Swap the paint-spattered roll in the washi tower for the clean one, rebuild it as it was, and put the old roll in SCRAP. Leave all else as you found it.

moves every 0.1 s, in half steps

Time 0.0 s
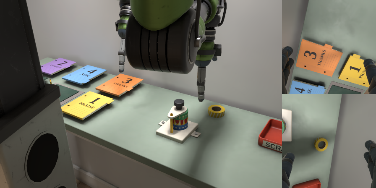C528 R544598462517588545532452582126t500425646i512574647m488574647e508539371 L486600507500600500464500407126t500575645i512426647m488426647e442516458

R499498499t500501500i500499500m500499500 L497498497t500499500i500501500m500501500
R498496510507512502500t500509500i500491500m500491500 L490508495504486499500t500491500i500509500m500509500
R498492525518532503500t500512500i500488500m500488500 L478524493513462499500t500488500i500512500m500512500
R492490531524556509500t500511499i500489499m500489499 L463536485517436498500t500489500i500511500m500511500
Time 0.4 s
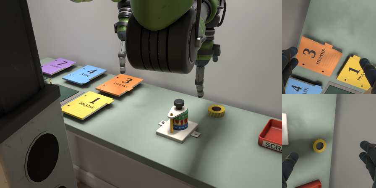C528 R544598464519586546537450578115t500433646i512565647m488565647e508539371 L485601506500600502470502405115t500567646i512434647m488434647e440518456

R482492522522578518500t500510499i500490499m500490499 L451540471520416498500t500489500i500511500m500511500
R465498499511590530500t500511500i500489500m500489500 L442532455516404497500t500489500i500511500m500511500
R451504474496594538500t500512500i500488500m500488500 L436522439510396496500t500489500i500511500m500511500
R435508448482590543500t500512500i500488500m500488500 L437508422502394493500t500489500i500511500m500511500
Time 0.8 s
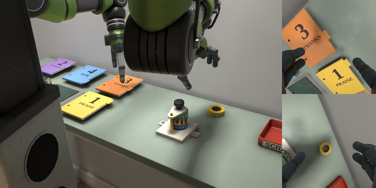C528 R540597465529586542573452548088t500447646i512552647m488552647e507539369 L476607501497599511520511403088t500554646i512448647m488448647e427530442

R422508427469586546500t500512500i500488500m500488500 L439494410495394491500t500489500i500511500m500511500
R416506417460576546500t500506500i500496500m500496500 L446482403488402489500t500499500i500501500m500501500
R419500417456566541500t500517498i500487499m500487499 L454470402482412489500t500490499i500508499m500508499
R437496435463546530500t500505500i500496500m500496500 L468472422484436490500t500496500i500504500m500504500
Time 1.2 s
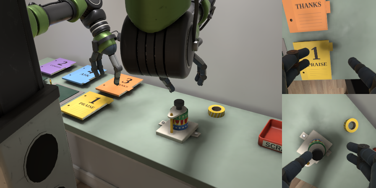C528 R525599451517598509598482512057t500464645i512538646m488538646e506539366 L467605484498600503573503432067t500542646i512458647m488458647e412538423

R463496461476526518500t500516498i500487499m500487499 L482480452489462494500i500504500m500504500
Rt500494501i500503501m500503501 Lt500488498i500510499m500510499
Ri500505500m500505500 Lt500500499i500501500m500501500
Lt500502500
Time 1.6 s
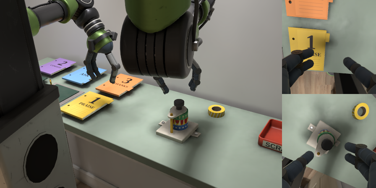C528 R522598448512599500599488506057t500463645i512537647m488537647e506539366 L465603480500600500581500441054t500535645i512464646m488464646e408539416

Ri500503500m500503500 L500500497t500506501
Li500498500m500498500
hold
R496498496 L499498496i500499500m500499500
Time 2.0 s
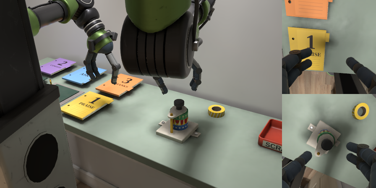C528 R522598448511599500599489506064t500459646i512540647m488540647e506539366 L465603480500600500581500441063t500541646i512461647m488461647e408539416

L499498496
R499498496
hold
hold
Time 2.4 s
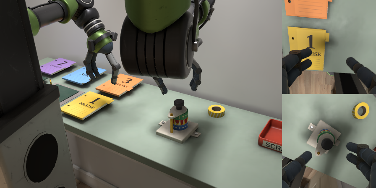C528 R522598447511599500599489506064t500459646i512540647m488540647e506539366 L465603480500600500580500441063t500541646i512460647m488460647e408539416

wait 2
R496500501 L496500498
R493500507 L491500502500498500500 B499499497
R488498513500498500500 L485500508 B497498494
R485498519500496500500 L479498513500496500500 B495496491
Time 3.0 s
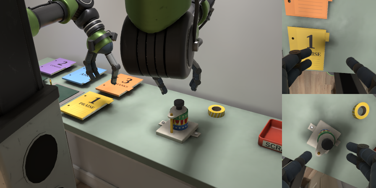C528 R522598448512599500599488505064t500459646i512540647m488540647e506539366 L465603480500600500580500440063t500541646i512460647m488460647e408539415

R480498526500494500500 L472498517501494501500 B494495488
R474498534500492500500 L467498520501492501500 B493494485
R469498543501492501500 L461498525501492501500 B492493483
R463500549501490501500 L454498530500490500500 B491492481
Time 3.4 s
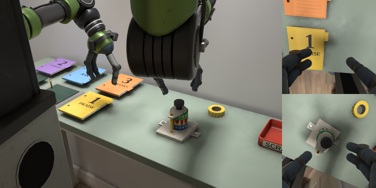C528 R522598446512599500599488505064t500459646i512540647m488540647e509539364 L466603479500600500580500440063t500541646i512460647m488460647e411539414

R460500553501490501500 L449498533500490500500 B490491479
R458500557500488500500 L445500535500488500500 B489491477
R456498560500488500500 L441500538500488500500 B489491477
R452498562500488500500 L439498539500488500500 B489491476
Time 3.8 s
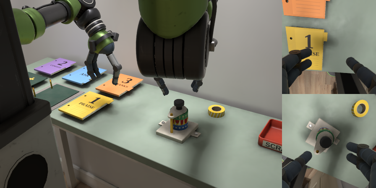C528 R523598446511599500599489505064t500459646i512540647m488540647e512539363 L466603479500600500580500440063t500541646i512460647m488460647e415539412

R451498563500488500500 L438498538501488501500 B489490476
R452498564502488501500 L439498539502488501500 B488490476
R454498561502488501500 L442500537502488501500 B489490477
R456498557502490501500 L444498534500490500500 B489491477
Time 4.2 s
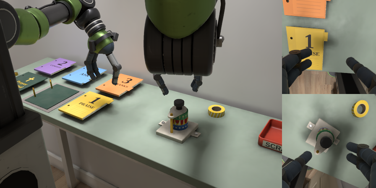C528 R522598446511599500599489505064t500459646i512540647m488540647e514537362 L466603479500600500580500440063t500541646i512460647m488460647e419539410

R458498553500490500500 L447498532500490500500 B490492479
R461500551500490500500 L451498531500490500500 B491493481
R466498547501492498500 L456500529502490501500 B493493484
R471498541503492500500 L461500526 B493494486
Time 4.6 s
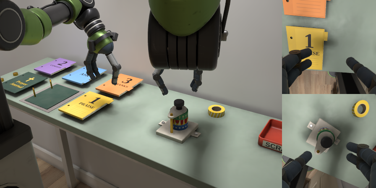C528 R522598446511599500599489505064t500459646i512540647m488540647e516535363 L466603479500600500580500440063t500541646i512460647m488460647e423539408

R477498533502494501500 L469500520502494501500 B494495488
R482500522 L476498513500496500500 B496497491
R488498514500496500500 L483498508 B498498494
R493498507500498500500 L492498504500498500500
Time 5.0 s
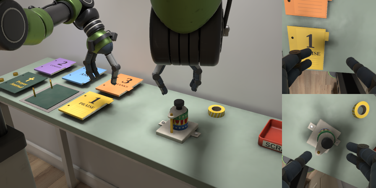C528 R522598447511599501599489505064t500459646i512540647m488540647e516534363 L465603479500600500580500441063t500541646i512460647m488460647e424539408

L496500502
hold
hold
hold
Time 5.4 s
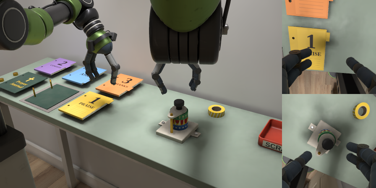C528 R521598448511599500599489506064t500459646i512540647m488540647e516533363 L465603480500600500581500441063t500541646i512460647m488460647e424539408

hold
R501516498501504498500t500508500i500492500m500492500
R500534500501510496500t500512500i500488500m500488500
R501550503501512496500t500504500i500497500m500497500
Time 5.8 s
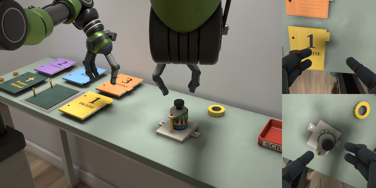C528 R522600447512599500599488504051t500465646i512534647m488534647e516533363 L465603480500600500581500441063t500541646i512460647m488460647e424539408

R499554502501512496500t500509498i500493499m500493499
R500548500t500504500i500496500m500496500
R501538498t500510498i500492499m500492499
R501522498t500521493i500483496m500483496
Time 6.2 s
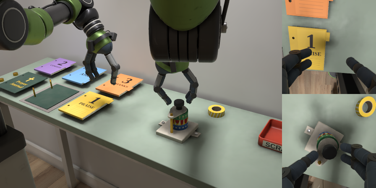C528 R521608448514599500599486499040t500472645i512529646m488529646e516533365 L465603480500600500581500441063t500541646i512460647m488460647e424539408

Rt500499500i500499500m500499500
Rt500492502i500504501m500504501
Rt500489503i500508502m500508502
Rt500495502i500504501m500504501
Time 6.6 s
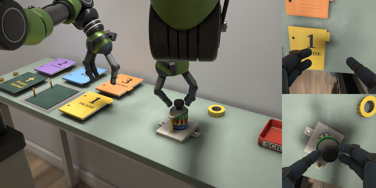C528 R522610448514599500599486499036t500472645i512526646m488526646e516533365 L465603480500600500581500441063t500541646i512460647m488460647e424539408

hold
Rt500501500
Rt500505500i500496500m500496500
R499500497t500506500i500495500m500495500
Rt500506500i500495500m500495500
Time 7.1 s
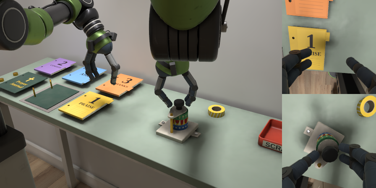C528 R522610448514599500599486499033t500474646i512525647m488525647e516533365 L465603480500600500581500441063t500541646i512460647m488460647e424539408

R499500497500498500500t500506500i500495500m500495500
R499498497500496500500t500506500i500495500m500495500
R499498497500492500500t500506500i500495500m500495500
R501498498500488500500t500500499i500495500m500495500
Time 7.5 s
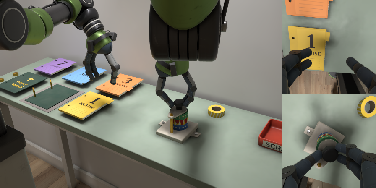C528 R521610448514599500599486500023t500480646i512520647m488520647e516533365 L465603480500600500581500441063t500541646i512460647m488460647e424539408

R501500498500480500500t500505498i500497499m500497499
R499500497500470500500t500512495i500493497m500493497
R501498496500450500500t500519493i500489496m500489496
R501498496500428500500t500519492i500488495m500488495
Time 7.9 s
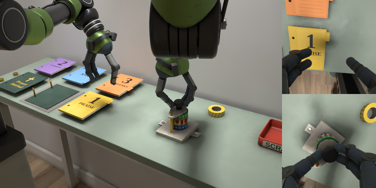C528 R521610448514599502598486516021t500481645i512518646m488519646e516532367 L465603480500600500581500441063t500541646i512460647m488460647e424539408

R503498495500400500500t500518493
R503498495500378500500
R505496496500364500500m500488496
R505496496500358500500
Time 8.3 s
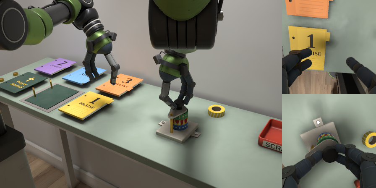C528 R522611447510599510571486569020t500481645i512518646m488519646e516530371 L465603480500600500581500441063t500541646i512460647m488460647e424539408

R506496499500358500500
R506498499500356500500
R504496501500356500500
R504496501500356500500
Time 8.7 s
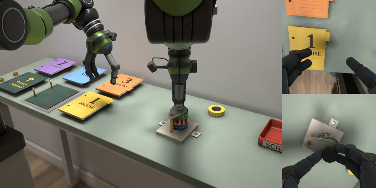C528 R522610447499599514500486599020t500481645i512518646m488519646e514529374 L465603480500600500581500441063t500541646i512460647m488460647e424539408

R505496503501356498500
R505496503501356498500
R502496504501356498500
R502498504501356498500
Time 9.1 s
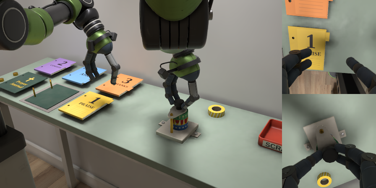C528 R523610447490599510436485575020t500481645i512518646m488519646e512531370 L465603480500600500581500441063t500541646i512460647m488460647e424539408

R501498506501356498500
R499498504503356499500
R499496504503356499500
R497496505503356499500
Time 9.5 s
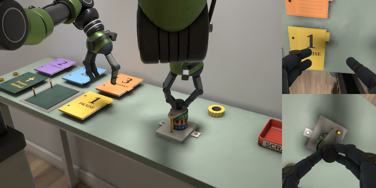C528 R523610448485599498401485496020t500481645i512518646m488519646e511534364 L465603480500600500581500441063t500541646i512460647m488460647e424539408

R497498505503354499500
R495498504503354499500
R494498501504356501500
R494496501504364501500
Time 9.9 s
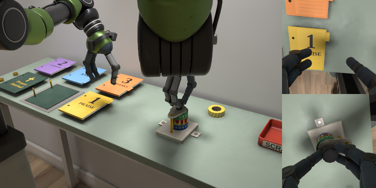C528 R523610448490599489428485433020t500481645i512518646m488519646e511536357 L465603480500600500581500441063t500541646i512460647m488460647e424539408

R494496501504402501500
R497498501502444501500
hold
R498498499502494501500
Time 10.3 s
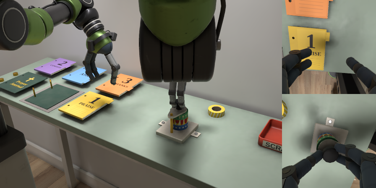C528 R523610449497599486472486405020t500481645i512518646m488519646e512536355 L465603480500600500581500441063t500541646i512460647m488460647e424539408

hold
hold
hold
R499498497500508500500t500508497i500494498m500493498
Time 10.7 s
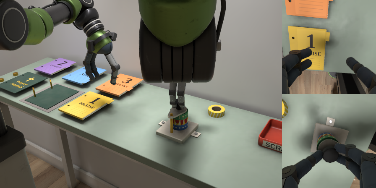C528 R523610449497599487472486405020t500481645i512518646m488519646e512536354 L465603480500600500581500441063t500541646i512460647m488460647e424539408

R498496496500518500500t500499500i500499500m500499500
R501498496500538500500t500499500i500501500m500501500
R501498496500558500500t500498500i500503500m500503500
R501498496499592502500t500498500i500504500m500504500
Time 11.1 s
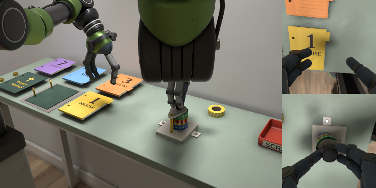C528 R522610448493599488452486413025t500478645i512521646m488521647e511536355 L465603480500600500581500441063t500541646i512460647m488460647e424539408

R502498494500622500500
R503498495500644500500i500501500m500501500
R503498495501652498500
R502498497499654497500
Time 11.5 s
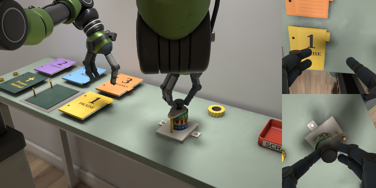C528 R523610448486599496405485472029t500476646i512523646m488523647e511535359 L465603480500600500581500441063t500541646i512460647m488460647e424539408

R501498496499654497500
R501498496498654499500t500500499
R499498494498654499500
R499498494498654499500
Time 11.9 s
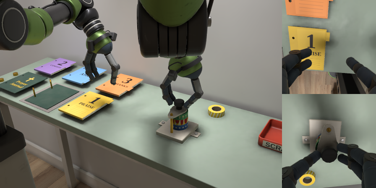C528 R522610448487599507412485546029t500476645i512523646m488523647e511532368 L465603480500600500581500441063t500541646i512460647m488460647e424539408

R499498494498654499500
R499498494498654499500
R498498496500654500500
R498498496500654500500
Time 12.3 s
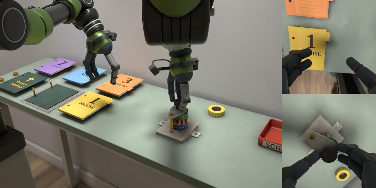C528 R522610448498599515489485598029t500476645i512523646m488523647e513529373 L465603480500600500581500441063t500541646i512460647m488460647e424539408

R497498498500654500500t500499501i500501500
R498498499499654502500
R497498498499654502500
R498498499499656502500
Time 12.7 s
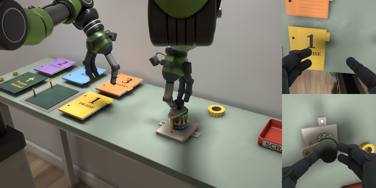C528 R522610448509599512559485579031t500475645i512523646m488523647e515530372 L465603480500600500581500441063t500541646i512460647m488460647e424539408

R497498498499656502500m500501500
R498498499499656502500
R498498499502654501500
R500498500502654501500
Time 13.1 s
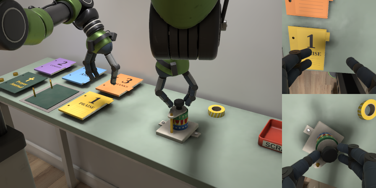C528 R522610448515599499599485494031t500475646i512523646m488524647e516533366 L465603480500600500581500441063t500541646i512460647m488460647e424539408

R500498500502654501500
R502498501502654501500
R500500500500654500500
R500500500502650501500
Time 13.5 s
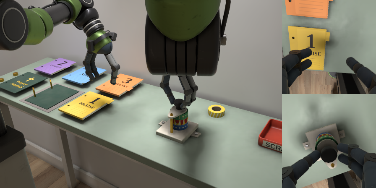C528 R522610448510599489568485428031t500475646i512523646m488524647e514535358 L465603480500600500581500441063t500541646i512460647m488460647e424539408

R500498500503642499500
R500498500503606499500
R499496502503562499500
hold
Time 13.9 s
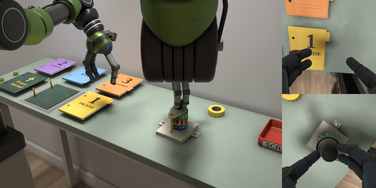C528 R522610449501599486508486401031t500475646i512523646m488524647e512536354 L465603480500600500581500441063t500541646i512460647m488460647e424539408

R499500497
hold
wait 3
R502498497
hold
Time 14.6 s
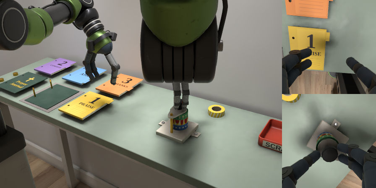C528 R522610448501599486507486401031t500475646i512523646m488524647e512536354 L465603480500600500581500441063t500541646i512460647m488460647e424539408

hold
hold
R499500497500498500500t500503500i500498500m500497500
Rt500505500i500495500m500495500
R498498499500496500500t500505500m500495500
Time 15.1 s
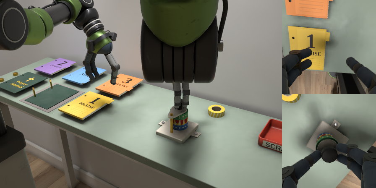C528 R522610448501599486507486401026t500478646i512521646m488521647e512536354 L465603480500600500581500441063t500541646i512460647m488460647e424539408

R498498499500496500500t500501500i500495500m500495500
R499498497500492500500t500499500i500495500m500495500
R499498497500490500500t500504499i500499499m500498499
R499498497502480501500t500509497i500496498m500495498
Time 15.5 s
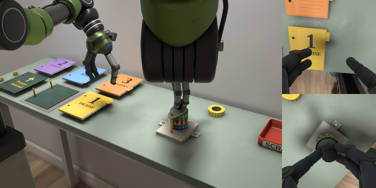C528 R522610448502599486512486402023t500478646i512519647m488519647e512536354 L465603480500600500581500441063t500541646i512460647m488460647e424539408

R498500499502470501500t500514495i500493497m500492497
R498500499500448500500t500514495i500491497m500491497
R498498496500426500500
R498498496500398500500m500490497
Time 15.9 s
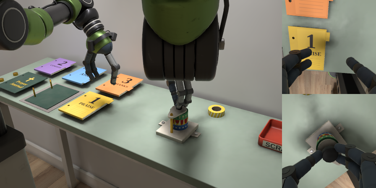C528 R522610448506599487540486410021t500480645i512518646m488518647e513536355 L465603480500600500581500441063t500541646i512460647m488460647e424539408

R497498493500374500500
R497498493500358500500m500491497
R497498493501350503500
R500498493501350503500
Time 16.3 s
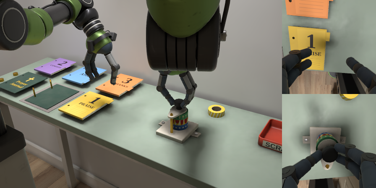C528 R522610448514599495592485464020t500480645i512518646m488518646e515535360 L465603480500600500581500441063t500541646i512460647m488460647e424539408

R500498493499350502500
R502498494499350502500
R503498492497348501500
R504498493497348501500
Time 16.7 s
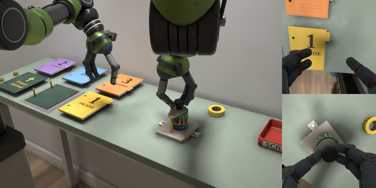C528 R522610448513599507588486545020t500480645i512518646m488518646e516532368 L465603480500600500581500441063t500541646i512460647m488460647e424539408

R504498493498350499500
R505498496498350499500
R505498496498350499500
R507498497498350499500
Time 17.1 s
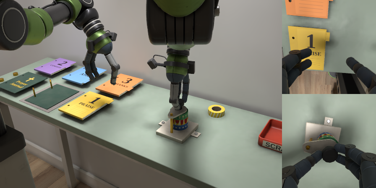C528 R522610447503599514525486596020t500480645i512518646m488518646e515529373 L465603480500600500581500441063t500541646i512460647m488460647e424539408

R506498499498348499500
R506498499498348499500
R504498501499348497500
R504498501501348498500
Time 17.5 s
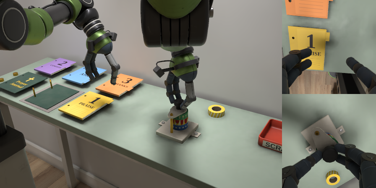C528 R522610447491599511445486582020t500480645i512518646m488518646e512530372 L465603480500600500581500441063t500541646i512460647m488460647e424539408

R503498502501348498500
R503498502501348498500
R502498504501350498500
R501498503501350498500
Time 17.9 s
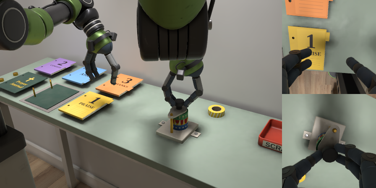C528 R523610448485599501402485513020t500480645i512518646m488518646e511533366 L465603480500600500581500441063t500541646i512460647m488460647e424539408

R499498502503350499500
R499498502503348499500
R497498501503348499500
R497498501503350499500
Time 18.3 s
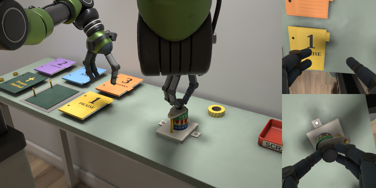C528 R523610448489599489426485434020t500480645i512518646m488518646e511535358 L465603480500600500581500441063t500541646i512460647m488460647e424539408

R497498501503358499500
R497498501504398501500
R498498499504442501500
hold
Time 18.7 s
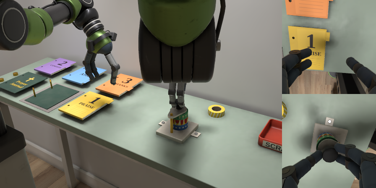C528 R522610448497599487471486405020t500480645i512518646m488518646e512536354 L465603480500600500581500441063t500541646i512460647m488460647e424539408

hold
hold
hold
R501498498500508500500t500507498i500495499m500495498
R501498498500518500500t500501500i500499500m500499500
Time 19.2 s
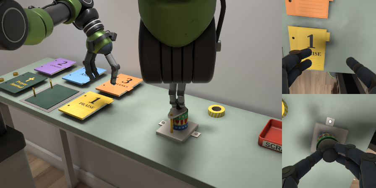C528 R522610448496599487472487405021t500480645i512518646m488519646e512537354 L465603480500600500581500441063t500541646i512460647m488460647e424539408

R502498497500536500500t500499500i500501500m500501500
R502498497500558500500t500497500i500503500m500502500
R502500494499592502500t500497500i500503500m500503500
R501500496500622500500
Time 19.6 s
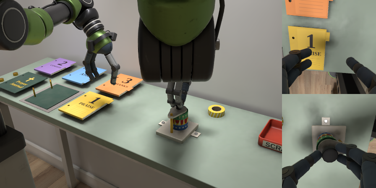C528 R523610448492599488446486417026t500477645i512521646m488521647e511536355 L465603480500600500581500441063t500541646i512460647m488460647e424539408

R501500496500642500500
R502498497499652497500
R502498497499654497500
R502496497499656497500
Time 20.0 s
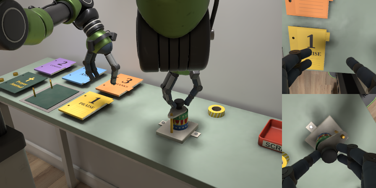C528 R523610448486599497403485483029t500476645i512522647m488523647e511534361 L465603480500600500581500441063t500541646i512460647m488460647e424539408

R501498496499654497500i500501500m500501500
R499498494500654500500t500499500
R499498494500654500500i500501500
R499498494498654499500i500501500
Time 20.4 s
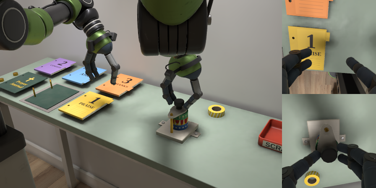C528 R522610448488599508418485555030t500476645i512523647m488523647e511531369 L465603480500600500581500441063t500541646i512460647m488460647e424539408

R499498494498654499500
R498498496498654499500
R498498496500654500500
R498498496499654502500
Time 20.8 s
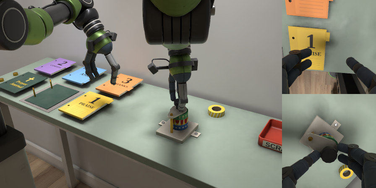C528 R522610448499599515489485598031t500475645i512523647m488524647e514529374 L465603480500600500581500441063t500541646i512460647m488460647e424539408

R498498496499654502500
R497498498499654502500
R498498499499656502500
R498498499499656502500
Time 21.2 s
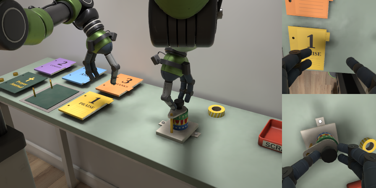C528 R522610448510599511567485572031t500475645i512523647m488524647e516530371 L465603480500600500581500441063t500541646i512460647m488460647e424539408

R498498499500656500500
R498498499500654500500
R498498499502654501500
R500498500502654501500
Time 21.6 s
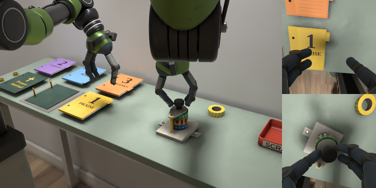C528 R522610448515599497598485484031t500475645i512523647m488524647e516533363 L465603480500600500581500441063t500541646i512460647m488460647e424539408

R502498501502654501500
R502498501502654501500
R502498501503650499500
R502498501503642499500
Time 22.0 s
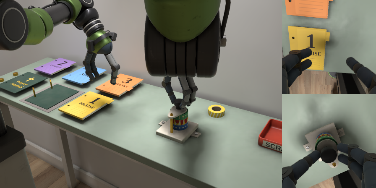C528 R522610448507599487551485415031t500475645i512523647m488524647e514536356 L465603480500600500581500441063t500541646i512460647m488460647e424539408

R500500500503606499500
R499498502503562499500
hold
hold
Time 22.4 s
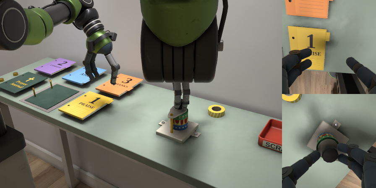C528 R522610449501599486508486401031t500475645i512523647m488524647e512536354 L465603480500600500581500441063t500541646i512460647m488460647e424539408

hold
hold
R501498496500498500500t500505500i500495500m500494500
hold
R501500496500496500500t500505500i500495500m500494500
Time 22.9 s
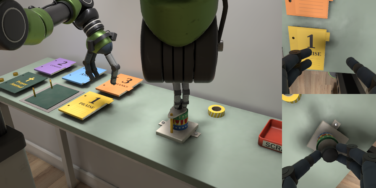C528 R522610448501599486507486401025t500478646i512520647m488520647e512536354 L465603480500600500581500441063t500541646i512460647m488460647e424539408

R499500497500496500500t500500499i500495500m500499500
R499500497500492500500t500500499i500498500m500499499
R499500497500488500500t500506498i500497499m500494498
R498498499502480501500t500511497i500494497m500491497
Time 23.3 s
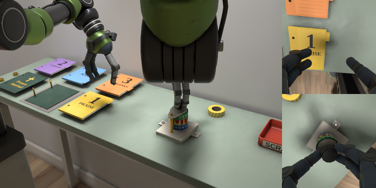C528 R522610448502599486511486402023t500478645i512518647m488519647e512536354 L465603480500600500581500441063t500541646i512460647m488460647e424539408

R498498499502470501500t500513496i500492497m500490497
R497498498500450500500
R498498496500426500500i500492497m500490497
R496498495500398500500
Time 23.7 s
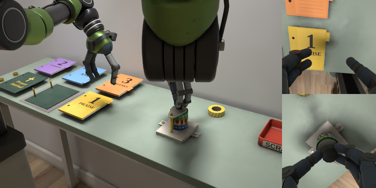C528 R522610448505599487534486407021t500480645i512518646m488518647e513536355 L465603480500600500581500441063t500541646i512460647m488460647e424539408

R497498493499374502500t500512496i500491497
R497498493499358502500t500513496m500490497
R497498493499350502500
R498498492499348502500
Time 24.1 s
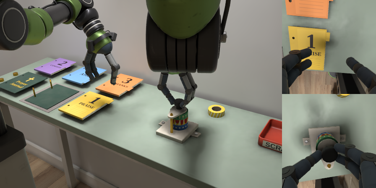C528 R522610448513599493588485454021t500480645i512518646m488518647e515535360 L465603480500600500581500441063t500541646i512460647m488460647e424539408

R500498493499348502500
R500498493499350502500
R503498492499350502500
R503498492499350502500
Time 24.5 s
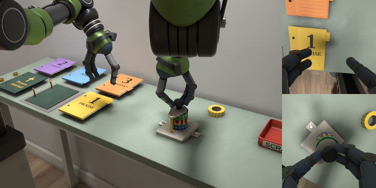C528 R522610448514599504595486526021t500480645i512518646m488518647e516532368 L465603480500600500581500441063t500541646i512460647m488460647e424539408

R504498493500350500500
R504498493500350500500
R505498496498350499500
R505498496498350499500
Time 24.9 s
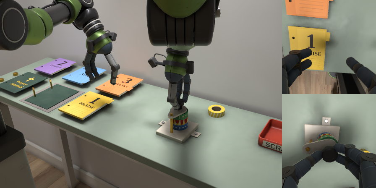C528 R522610447505599514534485593020t500480645i512518646m488518647e515529373 L465603480500600500581500441063t500541646i512460647m488460647e424539408

R506498499498350499500
R506498499500350500500
R506498499500350500500
R504498501501348498500
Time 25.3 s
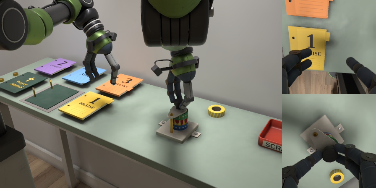C528 R522610447494599513463486592020t500480645i512518646m488518647e512530372 L465603480500600500581500441063t500541646i512460647m488460647e424539408

R504498501501348498500
R503498502501348498500
R502498501501350498500
R501498503501350498500
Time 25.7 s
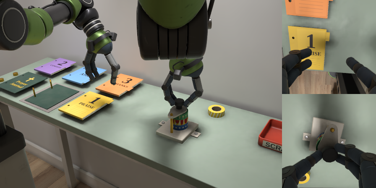C528 R523610448486599503404485522020t500480645i512518646m488518647e511533365 L465603480500600500581500441063t500541646i512460647m488460647e424539408

R499498502501350498500
R499498502500350500500
R497498501500350500500
R497498501502352501500
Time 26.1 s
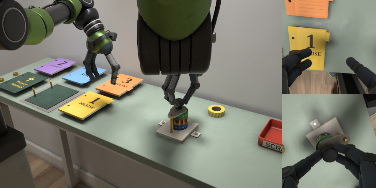C528 R523610448488599491419485443020t500480645i512518646m488518647e511535358 L465603480500600500581500441063t500541646i512460647m488460647e424539408

R496498499503358499500
R498498499504396501500
R498498499
R499498497502478501500
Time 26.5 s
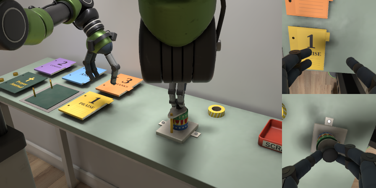C528 R522610448496599487470486406020t500480645i512518646m488518647e512537354 L465603480500600500581500441063t500541646i512460647m488460647e424539408

hold
hold
hold
R499498497500508500500t500507498i500495498m500494498
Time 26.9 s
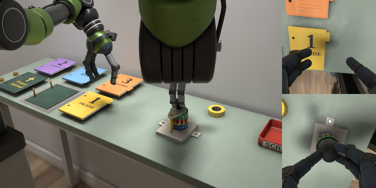C528 R522610448496599487472486405020t500480645i512518646m488518647e512537354 L465603480500600500581500441063t500541646i512460647m488460647e424539408

R499498497500518500500t500501500i500499500m500499500
R499498497500538500500t500499500i500501500m500501500
R502500497500558500500t500498500i500503500m500502500
R501500496500592500500t500497500i500504500m500503500
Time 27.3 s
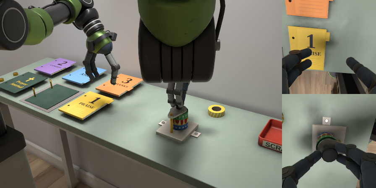C528 R523610448493599488452486413025t500478645i512520647m488520647e511536354 L465603480500600500581500441063t500541646i512460647m488460647e424539408

R503500495500622500500m500503500
R502498494498642499500t500498500
R503498495499652497500
R502498497499654497500
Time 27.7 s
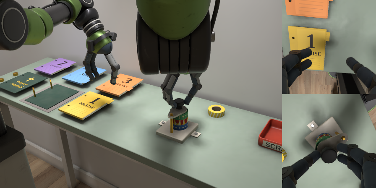C528 R523610447486599496405485472030t500475646i512523647m488523647e511535359 L465603480500600500581500441063t500541646i512460647m488460647e424539408

R502498497501656498500i500501500m500501500
R501498496501654498500
R501498496498654499500m500501499
R499498494498654499500
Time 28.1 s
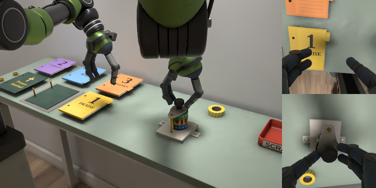C528 R522610447488599508417485555031t500475646i512523647m488523647e511532367 L465603480500600500581500441063t500541646i512460647m488460647e424539408

R499498494498654499500
R498498496498654499500
R498496496498654499500
R498498496499654502500
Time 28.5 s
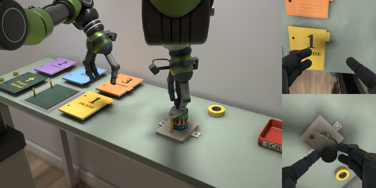C528 R522610448499599514488486598031t500475646i512523647m488524646e513529373 L465603480500600500581500441063t500541646i512460647m488460647e424539408

R498498496499654502500
R498498496499654502500
R497498498500654500500
R498498499500656500500
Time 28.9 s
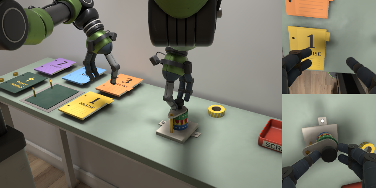C528 R522610448509599512559485579031t500475646i512523647m488524646e515530372 L465603480500600500581500441063t500541646i512460647m488460647e424539408

R497498501500656500500
R498498499499656502500
R498498499501654503500
R498500499502654501500
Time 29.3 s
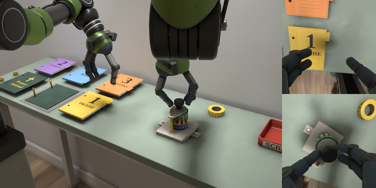C528 R522610448515599499599485495031t500475646i512523647m488524646e516533366 L465603480500600500581500441063t500541646i512460647m488460647e424539408

R500498500502654501500
R502498501502654501500
R502498501502654501500
R502498501502650501500
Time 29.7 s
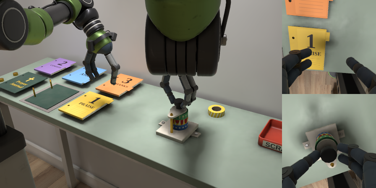C528 R522610448508599488559485421031t500475646i512523647m488524646e514535358 L465603480500600500581500441063t500541646i512460647m488460647e424539408

R502498501503642499500
R500498500503606499500
R499498502503562499500
hold
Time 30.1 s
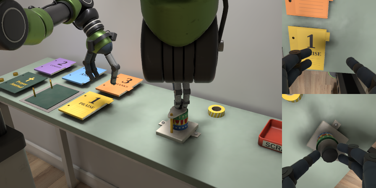C528 R522610448501599486508486401031t500475646i512523647m488524646e513536354 L465603480500600500581500441063t500541646i512460647m488460647e424539408

hold
hold
hold
R501500496500498500500t500505500i500495500m500496500
hold
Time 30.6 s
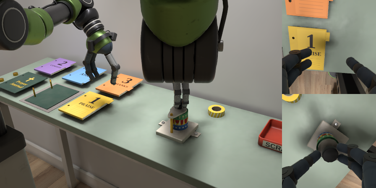C528 R522610448501599486507486401027t500478646i512521647m488522646e512536354 L465603480500600500581500441063t500541646i512460647m488460647e424539408

R501498496500496500500t500505500i500495500m500496500
R499498497500494500500t500501500i500495500m500496500
R499498497500492500500i500499500m500496500
R499498497500490500500t500502499i500498499m500499500
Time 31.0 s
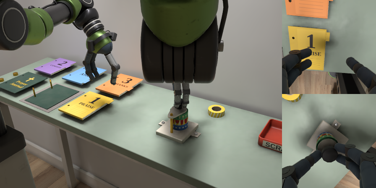C528 R522610448501599486510486402024t500478646i512519647m488519647e512536354 L465603480500600500581500441063t500541646i512460647m488460647e424539408

R499498497500482500500t500508498i500495498m500497499
R497500498500470500500t500512496i500491497m500494498
R497500498500448500500t500515495i500490497m500491497
R498498496500426500500
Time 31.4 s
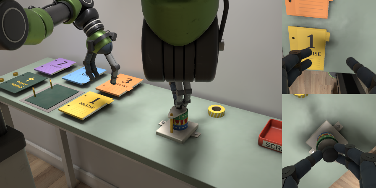C528 R522610448504599487529486405021t500481645i512518647m488519646e513536355 L465603480500600500581500441063t500541646i512460647m488460647e424539408

R497498493500398500500i500489496m500491497
R497498493500374500500
R497498493499358502500
R497498493499350502500i500490497
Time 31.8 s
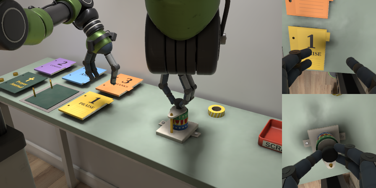C528 R522610448513599492582485445020t500480645i512518646m488518646e514535358 L465603480500600500581500441063t500541646i512460647m488460647e424539408

R498498492499348502500
R500498493501348503500
R501498491499350502500
R503498492499350502500
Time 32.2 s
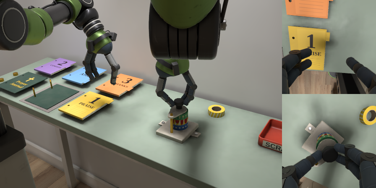C528 R522610448514599504595485526020t500480645i512518647m488518646e516532366 L465603480500600500581500441063t500541646i512460647m488460647e424539408

R503498492497350501500
R504498493497350501500
R504498493498350499500
R505498496498350499500
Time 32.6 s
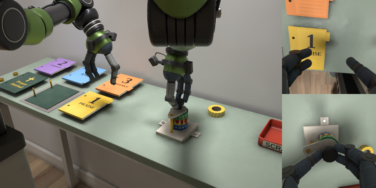C528 R522610447506599513544485589020t500480645i512518647m488518646e515530372 L465603480500600500581500441063t500541646i512460647m488460647e424539408

R505498496500350500500
R507498497498350499500
R506498499500350500500
R504498501498348499500
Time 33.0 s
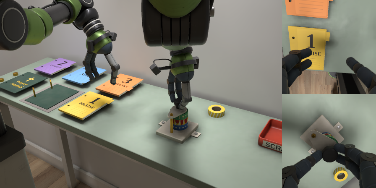C528 R522610447494599513463485592020t500480645i512518647m488518646e513529373 L465603480500600500581500441063t500541646i512460647m488460647e424539408

R504498501500348500500
R503498502501348498500
R502498501501350498500
R502498501501350498500
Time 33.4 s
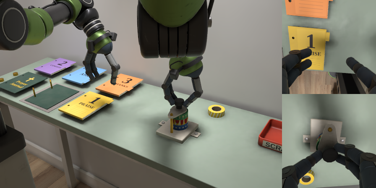C528 R523610448486599504407485533020t500480645i512518647m488518646e511532367 L465603480500600500581500441063t500541646i512460647m488460647e424539408

R501498503501350498500
R499498502500350500500
R497498501501350498500
R497498501502350501500
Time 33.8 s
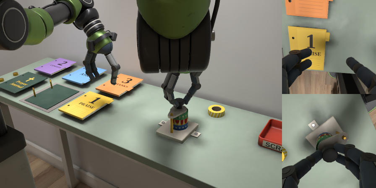C528 R523609448488599492414485452020t500480645i512518647m488518646e511535360 L465603480500600500581500441063t500541646i512460647m488460647e424539408

R496498499502352501500
R496498499502358501500
R496498499503396499500
hold
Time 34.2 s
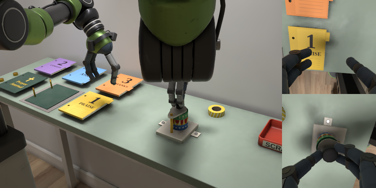C528 R522609448496599486468486406020t500480645i512518647m488518646e511536355 L465603480500600500581500441063t500541646i512460647m488460647e424539408

R499498497502478501500
hold
hold
hold
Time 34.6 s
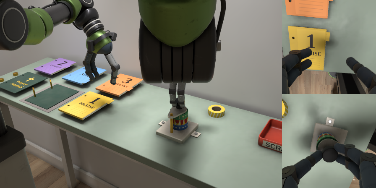C528 R522609448497599487473486405020t500481645i512518647m488518646e512536354 L465603480500600500581500441063t500541646i512460647m488460647e424539408

R499498497500508500500t500507498i500494498m500495498
R499498497500518500500t500501500i500499500m500499500
R501498496500538500500t500499500i500501500m500501500
R501500496500558500500t500498500i500503500m500502500
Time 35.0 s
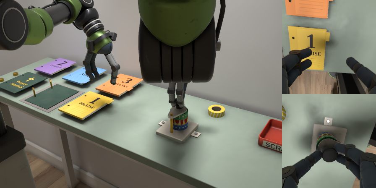C528 R522609448495599487465486408023t500479646i512518647m488520647e512536354 L465603480500600500581500441063t500541646i512460647m488460647e424539408

R502500494500592500500t500497500i500504500m500504500
R502500494500622500500t500497500i500504500
R503500495500642500500m500502500
R502498497501652498500t500499499
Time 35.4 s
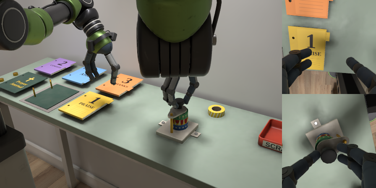C528 R523610448487599493413485452030t500475646i512523647m488523647e511536357 L465603480500600500581500441063t500541646i512460647m488460647e424539408

R502498497501654498500
R501498496499656497500i500501500
R501498496499654497500m500501500
R501496496498654499500
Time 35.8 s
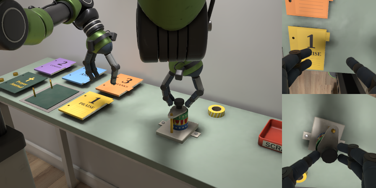C528 R522610447487599505408486536031t500475645i512524647m488523647e511533365 L465603480500600500581500441063t500541646i512460647m488460647e424539408

R499498494498654499500
R499498494498654499500
R498498496498654499500
R498496496500654500500
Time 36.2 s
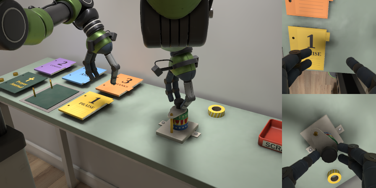C528 R522610447495599514468486593032t500475645i512524647m488524647e512530372 L465603480500600500581500441063t500541646i512460647m488460647e424539408

R498498496500654500500
R498498496500654500500
R499498497499654502500
R497498498499654502500
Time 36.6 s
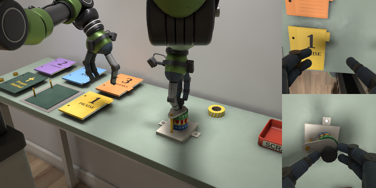C528 R522610448508599513550485585032t500475645i512524647m488524647e515529373 L465603480500600500581500441063t500541646i512460647m488460647e424539408

R498498499499656502500
R496498499499656502500
R498500499499656502500
R497498501502654501500
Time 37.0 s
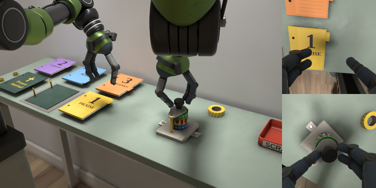C528 R522609448514599503595485527032t500475645i512524647m488524647e516532367 L465603480500600500581500441063t500541646i512460647m488460647e424539408

R500498500502654501500
R500498500502654501500
R503498499502654501500
R503500499500654500500
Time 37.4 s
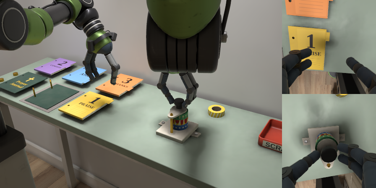C528 R522609448511599490575485436032t500475645i512524647m488524647e515535359 L465603480500600500581500441063t500541646i512460647m488460647e424539408

R502498501503650499500
R502498501503642499500
R499498502503606499500
R499498502503562499500
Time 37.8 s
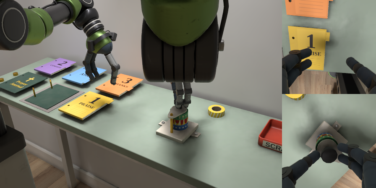C528 R522609448502599486513486402032t500475645i512524647m488524647e513536354 L465603480500600500581500441063t500541646i512460647m488460647e424539408

hold
hold
hold
hold
R498498496500498500500t500504501i500494500m500495500
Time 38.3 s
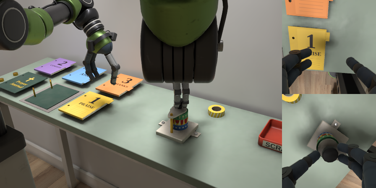C528 R522609449501599486507486401031t500475645i512524647m488524647e512536354 L465603480500600500581500441063t500541646i512460647m488460647e424539408

hold
R499498497500496500500t500504500i500494499m500495500
R499498497500494500500t500506500i500494500m500495500
R501500498500492500500t500501500i500499500m500495500
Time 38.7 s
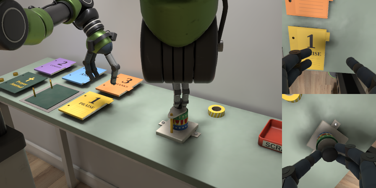C528 R522609448502599486509486401023t500479646i512519648m488519647e512536354 L465603480500600500581500441063t500541646i512460647m488460647e424539408

R499500497500490500500t500503499i500497499m500498499
R499500497502482501500t500508497i500492497m500494498
R499500497502470501500t500510496i500491496m500493497
R499498497499448502500i500492497
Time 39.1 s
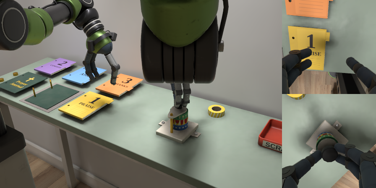C528 R522610448503599487520486403021t500479645i512518647m488518646e513536354 L465603480500600500581500441063t500541646i512460647m488460647e424539408

R498498496499426502500t500510497i500491498m500493498
R498498496500396500500i500491498m500493498
R496498495500374500500i500491497
R497498493500358500500i500492497
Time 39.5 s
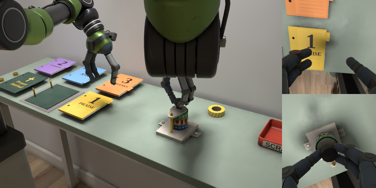C528 R522609448510599490570485430021t500479645i512518647m488517646e514536357 L465603480500600500581500441063t500541646i512460647m488460647e424539408

R497498493501352503500t500512496i500491497
R499498494501350503500t500510497i500492497m500494498
R499498494501350503500t500512496i500491497m500493498
R499498494500348500500t500513495i500490496m500492497
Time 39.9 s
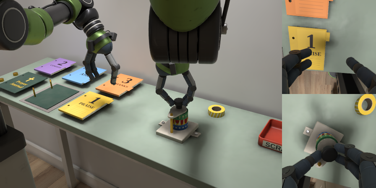C528 R522609448514599501599486505021t500479645i512518647m488517646e516533364 L465603480500600500581500441063t500541646i512460647m488460647e424539408

R500498493500348500500t500511496i500491497m500493498
R502498494499350502500t500512496i500490496m500492497
R503498495497350501500t500513496i500489496m500491497
R503498495497350501500
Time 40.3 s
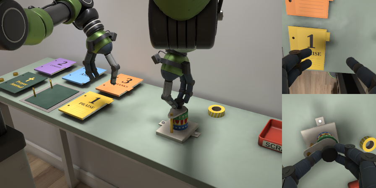C528 R522609447510599511569485571021t500480645i512518647m488517646e516530371 L465603480500600500581500441063t500541646i512460647m488460647e424539408

R503498495498350499500
R502498497500350500500
R502498497500350500500t500512496m500492497
R504498498500350500500t500511497i500491497m500493498
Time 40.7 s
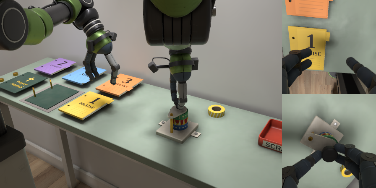C528 R522609447497599515483485597021t500480645i512518647m488517646e514529373 L465603480500600500581500441063t500541646i512460647m488460647e424539408

R504498498498350499500t500510497
R503498499498348499500t500511496m500492497
R501498498498348499500t500513496i500489497m500491497
R501498498500348500500t500513495i500489496
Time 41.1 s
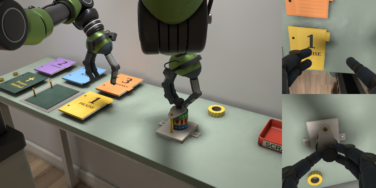C528 R523609448487599507415485551021t500480645i512518647m488517646e511531369 L465603480500600500581500441063t500541646i512460647m488460647e424539408

R501496498501350498500
R500496500501350498500
R500498500501350498500
R499498502500350500500
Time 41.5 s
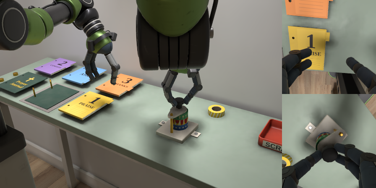C528 R523609448486599497403486480020t500480645i512518647m488517646e510534361 L465603480500600500581500441063t500541646i512460647m488460647e424539408

R497498501502350501500
R497498501502352501500
R498498499503360502500
R498498499504398501500
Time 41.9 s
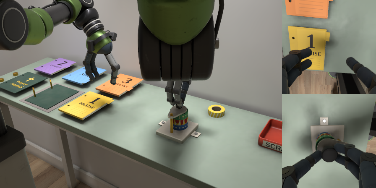C528 R522609448493599487449485415021t500480645i512518647m488517646e511536355 L465603480500600500581500441063t500541646i512460647m488460647e424539408

R500498500504442501500
hold
hold
R499498497
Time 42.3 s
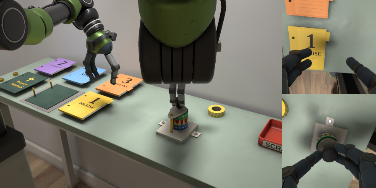C528 R522609448496599487472486405020t500480645i512518647m488518646e512537354 L465603480500600500581500441063t500541646i512460647m488460647e424539408

R499498497500500500500
R501492496 L510498492
R501478496 L529498481
R512466486500506500500 L555498467
R533466469500518500500 L580498452
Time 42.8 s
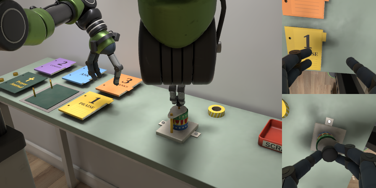C528 R523606448496599487472487405020t500480645i512518647m488517646e512537353 L468603478500600500581500441063t500541646i512460647m488460647e425539407

R555476450500530500500 L601498442
R571490437500538500500 L616496433
R581500429500544500500 L624496429
R585508427500546500500 L625496427
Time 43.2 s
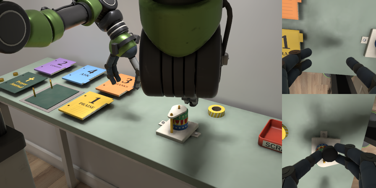C528 R533604439493599488455487412020t500480645i512518647m488517646e512538346 L486603468499600500581501441063t500541646i512460647m488460647e426539405

R582518427498546499500t500512496i500488496m500490496 L625498427
R576532433498544499500 L627498428
R565554442498544499500 L627502428
R546576459500544500500 L624508429
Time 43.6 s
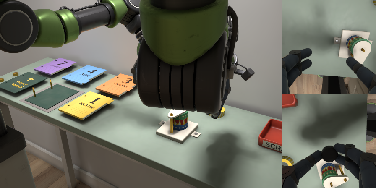C528 R546608428490599490434486426020t500480645i512518647m488517646e512539340 L507603456499600500581501441063t500541646i512460647m488460647e431538407

R528590473500542500500 L609526438
R512592486500536500500 L579554454
R503582495499528497500 L544572474
R498564499 L518574488
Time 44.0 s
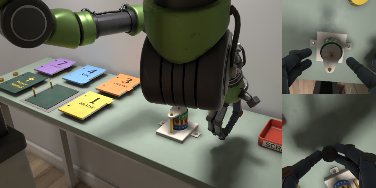C528 R549623425488599492420485442020t500480645i512518647m488517646e514539342 L522610448499600500581501441063t500541646i512460647m488460647e439537409

R497542501 L502558497
R497522498 L498534499
hold
hold
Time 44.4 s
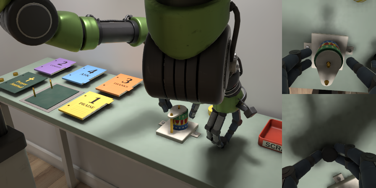C528 R549629425489599492418486445020t500480645i512518647m488517646e514538344 L522618448500600500581500441063t500541646i512460647m488460647e441536410

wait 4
L500498500
hold
L500498500
hold
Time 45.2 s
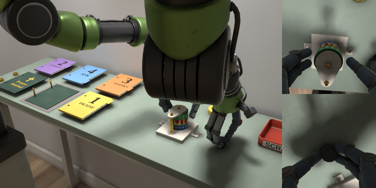C528 R549629425489599492418486445020t500480645i512518647m488517646e514538344 L523618448500600500581500441063t500541646i512460647m488460647e441536410

hold
Rt500507499i500493498m500495499 L496500499t500495500i500505500m500505500
Rt500501500i500499500m500499500
Rt500499500i500501500m500501500 Lt500495500i500505500m500505500
R498498499t500498500i500503500m500503500 Lt500495500i500505500m500505500
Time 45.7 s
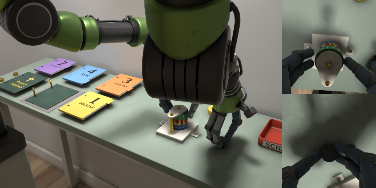C528 R549628425489599492418486445023t500478645i512519647m488519647e514538344 L522618448500600500581500441054t500536646i512465647m488465647e441536410

Rt500497500i500504500m500504500 Lt500495500i500505500m500505500
Rt500493500i500509500m500508500 Lt500495500i500505500m500505500
R500498500502498501500t500484500i500516500m500516500 Lt500499500i500505500m500505500
Rt500484500i500517499m500517500 Li500505500m500501500
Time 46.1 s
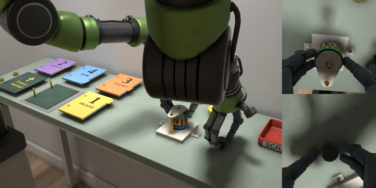C528 R549628425489599492418486444046t500467645i512531647m488530647e514538344 L522618448500600500581500441047t500534646i512470647m488469647e441536410

Rm500513500 Lt500497500i500501500m500501500
R498498499500500500500 Lt500493498i500502499m500503499
Rt500498500 Lt500489498i500505499m500506499
R498496499i500501500 L498498499i500506498m500507498
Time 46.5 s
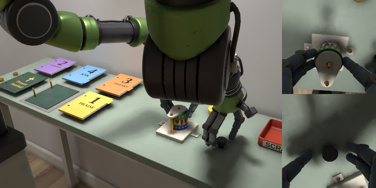C528 R549628425488599492418486444063t500460645i512540646m488539647e514538344 L522618448500600500581500441045t500532645i512470647m488470647e441536410

R498476499 L498488499
R497452501500502500500 L497474498t500491498i500506499
R489430505501512498500 L497454498
R482420509502524497500 L494440501
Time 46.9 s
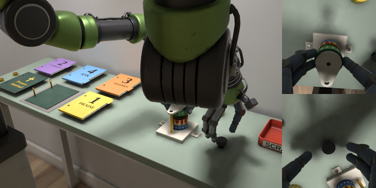C528 R549621426488599493416487447063t500459645i512540646m488540647e513539342 L522614448500600500581500441044t500532645i512470646m488470646e440536410

R470422521502536494500 L474438514
R458428530503544492500 L449446531
R449440541503546492500 L417466549
R443450546503548492500 L398482560
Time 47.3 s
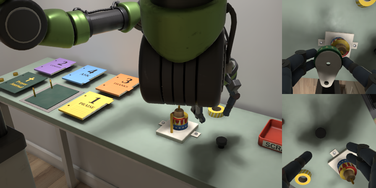C528 R542610431491600497406491468063t500459645i512540646m488540647e512539343 L514605453500600500581500441044t500531645i512470647m488469646e435538408

R437462552501548491500 L386496566
R433472554501548491500 L383500569
R430484555501548491500 L383502569
R430494555500548493500 L385502565
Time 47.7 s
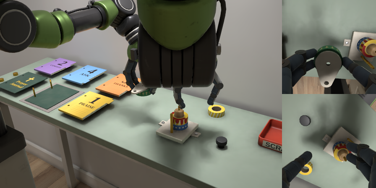C528 R532606440496600500400496495063t500459645i512540646m488540647e511537352 L495606465501600500581499441044t500531645i512470647m488469646e429538407

R434510552500548493500 L393502561
R441528545500544493500 L404502554
R458556530499532494500 L419502547
R478576514499518497500 L435502536
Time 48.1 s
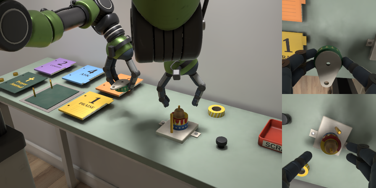C528 R523611447500600500402500517063t500459645i512540646m488540647e508533365 L479606474501600500581499441044t500531645i512470647m488469646e426539407

R492578504 L458500523
R499566497
R501540496
R501520496
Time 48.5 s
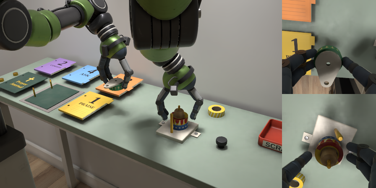C528 R522622448500600500402500519063t500459645i512540646m488540647e508530372 L475606476500600500581500441044t500531645i512470647m488469646e426539408

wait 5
R501498498
L501498496
hold
R501498498
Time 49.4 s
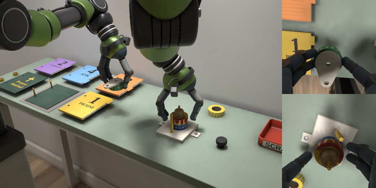C528 R522622448500600500402500519063t500459645i512540646m488540647e508530372 L476606476500600500581500441044t500531645i512470647m488469646e426539408

hold
hold
Rt500505500i500495500m500495500
hold
Rt500505500i500495500m500495500
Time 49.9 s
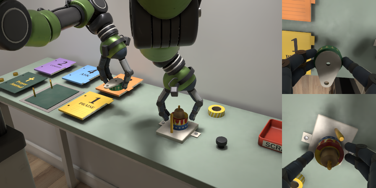C528 R522622448500600500402500519057t500463645i512537646m488537647e508530372 L476606476500600500581500441044t500531645i512470647m488469646e426539408

Rt500505500i500495500m500495500
Rt500505500i500495500m500495500
Rt500505500i500495500m500495500 L501498498
Rt500505500i500495500m500495500
Rt500499500i500499500m500499500
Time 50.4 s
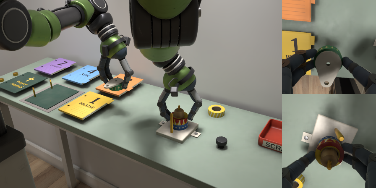C528 R522622448500600500402500519046t500468646i512531646m488532647e508530372 L476606476500600500581500441044t500531645i512470647m488469646e426539408

Rt500503499i500498500m500497499
Rt500507498i500496499m500495498 Li500507498
Rt500510498i500494499m500493499
Rm500493499
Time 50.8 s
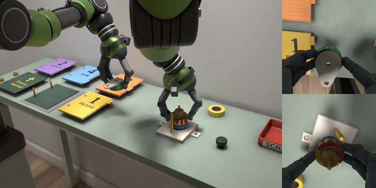C528 R522622448500600500402500519045t500469645i512531646m488531646e508530372 L476606476500600500581500441044t500531645i512470646m488469646e426539408

R499486497i500494499
R499462497
R505434496
R516410494
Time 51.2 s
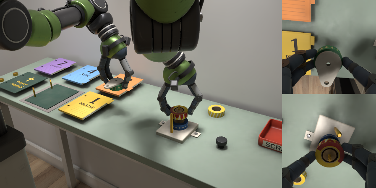C528 R523616448500600500402500519044t500469645i512531646m488531647e508531370 L476606476500600500581500441044t500531645i512470646m488469646e426539408

R545414487500496500500
R585440477500492500500
R617474467500488500500
R637496464500488500500
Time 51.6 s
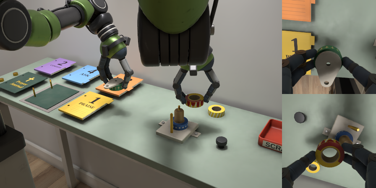C528 R536606445499600500401499515044t500469645i512531646m488531647e511534363 L476606476500600500581500441044t500531645i512470646m488469646e426539408

R641506461501486498500
R642506462501486498500
R641508461499486497500
R641508461499486497500
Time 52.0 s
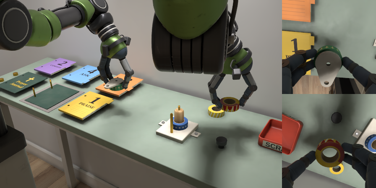C528 R559608439500600500400500507044t500469645i512531646m488531647e517535359 L476606476500600500581500441044t500531645i512470646m488469646e426539408

R641508461501486498500
R641508461501486498500
R636516461501486498500
R627528464501486498500
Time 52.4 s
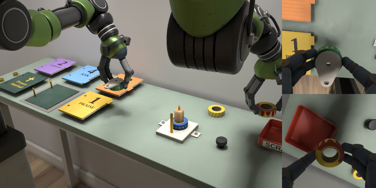C528 R582610433500600500400500499044t500469645i512531646m488531647e523534358 L476606476500600500581500441044t500531645i512470646m488469646e426539408

R604542470501488498500
R571554480
R539550488500494500500
R516534494
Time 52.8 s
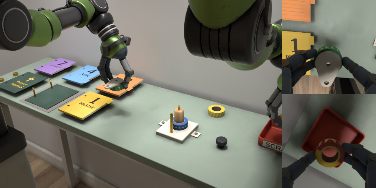C528 R594618430499600500400499494044t500469645i512531646m488531647e530532361 L476606476500600500581500441044t500531645i512470646m488469646e426539408

hold
hold
hold
hold
hold
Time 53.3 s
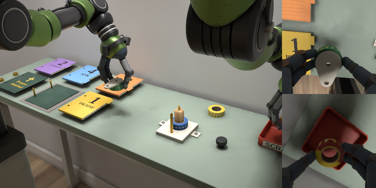C528 R594619430499600500400499493044t500469645i512531646m488531647e531531362 L476606476500600500581500441044t500531645i512470646m488469646e426539408

R497518491499500497500
R495538482
R495554482
R496552488
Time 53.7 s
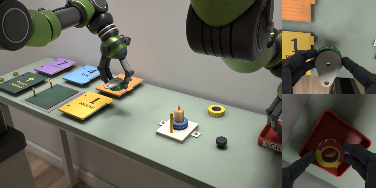C528 R594624428500600500400500493044t500469645i512531646m488531647e531531362 L476606476500600500581500441044t500531645i512470646m488469646e426539408

R499534494
R498516499
R498504499
hold
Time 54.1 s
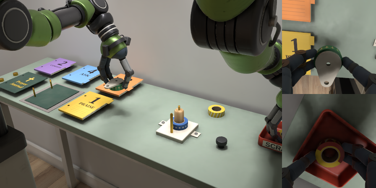C528 R594629427501600500400501493044t500469645i512531646m488531647e533530364 L476606476500600500581500441044t500531645i512470646m488469646e426539408

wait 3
Rt500504499i500497499m500496499
Rt500501500i500499500m500499500
Rt500498500i500502500m500502500
R499492497t500497500i500503500m500503500
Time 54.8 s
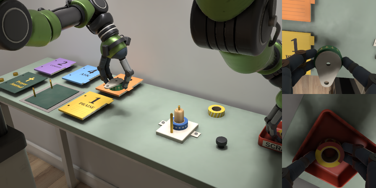C528 R594629427501600500400501493046t500468645i512531646m488532647e533530364 L476606476500600500581500441044t500531645i512470646m488469646e426539408

R499472497t500497500i500503500m500503500
R498450499500498500500
R490428508500488500500t500498500
R478420519501476498500i500501500
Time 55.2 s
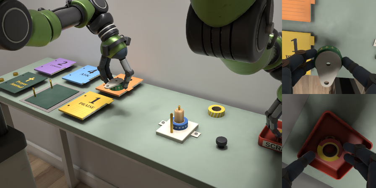C528 R594624427501600500400501493052t500465645i512534646m488535647e530532361 L476606476500600500581500441044t500531645i512470646m488469646e426539408

R459436537502464497500
R444458552501458496500
R434480564501454496500
R430492569501452496500
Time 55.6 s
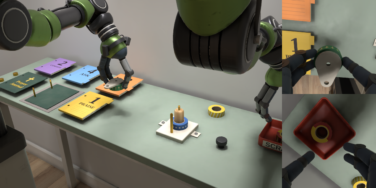C528 R586614435503600500404503471053t500464645i512535646m488535647e526534358 L476606476500600500581500441044t500531645i512470646m488469646e426539408

R429496571502450497500
R428498572504450498500
R428498570505450496500
R428498570505450496500
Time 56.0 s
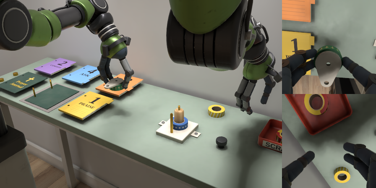C528 R575614447504600502416505445053t500464645i512535646m488535647e523534361 L476606476500600500581500441044t500531645i512470646m488469646e426539408

R429498568505452496500
R428500570504452498500
R429502571504452498500
R430508569504452498500
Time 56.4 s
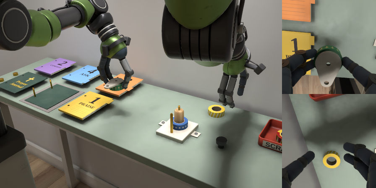C528 R563614459506600506435508425053t500464645i512535646m488535647e521532365 L476606476500600500581500441044t500531645i512470646m488469646e426539408

R441520557506454499500
R454530544506460499500
R473526523504474501500
R488514511503486499500
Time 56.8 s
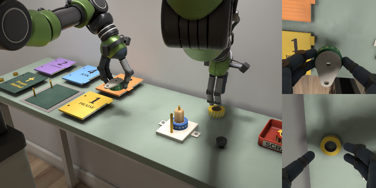C528 R555618467505599509454510412053t500464645i512535646m488535647e521530370 L476606476500600500581500441044t500531645i512470646m488469646e426539408

hold
R498500499
hold
hold
R499512497t500494500i500505500m500505500
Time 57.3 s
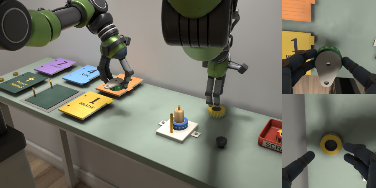C528 R554619468505599510456511411053t500464645i512535646m488535647e521530371 L476606476500600500581500441044t500531645i512470646m488469646e426539408

R499526497
R499542497
R501546498i500502500
R499544497
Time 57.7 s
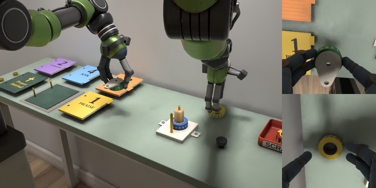C528 R554624468505599509456511411063t500459645i512539646m488539647e522527375 L476606476500600500581500441044t500531645i512470646m488469646e426539408

R499534497i500501500
R499520497
hold
R499500497
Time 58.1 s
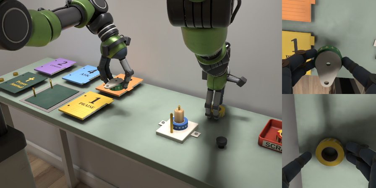C528 R554629468505599510456511411064t500459645i512540646m488539647e524524380 L476606476500600500581500441044t500531645i512470646m488469646e426539408

hold
hold
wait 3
R499498494
hold
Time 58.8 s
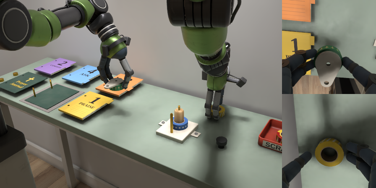C528 R554630468505599510456511411064t500459645i512540646m488539647e524524380 L476606476500600500581500441044t500531645i512470646m488469646e426539408

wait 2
Rm500501500
hold
Rt500504500i500496500m500496500
Rt500505500i500495500m500495500
Rt500505500i500495500
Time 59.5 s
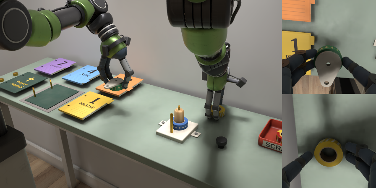C528 R554630468505599509456511411058t500462645i512537646m488537647e524525379 L476606476500600500581500441044t500531645i512470646m488469646e426539408

Rt500505500i500495500m500495500
Rt500505500i500495500m500495500
Rt500505500i500495500m500495500
Rt500504500i500495500m500495500
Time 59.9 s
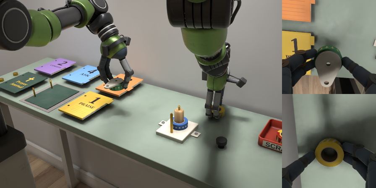C528 R554630468505599510456511411048t500467645i512532647m488532647e524525379 L476606476500600500581500441044t500531645i512470646m488469646e426539408

Rt500499500i500495500m500499500
Rt500502500i500499500m500498500
Rt500507499i500497499m500496499
Rt500511498i500495499m500493499
Rt500509498
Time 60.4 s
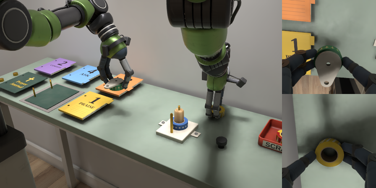C528 R554630468505599510456511411045t500468645i512530647m488531647e524525379 L476606476500600500581500441044t500531645i512470646m488469646e426539408

R501494498t500509498i500493498m500492498
R501474498500502500500
R499452497500508500500
R498436496500520500500
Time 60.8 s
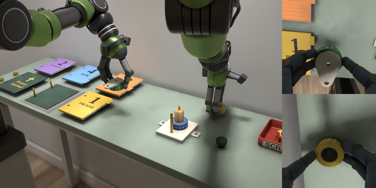C528 R554625468505599509454511412044t500469645i512530646m488531647e523527376 L476606476500600500581500441044t500531645i512470646m488469646e426539408

R496432495500534500500
R493432493500544500500
R488434492500550500500
R481436490500552500500
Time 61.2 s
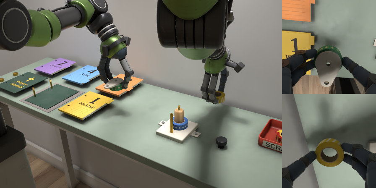C528 R553616467506599508437510423044t500469645i512530646m488531647e519530371 L476606476500600500581500441044t500531645i512470646m488469646e426539408

R475442483500552500500
R463452476500550500500
R457460471500550500500
R450472467500550500500
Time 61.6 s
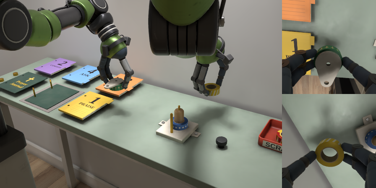C528 R548608464508599506418510444044t500469645i512530646m488531647e515532368 L476606476500600500581500441044t500531645i512470646m488469646e426539408

R446482466498550499500
R444490465498550499500
R444496465498550499500
R445498464500552500500
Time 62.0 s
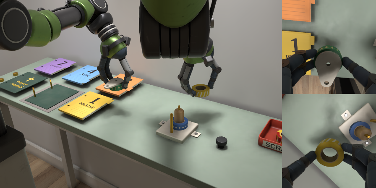C528 R538606458510599503404511473044t500469645i512530646m488531647e512532367 L476606476500600500581500441044t500531645i512470646m488469646e426539408

R445498464500550500500
R445498464500550500500
R445498464500550500500
R445502464500550500500
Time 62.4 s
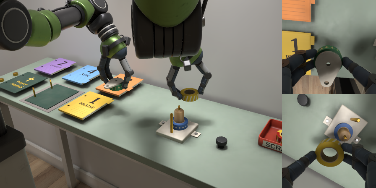C528 R529605452511599501401511501044t500469645i512530646m488531647e509532367 L476606476500600500581500441044t500531645i512470646m488469646e426539408

R447508465497548501500
R458522472497534501500
R472532481
R486530488
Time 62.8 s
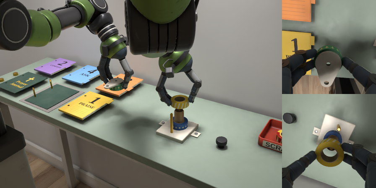C528 R522609448511599498403511520044t500469645i512530646m488531647e506531370 L476606476500600500581500441044t500531645i512470646m488469646e426539408

hold
hold
R499500497
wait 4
R501500498
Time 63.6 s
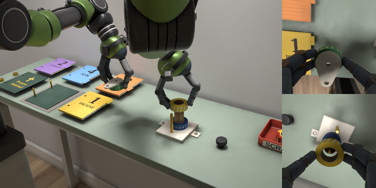C528 R522611448511599498402511519044t500469645i512530646m488531647e506531370 L476606476500600500581500441044t500531645i512470646m488469646e426539408

hold
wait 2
R501504498
R501510498
R501516498
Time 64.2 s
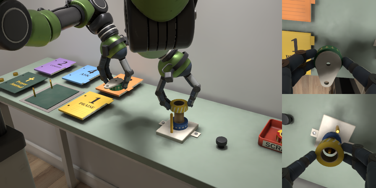C528 R522612448511599498403511519044t500469645i512530646m488531647e506530371 L476606476500600500581500441044t500531645i512470646m488469646e426539408

R499520497
R499528497
R499536497502500501500
R499542497
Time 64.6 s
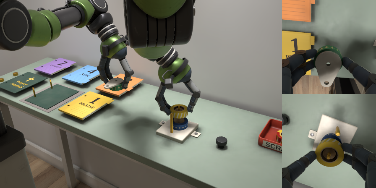C528 R522617448510599498402511519044t500469645i512530646m488531647e506529373 L476606476500600500581500441044t500531645i512470646m488469646e426539408

R501542498
R501530496
hold
hold
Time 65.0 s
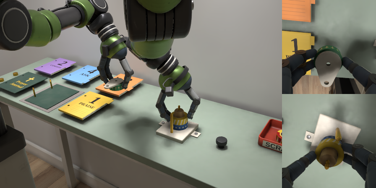C528 R522622448510599498402510519044t500469645i512530646m488531646e506528376 L476606476500600500581500441044t500531645i512470646m488469646e426539408

hold
Rt500506499i500495500m500494499
Rt500502500i500498500m500498500
R501498498t500499500i500501500m500501500
R501494498t500498500i500502500m500502500
R501476498t500497500i500503500m500503500
R501454498500498500500t500497500i500503500m500503500 L503498495
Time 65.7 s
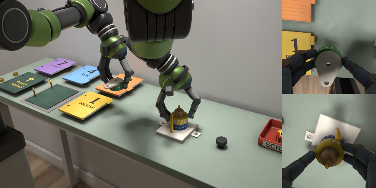C528 R522621448510599498402510520049t500466645i512532646m488533647e506528375 L476606476500600500581500441044t500531645i512470646m488469646e426539408

R499430497502492501500i500503500m500503500 L513498487
R504416493501486503500t500498500 L529496478
R522426478500474507500i500502500 L547496469
R541446463501466510500 L563496460
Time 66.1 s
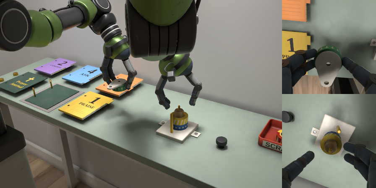C528 R523609448509600499401509513054t500464645i512535646m488535647e507532367 L479606474500600500581500441044t500531645i512470646m488469646e426539407

R559474448501458513500 L578496451
R567492442500456514500 L592496444
R570504441500456514500 L602496436
R570510441498456513500 L609496433
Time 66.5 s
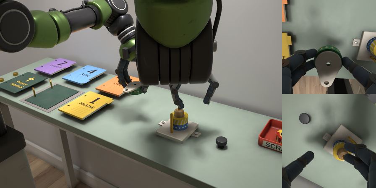C528 R533606439501600500401501489055t500463645i512536646m488536647e511537352 L493606465499600500581501441044t500531645i512470646m488469646e428539407

R570512441498456513500 L610496431
R567516442497456512500 L610494431
R564526447497456512500 L604496434
R555540453495456511500 L596500439
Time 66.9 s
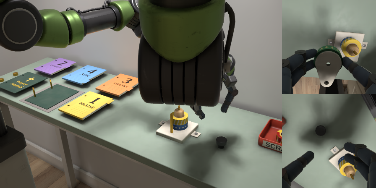C528 R544609430493600497407493465055t500463645i512536646m488536647e512539342 L511605455499600500581501441044t500531645i512470646m488469646e433538408

R539552466496460509500 L575512452
R523556479496466509500 L554526466
R508542491498476506500 L529536481
R502522497 L511538491
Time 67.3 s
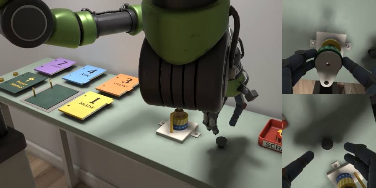C528 R549618426488599493416486447055t500463645i512536646m488536647e513539341 L522609448499600500581501441044t500531645i512470646m488469646e439537409

L502526497
hold
L498502499
hold
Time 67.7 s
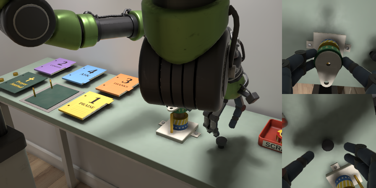C528 R549619426488599493418486445055t500463645i512536646m488536647e513539341 L522612448500600500581500441044t500531645i512470646m488469646e439537409

hold
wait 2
R497500501 L497498501
hold
hold
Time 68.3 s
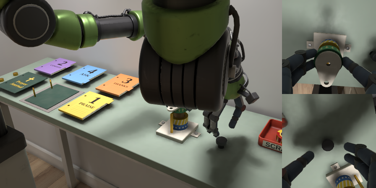C528 R549619426488599493418486445055t500463645i512536646m488536647e513539341 L522612448500600500581500441044t500531645i512470646m488469646e439537409

hold
R498520496t500504500i500496500m500496500 L499502497
R497540493498500499500t500503500i500498500m500498500 L501506498
R497554493t500506499i500495499m500495499 L501510498
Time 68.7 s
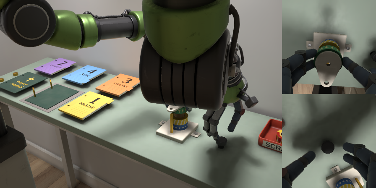C528 R549621425488599493418486445051t500466645i512534646m488534647e513539342 L522613448500600500581500441044t500531645i512470646m488469646e439537410

R498552496t500501500i500499500m500499500 L501512498
R498536496t500504500i500497500m500497500 L498514499
Rt500500501i500499501m500499501 L498514499
Rt500503500i500498500m500498500 L498512499
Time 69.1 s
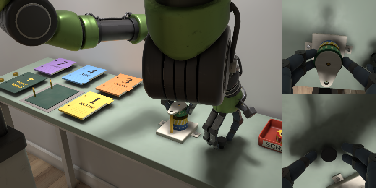C528 R549628425488599492417486445045t500469645i512531647m488531647e514538344 L523615448500600500581500441044t500531645i512470646m488469646e440536410

R498500499t500499500i500500501m500499500 L499512497
Rm500500499 L498512499
Rm500501500 L498512499
Ri500500499m500501500 L498508499
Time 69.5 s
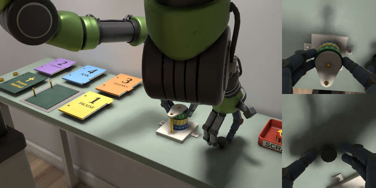C528 R549629425489599492417486445045t500468645i512531647m488531646e514538344 L523618448500600500581500441044t500531645i512470646m488469646e441536410

Ri500500499
hold
hold
Rt500504500i500496500m500496500 Lt500494499i500505499m500506499
Rm500495500 L498498499500498500500t500498500i500502500m500502500
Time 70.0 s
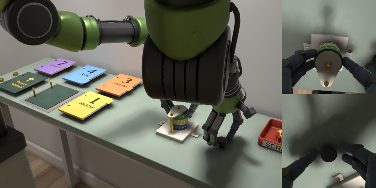C528 R549628425489599492417486445044t500469645i512530646m488530646e514538344 L523618448500600500581500441044t500531645i512470646m488469646e441536410

Rt500505500i500496500 Lt500501500i500499500m500499500
Rt500504500i500496500m500495500 L498494499t500502500i500498500m500498500
Rt500504500i500496500m500496500 L498476499t500503500i500497500m500497500
Rt500504500i500496500m500495500 L496454499t500504500i500496500m500496500
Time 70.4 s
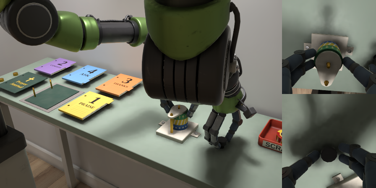C528 R549629425489599492417486445034t500474645i512526646m488525646e514538344 L523618448500600500581500442048t500534646i512468646m488468646e440536410

Rt500504500i500496500m500496500 L484432506t500507500i500492500m500493500
Rt500504500i500496500m500496500 L465422517
Rt500504500i500496500m500496500 L435436536
Rt500504500i500496500m500496500 L408460549m500498500
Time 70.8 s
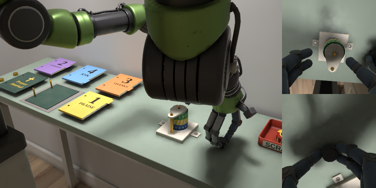C528 R549628425489599492417486445024t500479645i512521646m488520647e514538344 L518606450500600500581500442062t500540646i512461646m488461646e436537408

Rt500499500i500496500m500501500 L390480561
R500496500t500502499i500499499m500498499 L381492563
R500480500t500507497i500496498m500495498 L379494566
R500458500500498500500t500510497i500495498m500493498 L380496565
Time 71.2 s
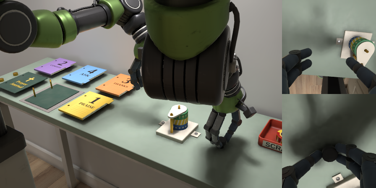C528 R549628425489599492417486445023t500480645i512520646m488519646e514538344 L500604461501600500581500442063t500541645i512460646m488461646e429539406

R497430501500486500500t500507498i500496499m500495499 L380496565
R493410503500472500500i500495499 L380496565
R483398511500458500500m500494498 L383498564
R470398523500452500500t500507498 L387498562
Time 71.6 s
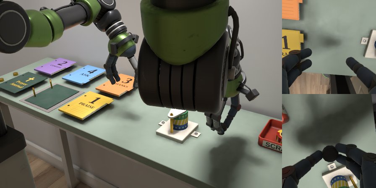C528 R548615426490599491425486436022t500481645i512520646m488519646e513539340 L480603471501600500581499442063t500541645i512460646m488460646e426539406

R449418541500450500500t500508498i500493498m500493498 L401498555
R434442557499452502500t500509497m500492498 L417496546
R420468570499452502500 L447498530
R415486573499452502500i500493498
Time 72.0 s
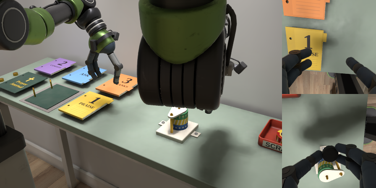C528 R539604434493599488445486418021t500481645i512519646m488519646e512539342 L466603480501600500581499442063t500541645i512460646m488460646e425539408

R415496573502452501500t500509497
R419502568502456501500
R436512553502466501500 L499498497500500500500
R453518538502478501500
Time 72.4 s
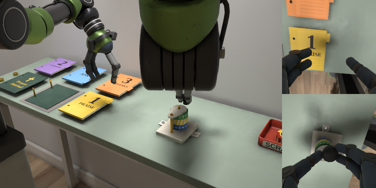C528 R526604446496599486468486406021t500481645i512519646m488519646e512537351 L465603480500600500581500442063t500541645i512460646m488460646e424539409

R474518521 L499498497
hold
hold
hold
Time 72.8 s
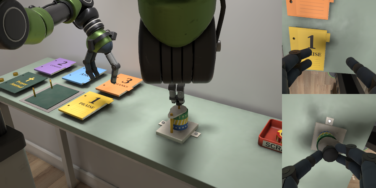C528 R522607449496599487472486405021t500481645i512519646m488519646e512537354 L465603480500600500581500442063t500541645i512460646m488460646e424539409

hold
R499498497
hold
R499498497 L501498496
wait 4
R501500498
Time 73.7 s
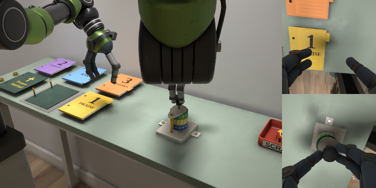C528 R522607448496599487472486405021t500481645i512519646m488519646e512537354 L465603480500600500581500442063t500541645i512460646m488460646e424539408

R501502498
R501506498
R499508497
R499510497
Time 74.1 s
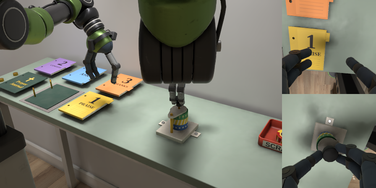C528 R522608449496599487472486405021t500481645i512519646m488519646e512537354 L465603480500600500581500442063t500541645i512460646m488460646e424539408

R499508497
R499508497
R499506497
hold
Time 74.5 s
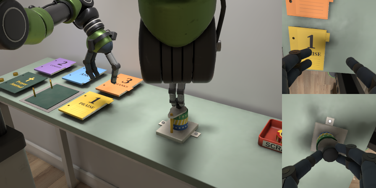C528 R522609448496599487472486405021t500481645i512519646m488519646e512536354 L465603480500600500581500442063t500541645i512460646m488460646e424539408

R501502498
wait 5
R502500497
hold
hold
R502500497500508500500
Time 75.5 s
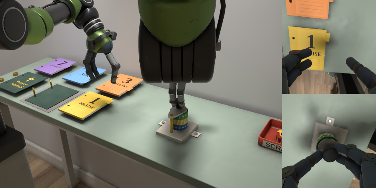C528 R522609449496599487472486405021t500481645i512519646m488519646e512536354 L465603480500600500581500442063t500541645i512460646m488460646e424539408

R502500497500520500500 L501498498
R502500497500544500500
R503500495500568500500
R503502495500600500500
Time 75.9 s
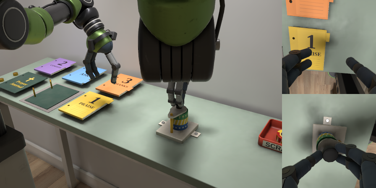C528 R522609449494599487459486410021t500481645i512519646m488519646e511536355 L465603480500600500581500442063t500541645i512460646m488460646e424539408

R504500493500626500500
R503500492498642499500
R503500492498650499500
R501502491498652499500
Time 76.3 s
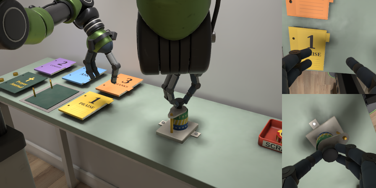C528 R523609448486599495407485466021t500481645i512519646m488519646e511535360 L465603480500600500581500442063t500541645i512460646m488460646e424539408

R500500493499654497500
R500500493499654497500
R497500493498654499500
R497500493500654500500
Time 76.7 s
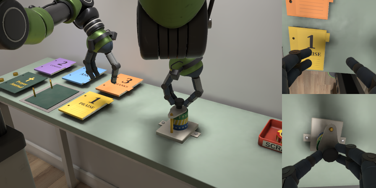C528 R523610448488599508414486549021t500481645i512519646m488519646e511532368 L465603480500600500581500442063t500541645i512460646m488460646e424539408

R496500495500652500500
R496500495499652502500
R497500498499652502500
R496500499499654502500
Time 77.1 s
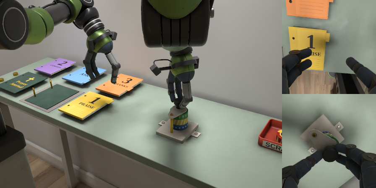C528 R523610447496599514470485594021t500481645i512519646m488519646e513529373 L465603480500600500581500442063t500541645i512460646m488460646e424539408

R496500499499654502500
R496500502501654503500
R496500502502654501500
R498500503502654501500
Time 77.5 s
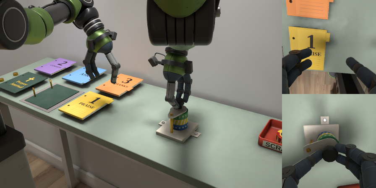C528 R522610447508599512552486584021t500481645i512519646m488518646e515530372 L465603480500600500581500442063t500541645i512460646m488460646e424539408

R498500503502654501500
R499500504503656502500
R502500504503656502500
R502500504504656501500
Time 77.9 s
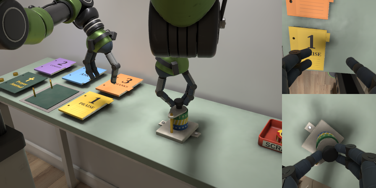C528 R522610448515599499599485505021t500481645i512519646m488518646e516533366 L465603480500600500581500442063t500541645i512460646m488460646e424539408

R503500502504654501500
R505500503503654499500
R506500502503654499500
R506502502503652499500
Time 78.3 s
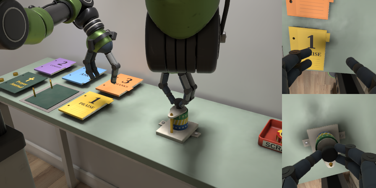C528 R522610448511599489575485436021t500480645i512518646m488518646e514535358 L465603480500600500581500442063t500541645i512460646m488460646e424539408

R504502501504646498500
R504500501506606499500
R503500499506562499500
hold
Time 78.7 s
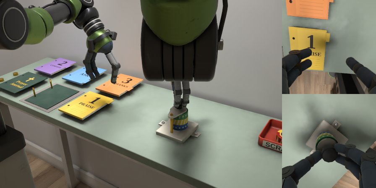C528 R522610448501599485513485402021t500480645i512518646m488518646e513536355 L465603480500600500581500442063t500541645i512460646m488460646e424539408

hold
hold
hold
R501500498501492498500t500506499i500497499m500496499
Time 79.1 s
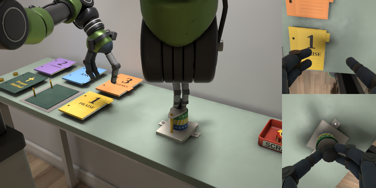C528 R522610448500599486507486401021t500480645i512518646m488518646e512536354 L465603480500600500581500442063t500541645i512460646m488460646e424539408

R501498498501480498500t500501500i500499500m500499500
R501498498500462500500t500498500i500501500m500501500
R501498498500440500500t500497500i500502500m500503500
R499498497500408500500i500503500m500503500
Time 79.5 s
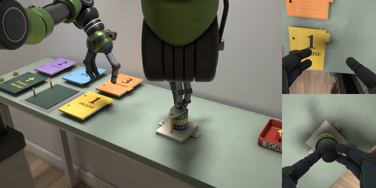C528 R522610448504599486529485405026t500477645i512520646m488520647e513536355 L465603480500600500581500442063t500541645i512460646m488460646e424539408

R498498496500380500500
R498498496502360501500t500499500
R497498498502352501500
R497498498501350503500
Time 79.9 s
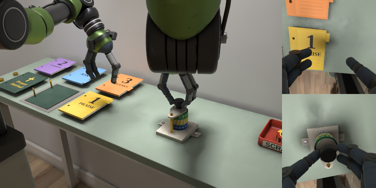C528 R522610448513599492586485451029t500475645i512522646m488521647e515535359 L465603480500600500581500442063t500541645i512460646m488460646e424539408

R498498496501350503500t500501499
R499498494501350503500
R501498496501350503500t500501500i500501500m500502500
R501498496499350502500
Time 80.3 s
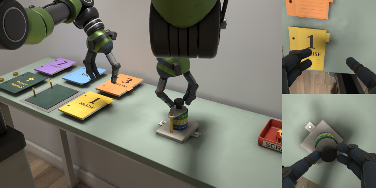C528 R522610448514599504596485522029t500476645i512522646m488522647e516532366 L465603480500600500581500442063t500541645i512460646m488460646e424539408

R501498496499350502500
R501498496499350502500
R501496496499350502500
R503498495498350499500
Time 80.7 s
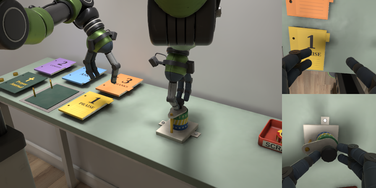C528 R522610448505599514538485591030t500476645i512523646m488523647e515529373 L465603480500600500581500442063t500541645i512460646m488460646e424539408

R502498497498350499500
R502498497498350499500
R502498497498350499500
R504498498500348500500
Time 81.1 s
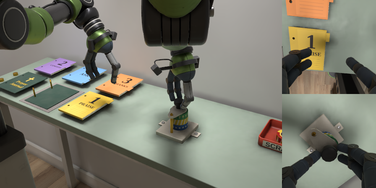C528 R523610448494599513457485589029t500476645i512523646m488523647e513529373 L465603480500600500581500442063t500541645i512460646m488460646e424539408

R504498498500348500500
R503498499500348500500t500499500
R503500499499350497500
R501500498499350497500i500501500
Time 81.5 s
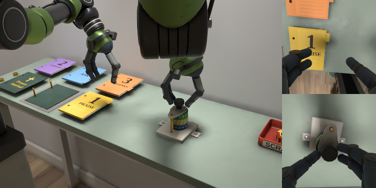C528 R523610448486599504405485526030t500476645i512523646m488523647e511532367 L465603480500600500581500442063t500541645i512460646m488460646e424539408

R500498500501350498500
R500498500500350500500
R500498500501358498500
R502498501501396498500
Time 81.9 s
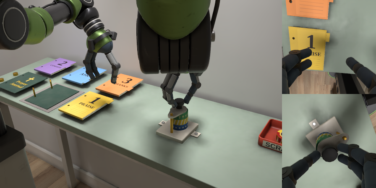C528 R523610448488599492416485447031t500475645i512524646m488523647e511535359 L465603480500600500581500442063t500541645i512460646m488460646e424539408

hold
R501498498
hold
hold
R499498497502500501500
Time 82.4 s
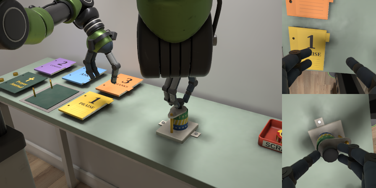C528 R523610448490599490426486434031t500475645i512524646m488523647e511536357 L465603480500600500581500442063t500541645i512460646m488460646e424539408

hold
hold
hold
R501500498500502500500t500504500i500496500m500495500
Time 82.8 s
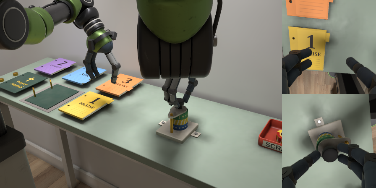C528 R523609448489599491426486434031t500475645i512524646m488523647e511536357 L465603480500600500581500442063t500541645i512460646m488460646e424539408

R499500497
R499500497500504500500t500504500i500496500m500495500
R499498497500504500500t500504500i500496500m500500499
R499498497500508500500t500499500i500496500
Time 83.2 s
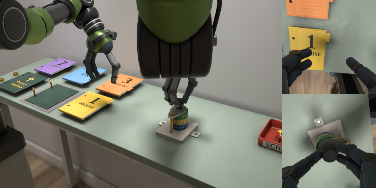C528 R523610448489599491425486436024t500479645i512520647m488521647e511536357 L465603480500600500581500442063t500541645i512460646m488460646e424539408

R501498498500510500500t500501500i500499500m500498500
R501500498500520500500t500505498i500497499m500494499
R501500498500530500500t500510497i500494498m500491498
R501500496500552500500
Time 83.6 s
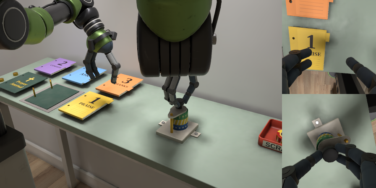C528 R523610448488599492417486445021t500481645i512519647m488519647e511535358 L465603480500600500581500442063t500541645i512460646m488460646e424539408

R501498496500572500500i500493498
R501498496500602500500m500492498
R499498494500624500500
R499498494498638499500t500509497
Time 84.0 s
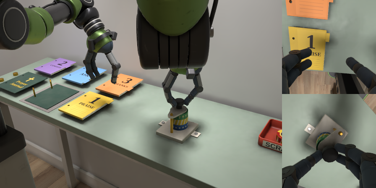C528 R523610448485599500401485498021t500480645i512518646m488519647e511534362 L465603480500600500581500442063t500541645i512460646m488460646e424539408

R499498494498644499500t500510496i500492497m500491497
R499498494498646499500t500512496m500490497
R498498496498646499500i500491497
R498498496498646499500
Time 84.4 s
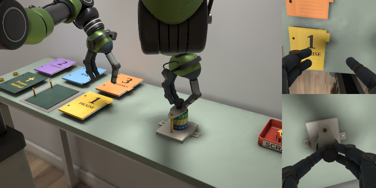C528 R523610447490599511431486571020t500481645i512518646m488518647e511531369 L465603480500600500581500442063t500541645i512460646m488460646e424539408

R498498496498646499500
R497498498500646500500
R497498498499646502500
R498498499501646503500
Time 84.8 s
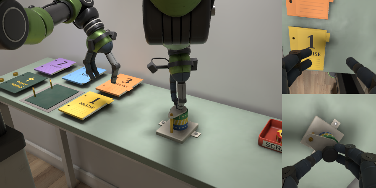C528 R522610447502599514505486599020t500481645i512518646m488518647e513529373 L465603480500600500581500442063t500541645i512460646m488460646e424539408

R497498501501648503500
R497498501502648501500
R499498502502648501500
R499498502502648501500
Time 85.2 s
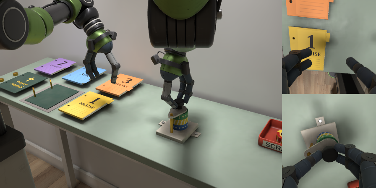C528 R522610448512599509575485564020t500480645i512518646m488518647e516530371 L465603480500600500581500442063t500541645i512460646m488460646e424539408

R501498503501648503500
R501500503502648501500
R501500503502648501500
R502498501503648499500
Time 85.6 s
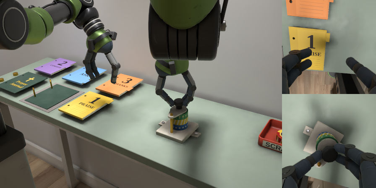C528 R522610448515599497598485488020t500480645i512518646m488518647e516533365 L465603480500600500581500442063t500541645i512460646m488460646e424539408

R503498502504648501500
R504500501504648501500
R504500501504646501500
R506500499503646499500
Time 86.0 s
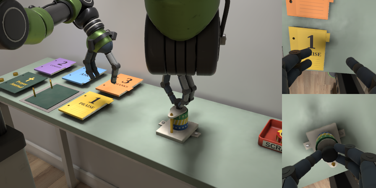C528 R522610448509599488565485426020t500480645i512518646m488518647e514535358 L465603480500600500581500442063t500541645i512460646m488460646e424539408

R506498499503638499500
R503498499504602498500
hold
hold
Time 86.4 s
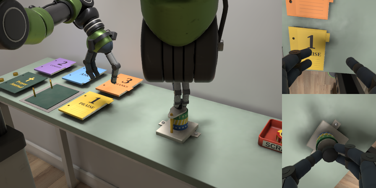C528 R522610448501599486509486401020t500480645i512518646m488518647e513536354 L465603480500600500581500442063t500541645i512460646m488460646e424539408

hold
hold
hold
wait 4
R499498497500494500500t500506498i500496499m500495498
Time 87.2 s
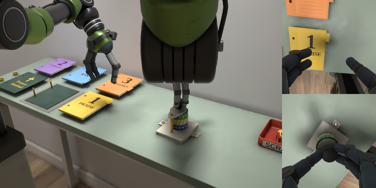C528 R522610448501599486507486401020t500480645i512518646m488518647e512536354 L465603480500600500581500442063t500541645i512460646m488460646e424539408

R499498497500484500500t500499500i500499500m500499500
R499498497500464500500t500498500i500501500m500501500
R498498496500442500500t500497500i500503500m500503500
R498498496500408500500t500497500i500504500m500504500
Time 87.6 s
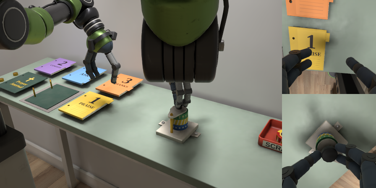C528 R522610448504599487528486405026t500477645i512520647m488520647e513536354 L465603480500600500581500442063t500541645i512460646m488460646e424539408

R496498495499380502500
R497498498499360502500
R497498498501352503500
R497498498502350501500
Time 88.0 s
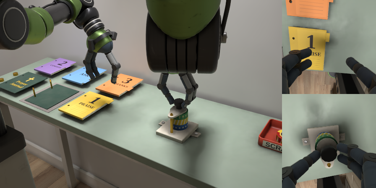C528 R522610448513599492586485451030t500475645i512523647m488523647e515535359 L465603480500600500581500442063t500541645i512460646m488460646e424539408

R498498496501350503500i500501500m500501500
R499498494501350503500
R501498496499350502500
R501498496499348502500
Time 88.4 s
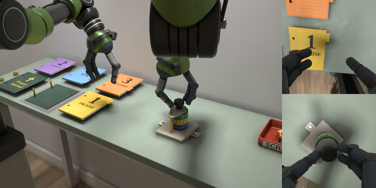C528 R522610448514599505594485532031t500475645i512523647m488523647e516532367 L465603480500600500581500442063t500541645i512460646m488460646e424539408

R501498496499350502500
R502498494499350502500
R501498496499350502500
R502498494500350500500
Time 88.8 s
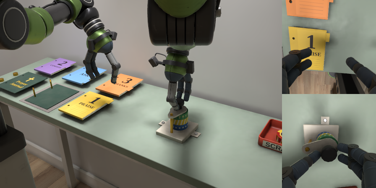C528 R522610447507599513547485587031t500475645i512523647m488524647e515529373 L465603480500600500581500442063t500541645i512460646m488460646e424539408

R502498497500350500500
R502498497498350499500
R502498497498350499500
R503498499498348499500
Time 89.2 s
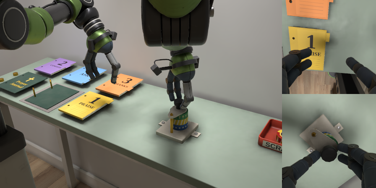C528 R522610448494599513457485589031t500475645i512523647m488524647e513529373 L465603480500600500581500442063t500541645i512460646m488460646e424539408

R504498498498348499500
R503498499500348500500
R504500498500350500500
R501498498501350498500
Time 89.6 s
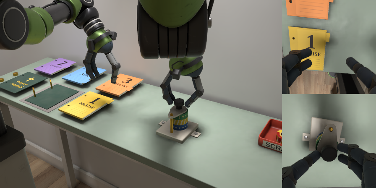C528 R523610448485599503405485526031t500475645i512523647m488524647e511532367 L465603480500600500581500442063t500541645i512460646m488460646e424539408

R500498500501350498500
R500498500501350498500
R500498500501358498500
R502498501501398498500
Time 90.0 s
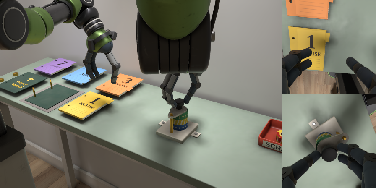C528 R522610448488599492416485447031t500475645i512523647m488524647e511535359 L465603480500600500581500442063t500541645i512460646m488460646e424539408

R501500498503442499500
hold
hold
hold
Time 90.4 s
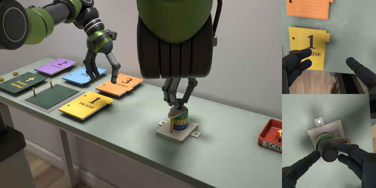C528 R523610448489599491426486434031t500475645i512523647m488524647e511536357 L465603480500600500581500442063t500541645i512460646m488460646e424539408

hold
R501498498500502500500t500504501i500495500m500494500
R501498498500504500500
Rt500505500i500495500m500494500
R499498497500506500500t500506500i500494500m500499500
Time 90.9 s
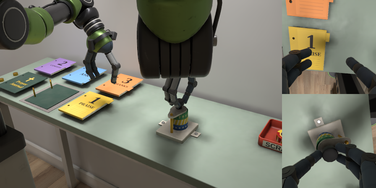C528 R523610448489599491425486435024t500479646i512520647m488520647e511536357 L465603480500600500581500442063t500541645i512460646m488460646e424539408

R499498497500508500500t500504499i500497499m500496499
R499498497500512500500t500508497i500494498m500492497
R499500497500520500500t500512495i500491496m500489496
R499498497500530500500t500510496i500493497m500492497
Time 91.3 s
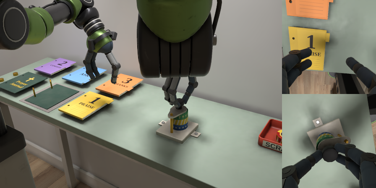C528 R523610448489599492421486440021t500480646i512519647m488519647e511536357 L465603480500600500581500442063t500541645i512460646m488460646e424539408

R501498496500550500500
R501498496500572500500
R501498496500602500500
R499498494498624499500
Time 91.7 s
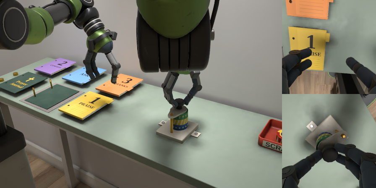C528 R523610448486599497403485480021t500480645i512518646m488518647e511535360 L465603480500600500581500442063t500541645i512460646m488460646e424539408

R499498494498638499500
R499498494498644499500t500511496i500493498m500491497
R499498494498646499500t500513495i500492497
R498498496498646499500i500491497m500490497
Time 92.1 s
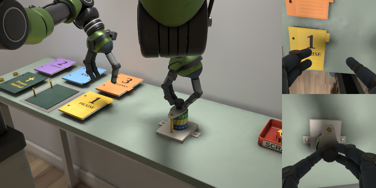C528 R523610448487599507413486547021t500480645i512518646m488518647e511532368 L465603480500600500581500442063t500541645i512460646m488460646e424539408

R496498495498646499500
R495498497500646500500
R497498498500646500500
R497498498499646502500
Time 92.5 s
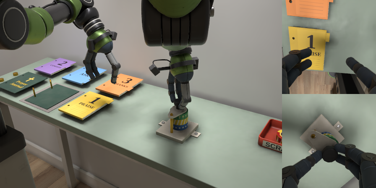C528 R522610447499599514485486598020t500480645i512518646m488518647e513529373 L465603480500600500581500442063t500541645i512460646m488460646e424539408

R496498499499646502500
R497498501501648503500
R497498501502648501500
R497498501502648501500
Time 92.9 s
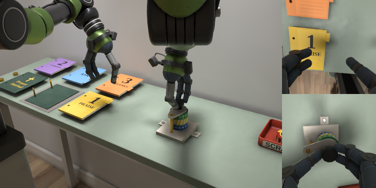C528 R522610447510599511561485578020t500480645i512518646m488518646e515529373 L465603480500600500581500442063t500541645i512460646m488460646e424539408

R498498503502648501500
R499498502502648501500
R501498503503648502500
R501498503503648502500
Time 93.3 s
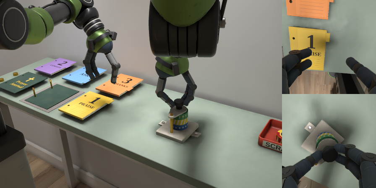C528 R522610448515599501597485518020t500480645i512518646m488518647e516532367 L465603480500600500581500442063t500541645i512460646m488460646e424539408

R501498503503648502500
R502498501502648501500
R503498502503648499500
R504498501503646499500
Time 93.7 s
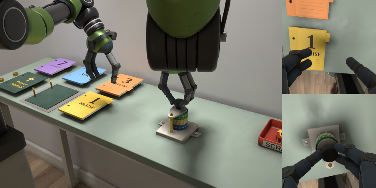C528 R522610448510599489573485433020t500480645i512518646m488518647e515535360 L465603480500600500581500442063t500541645i512460646m488460646e424539408

R504498501504646498500
R504498501504638498500
R503498499506602499500
hold
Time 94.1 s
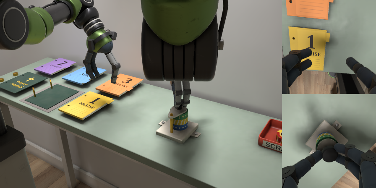C528 R522610448501599485512485402020t500480645i512518646m488518647e513536355 L465603480500600500581500442063t500541645i512460646m488460646e424539408

hold
hold
hold
hold
R501498498500494500500t500507498i500496499m500495499
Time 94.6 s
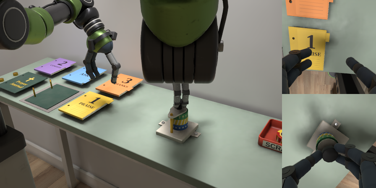C528 R522610448501599486507486401020t500480645i512518646m488518647e512537354 L465603480500600500581500442063t500541645i512460646m488460646e424539408

R499498497500482500500t500499500i500499500m500499500
R498498499500464500500t500498500i500501500m500501500
R499498497500442500500t500497500i500502500m500503500
R498498496500410500500t500497500i500503500m500504500
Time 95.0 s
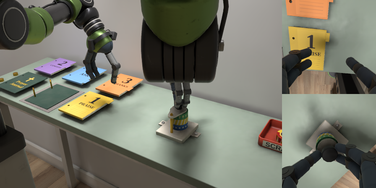C528 R522610448503599486523486404025t500478645i512520647m488520647e513536354 L465603480500600500581500442063t500541645i512460646m488460646e424539408

R498498496500380500500
R496500495500360500500t500499500i500502500m500503500
R497498498502352501500i500502500
R497498498501350503500
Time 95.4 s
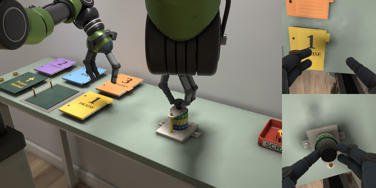C528 R522610448511599490574485434030t500475645i512522647m488523647e514535359 L465603480500600500581500442063t500541645i512460646m488460646e424539408

R498498496501348503500
R501498496501348503500
R501498496499350502500
R501496496499350502500
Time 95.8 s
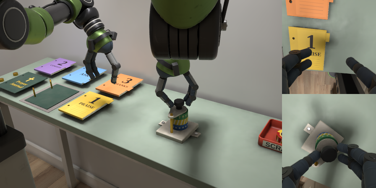C528 R522610448514599502598485512031t500475645i512523647m488524647e516532367 L465603480500600500581500442063t500541645i512460646m488460646e424539408

R499498494499350502500
R500498493499350502500
R501498496500350500500
R503498495500350500500
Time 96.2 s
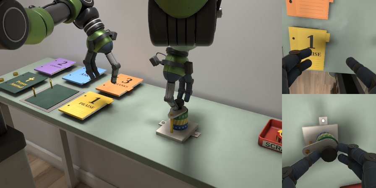C528 R522610447507599513547486587031t500475645i512523647m488524647e515529373 L465603480500600500581500442063t500541645i512460646m488460646e424539408

R502498497500350500500
R502498497498350499500
R502498497498350499500
R503498499498350499500
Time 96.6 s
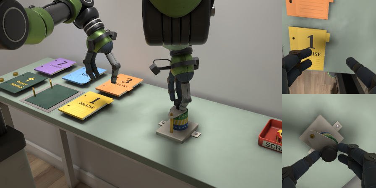C528 R522610448495599514466485593031t500475645i512523647m488524647e513529373 L465603480500600500581500442063t500541645i512460646m488460646e424539408

R503498499498350499500
R503498499498348499500
R504500498501348498500
R503498499501348498500
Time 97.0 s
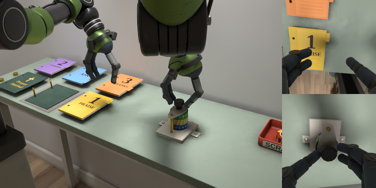C528 R523610448486599505408485536031t500475645i512523647m488524647e511532367 L465603480500600500581500442063t500541645i512460646m488460646e424539408

R501498498501350498500
R500498500501350498500
R500498500501358498500
R502498501501398498500
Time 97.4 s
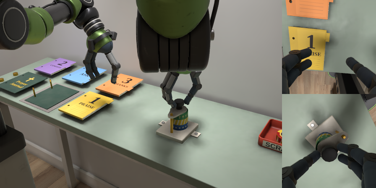C528 R523610448487599493412485455031t500475645i512523647m488524647e511535359 L465603480500600500581500442063t500541645i512460646m488460646e424539408

R501498498501444498500
hold
R499500497502494501500
hold
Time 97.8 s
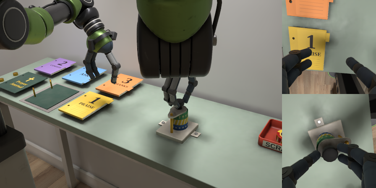C528 R523610448490599491426486435031t500475645i512523647m488524647e511536357 L465603480500600500581500442063t500541645i512460646m488460646e424539408

hold
hold
R499498497500502500500t500505500i500495500m500494500
R499500497500504500500
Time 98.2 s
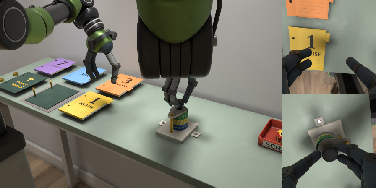C528 R523610448489599491426486435026t500478645i512521647m488521647e511536357 L465603480500600500581500442063t500541645i512460646m488460646e424539408

Rt500505500i500495500m500494500
R499500497500504500500t500499500i500499500m500494500
R499498497500506500500t500504498i500496498m500496498
R501500498500512500500t500509497i500493498m500493497
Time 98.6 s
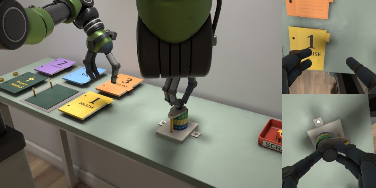C528 R523610448489599491424486437022t500479645i512519646m488518647e511536357 L465603480500600500581500442063t500541645i512460646m488460646e424539408

R501500498500520500500t500512496i500492497m500492496
R502498497500530500500t500509497i500494498m500493497
R501498496500550500500
R501498496500574500500i500493498
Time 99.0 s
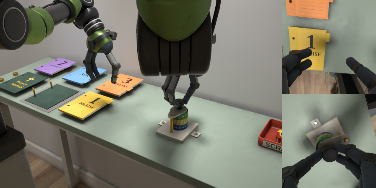C528 R523610448488599493415486449021t500480645i512519646m488518646e511535358 L465603480500600500581500442063t500541645i512460646m488460646e424539408

R502498494500602500500m500492498
R500498493500624500500t500509497
R500498493500638500500
R499498494498644499500t500510497i500493498
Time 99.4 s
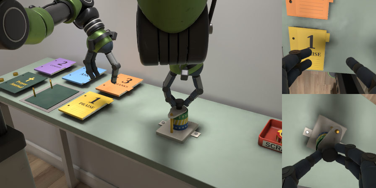C528 R523610448486599503403485518021t500480645i512518646m488518647e511534364 L465603480500600500581500442063t500541645i512460646m488460646e424539408

R499498494498646499500t500511496i500492497m500491497
R497498493498646499500t500512496i500491497
R496498495498646499500
R496498495500646500500
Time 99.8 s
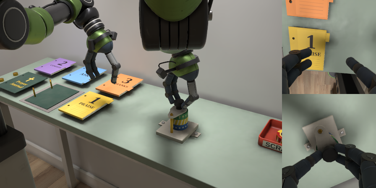C528 R522610447493599512447486584021t500480645i512518646m488518647e512530371 L465603480500600500581500442063t500541645i512460646m488460646e424539408

R497498498500646500500
R497498498500646500500
R497498498499646502500
R496498499499646502500
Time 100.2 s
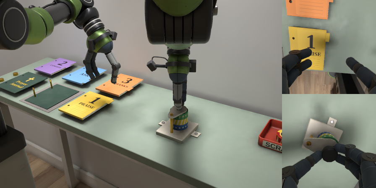C528 R522610447504599514526486596021t500480645i512518646m488518647e514529374 L465603480500600500581500442063t500541645i512460646m488460646e424539408

R497498501499646502500
R497498501500646500500
R497498501500646500500
R499498502502646501500
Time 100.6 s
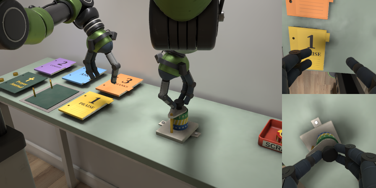C528 R522610448513599506587486547021t500480645i512518646m488518647e516530370 L465603480500600500581500442063t500541645i512460646m488460646e424539408

R499498502502646501500
R501498503502646501500
R501498503500646500500
R502498501500646500500
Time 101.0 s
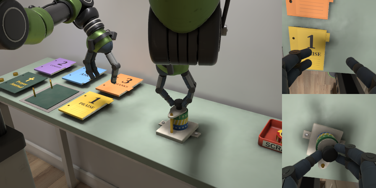C528 R522610448513599494593486468021t500480645i512518646m488518647e515534363 L465603480500600500581500442063t500541645i512460646m488460646e424539408

R502498501501646498500
R504498501503646499500
R504498501503644499500
R503498499503638499500
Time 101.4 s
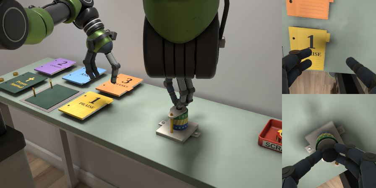C528 R522610448505599486540485410021t500480645i512518646m488518647e514536356 L465603480500600500581500442063t500541645i512460646m488460646e424539408

R503498499503600499500
R501498498503558499500
R501498498
hold
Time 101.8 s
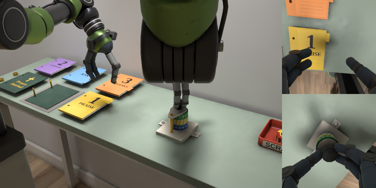C528 R522610448501599486507486401020t500480645i512518646m488518647e512536354 L465603480500600500581500442063t500541645i512460646m488460646e424539408

hold
hold
R501498498500492500500t500507498i500495499m500494498
R499498497500482500500t500501500i500499500m500499500
R499498497500462500500t500499500i500501500m500501500
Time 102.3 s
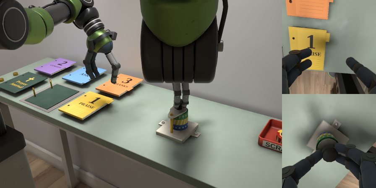C528 R522610448501599486510486401022t500480645i512519647m488519647e513536354 L465603480500600500581500442063t500541645i512460646m488460646e424539408

R499498497498442499500t500497500i500502500m500503500
R498500496498408499500t500497500i500503500m500503500
R496500495500380500500
R496500495501360503500
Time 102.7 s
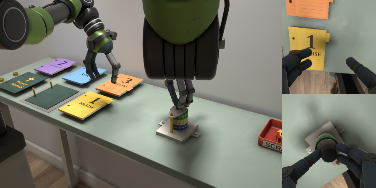C528 R522610448508599487550485415028t500476645i512522647m488522647e513536356 L465603480500600500581500442063t500541645i512460646m488460646e424539408

R497498498501352503500
R498498496501350503500
R498498496502350501500
R499498494501350503500m500502500
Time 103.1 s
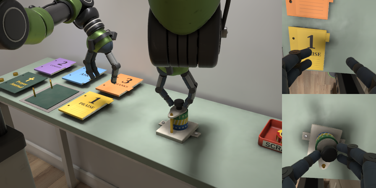C528 R522610448514599495594485470029t500476645i512522647m488522647e515534363 L465603480500600500581500442063t500541645i512460646m488460646e424539408

R499498494499350502500i500501500
R501496496499350502500
R502498494499350502500
R502498494499350502500
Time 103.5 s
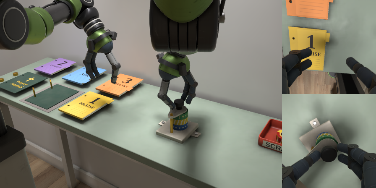C528 R522610448513599508585485551030t500476645i512523647m488524647e516531370 L465603480500600500581500442063t500541645i512460646m488460646e424539408

R501498496500350500500
R501498496500350500500
R502498497500350500500
R502498497498348499500
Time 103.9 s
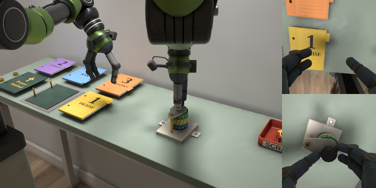C528 R522610448501599515508485599030t500476645i512523647m488524647e514529373 L465603480500600500581500442063t500541645i512460646m488460646e424539408

R504498498498348499500t500499500
R504498498498348499500
R503498499498350499500
R501498498498350499500
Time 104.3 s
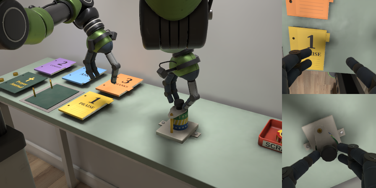C528 R523610448489599510431485571031t500475645i512523647m488524647e512531371 L465603480500600500581500442063t500541645i512460646m488460646e424539408

R501498498501350498500
R503498499501350498500
R501500498501350498500
R500500500501350498500
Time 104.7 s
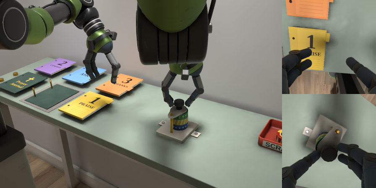C528 R523610448485599499401485495031t500475645i512523647m488524647e511534363 L465603480500600500581500442063t500541645i512460646m488460646e424539408

R500498500501358498500
R502498501501396498500
hold
hold
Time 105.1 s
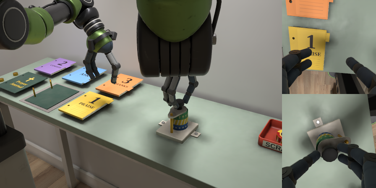C528 R523610448489599491423486438031t500475645i512523647m488524647e511536357 L465603480500600500581500442063t500541645i512460646m488460646e424539408

hold
hold
hold
Rt500504500i500494499m500494499
R499498497502502501500
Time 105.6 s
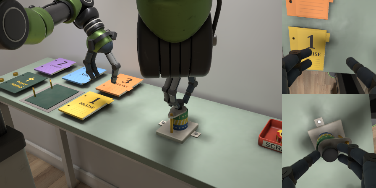C528 R523610448490599491425486435031t500475645i512523647m488524647e511536357 L465603480500600500581500442063t500541645i512460646m488460646e424539408

Rt500504500i500495500m500494500
R499498497502504501500t500504500i500501500m500499500
R501498498500508500500t500502499i500499499m500498499
R501498498500512500500t500507498i500494498m500494498
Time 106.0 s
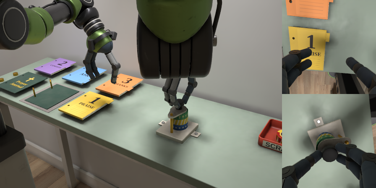C528 R523610448489599491424486436024t500479645i512520646m488520647e511536357 L465603480500600500581500442063t500541645i512460646m488460646e424539408

R499498497500520500500t500511496i500490497m500490497
R499498497500530500500t500512496i500490497m500489496
R501498496500550500500i500490497
R501498496500572500500
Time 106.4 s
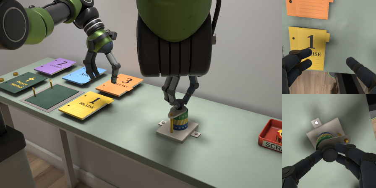C528 R523610448488599493415486449021t500480645i512518646m488518646e511535358 L465603480500600500581500442063t500541645i512460646m488460646e424539408

R501498496500600500500t500512496
R501498496500620500500m500490497
R499498494500634500500
R499498494498640499500
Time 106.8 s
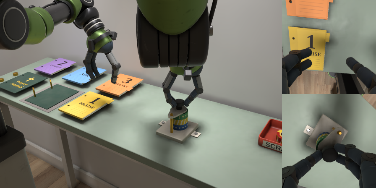C528 R523610448486599502401485507021t500480645i512518646m488518646e511534363 L465603480500600500581500442063t500541645i512460646m488460646e424539408

R499498494498642499500
R499498494498642499500
R496498495500640500500
R496498495499640502500
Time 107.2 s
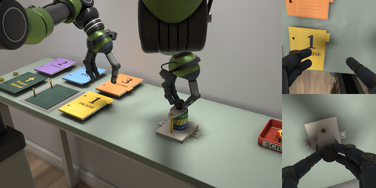C528 R522610447492599511436486575021t500480645i512518646m488518646e512531370 L465603480500600500581500442063t500541645i512460646m488460646e424539408

R497498498499640502500
R497498498499642502500
R497498498499642502500
R496498499500642500500
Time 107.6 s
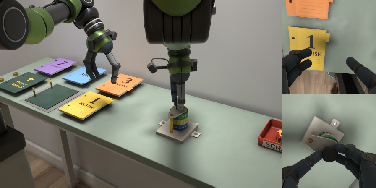C528 R522610447502599514508486599021t500480645i512518646m488518646e514529374 L465603480500600500581500442063t500541645i512460646m488460646e424539408

R497498501502642501500
R497498501502642501500
R497498501502642501500
R499498502502642501500
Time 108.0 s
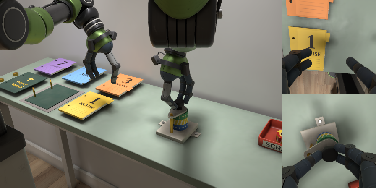C528 R522610447511599510569485571021t500480645i512518646m488518646e516530371 L465603480500600500581500442063t500541645i512460646m488460646e424539408

R499498502502642501500
R499498502502640501500
R499498502502634501500
R502498501502624501500
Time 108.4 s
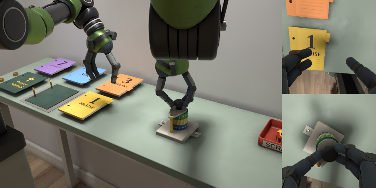C528 R522610448515599499599485500021t500480645i512518646m488518647e516533365 L465603480500600500581500442063t500541645i512460646m488460646e424539408

R502498501502612501500
R502498501503600499500
R502498501503590499500
R501498498503580499500
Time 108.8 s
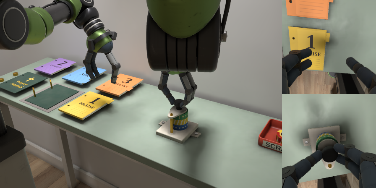C528 R522610448511599490577486437020t500480645i512517646m488518647e515535359 L465603480500600500581500442063t500541645i512460646m488460646e424539408

R501498498503570499500
R499500497500558500500i500493498m500489496
R498500496500538500500
Ri500495498m500487495
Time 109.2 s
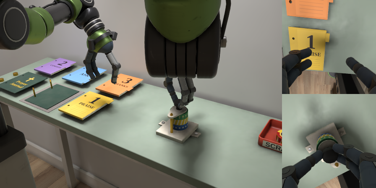C528 R523610449507599488551486415019t500481645i512515646m488520647e514536356 L465603480500600500581500442063t500541645i512460646m488460646e424539408

R494500494500508500500
hold
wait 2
R499498497500500500500
hold
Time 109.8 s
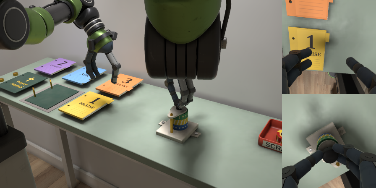C528 R523610449506599488548487413019t500481645i512515646m488520647e514536356 L465603480500600500581500442063t500541645i512460646m488460646e424539408

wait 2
R499498497
hold
Rt500510496i500496499m500485495
hold
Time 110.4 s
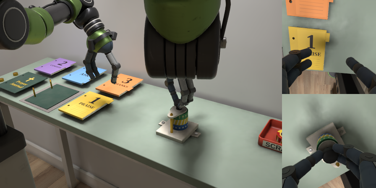C528 R523610449506599488548487414020t500481644i512515646m488520647e514536356 L465603480500600500581500442063t500541645i512460646m488460646e424539408

Rt500507497i500497499m500489496
R496500495t500502499i500499499m500497499
R494500494498500499500t500499500i500501500m500501500
R494498494t500498500i500503500m500502500
R494492494t500497500i500504500m500503500
R494476494t500496500i500505500m500504500
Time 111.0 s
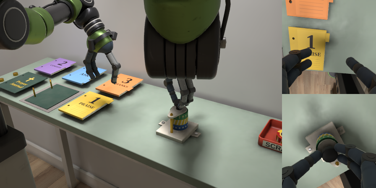C528 R522610449507599488548486414025t500478644i512518646m488523647e514536356 L465603480500600500581500442063t500541645i512460646m488460646e424539408

R499456494t500486501i500516500m500512500
R507434493t500479501i500525500m500519500
R518424483i500520500
R539424466i500511500
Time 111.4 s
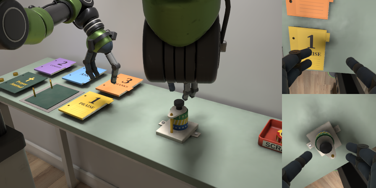C528 R523600447507599488548486414065t500458646i512541646m488540647e513536354 L465603480500600500581500442063t500541645i512460646m488460646e424539408

R559436448
R574452436
R576466433
R570476438
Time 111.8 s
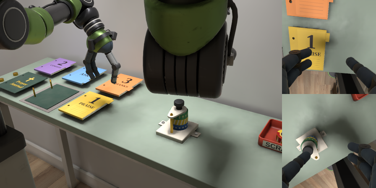C528 R533592439507599488548486414069t500456645i512542646m488542647e514538347 L465603480500600500581500442063t500541645i512460646m488460646e424539408

R558482449
R537490467
hold
hold
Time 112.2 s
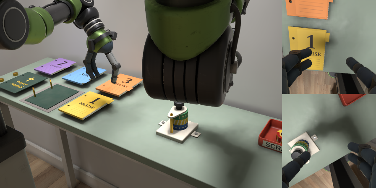C528 R541590432506599488548486414069t500456645i512542646m488543647e514538343 L465603480500600500581500442063t500541645i512460646m488460646e424539408

hold
R499498497
hold
hold
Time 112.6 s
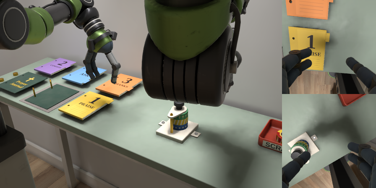C528 R541590432507599488548486414069t500456645i512542646m488543647e514538343 L465603480500600500581500442063t500541645i512460646m488460646e424539408

hold
hold
hold
hold
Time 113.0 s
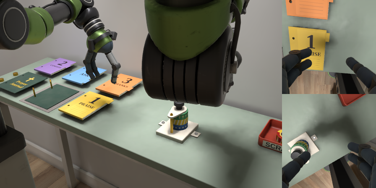C528 R541590432507599488548486414069t500456645i512542646m488543647e514538343 L465603480500600500581500442063t500541645i512460646m488460646e424539408

done
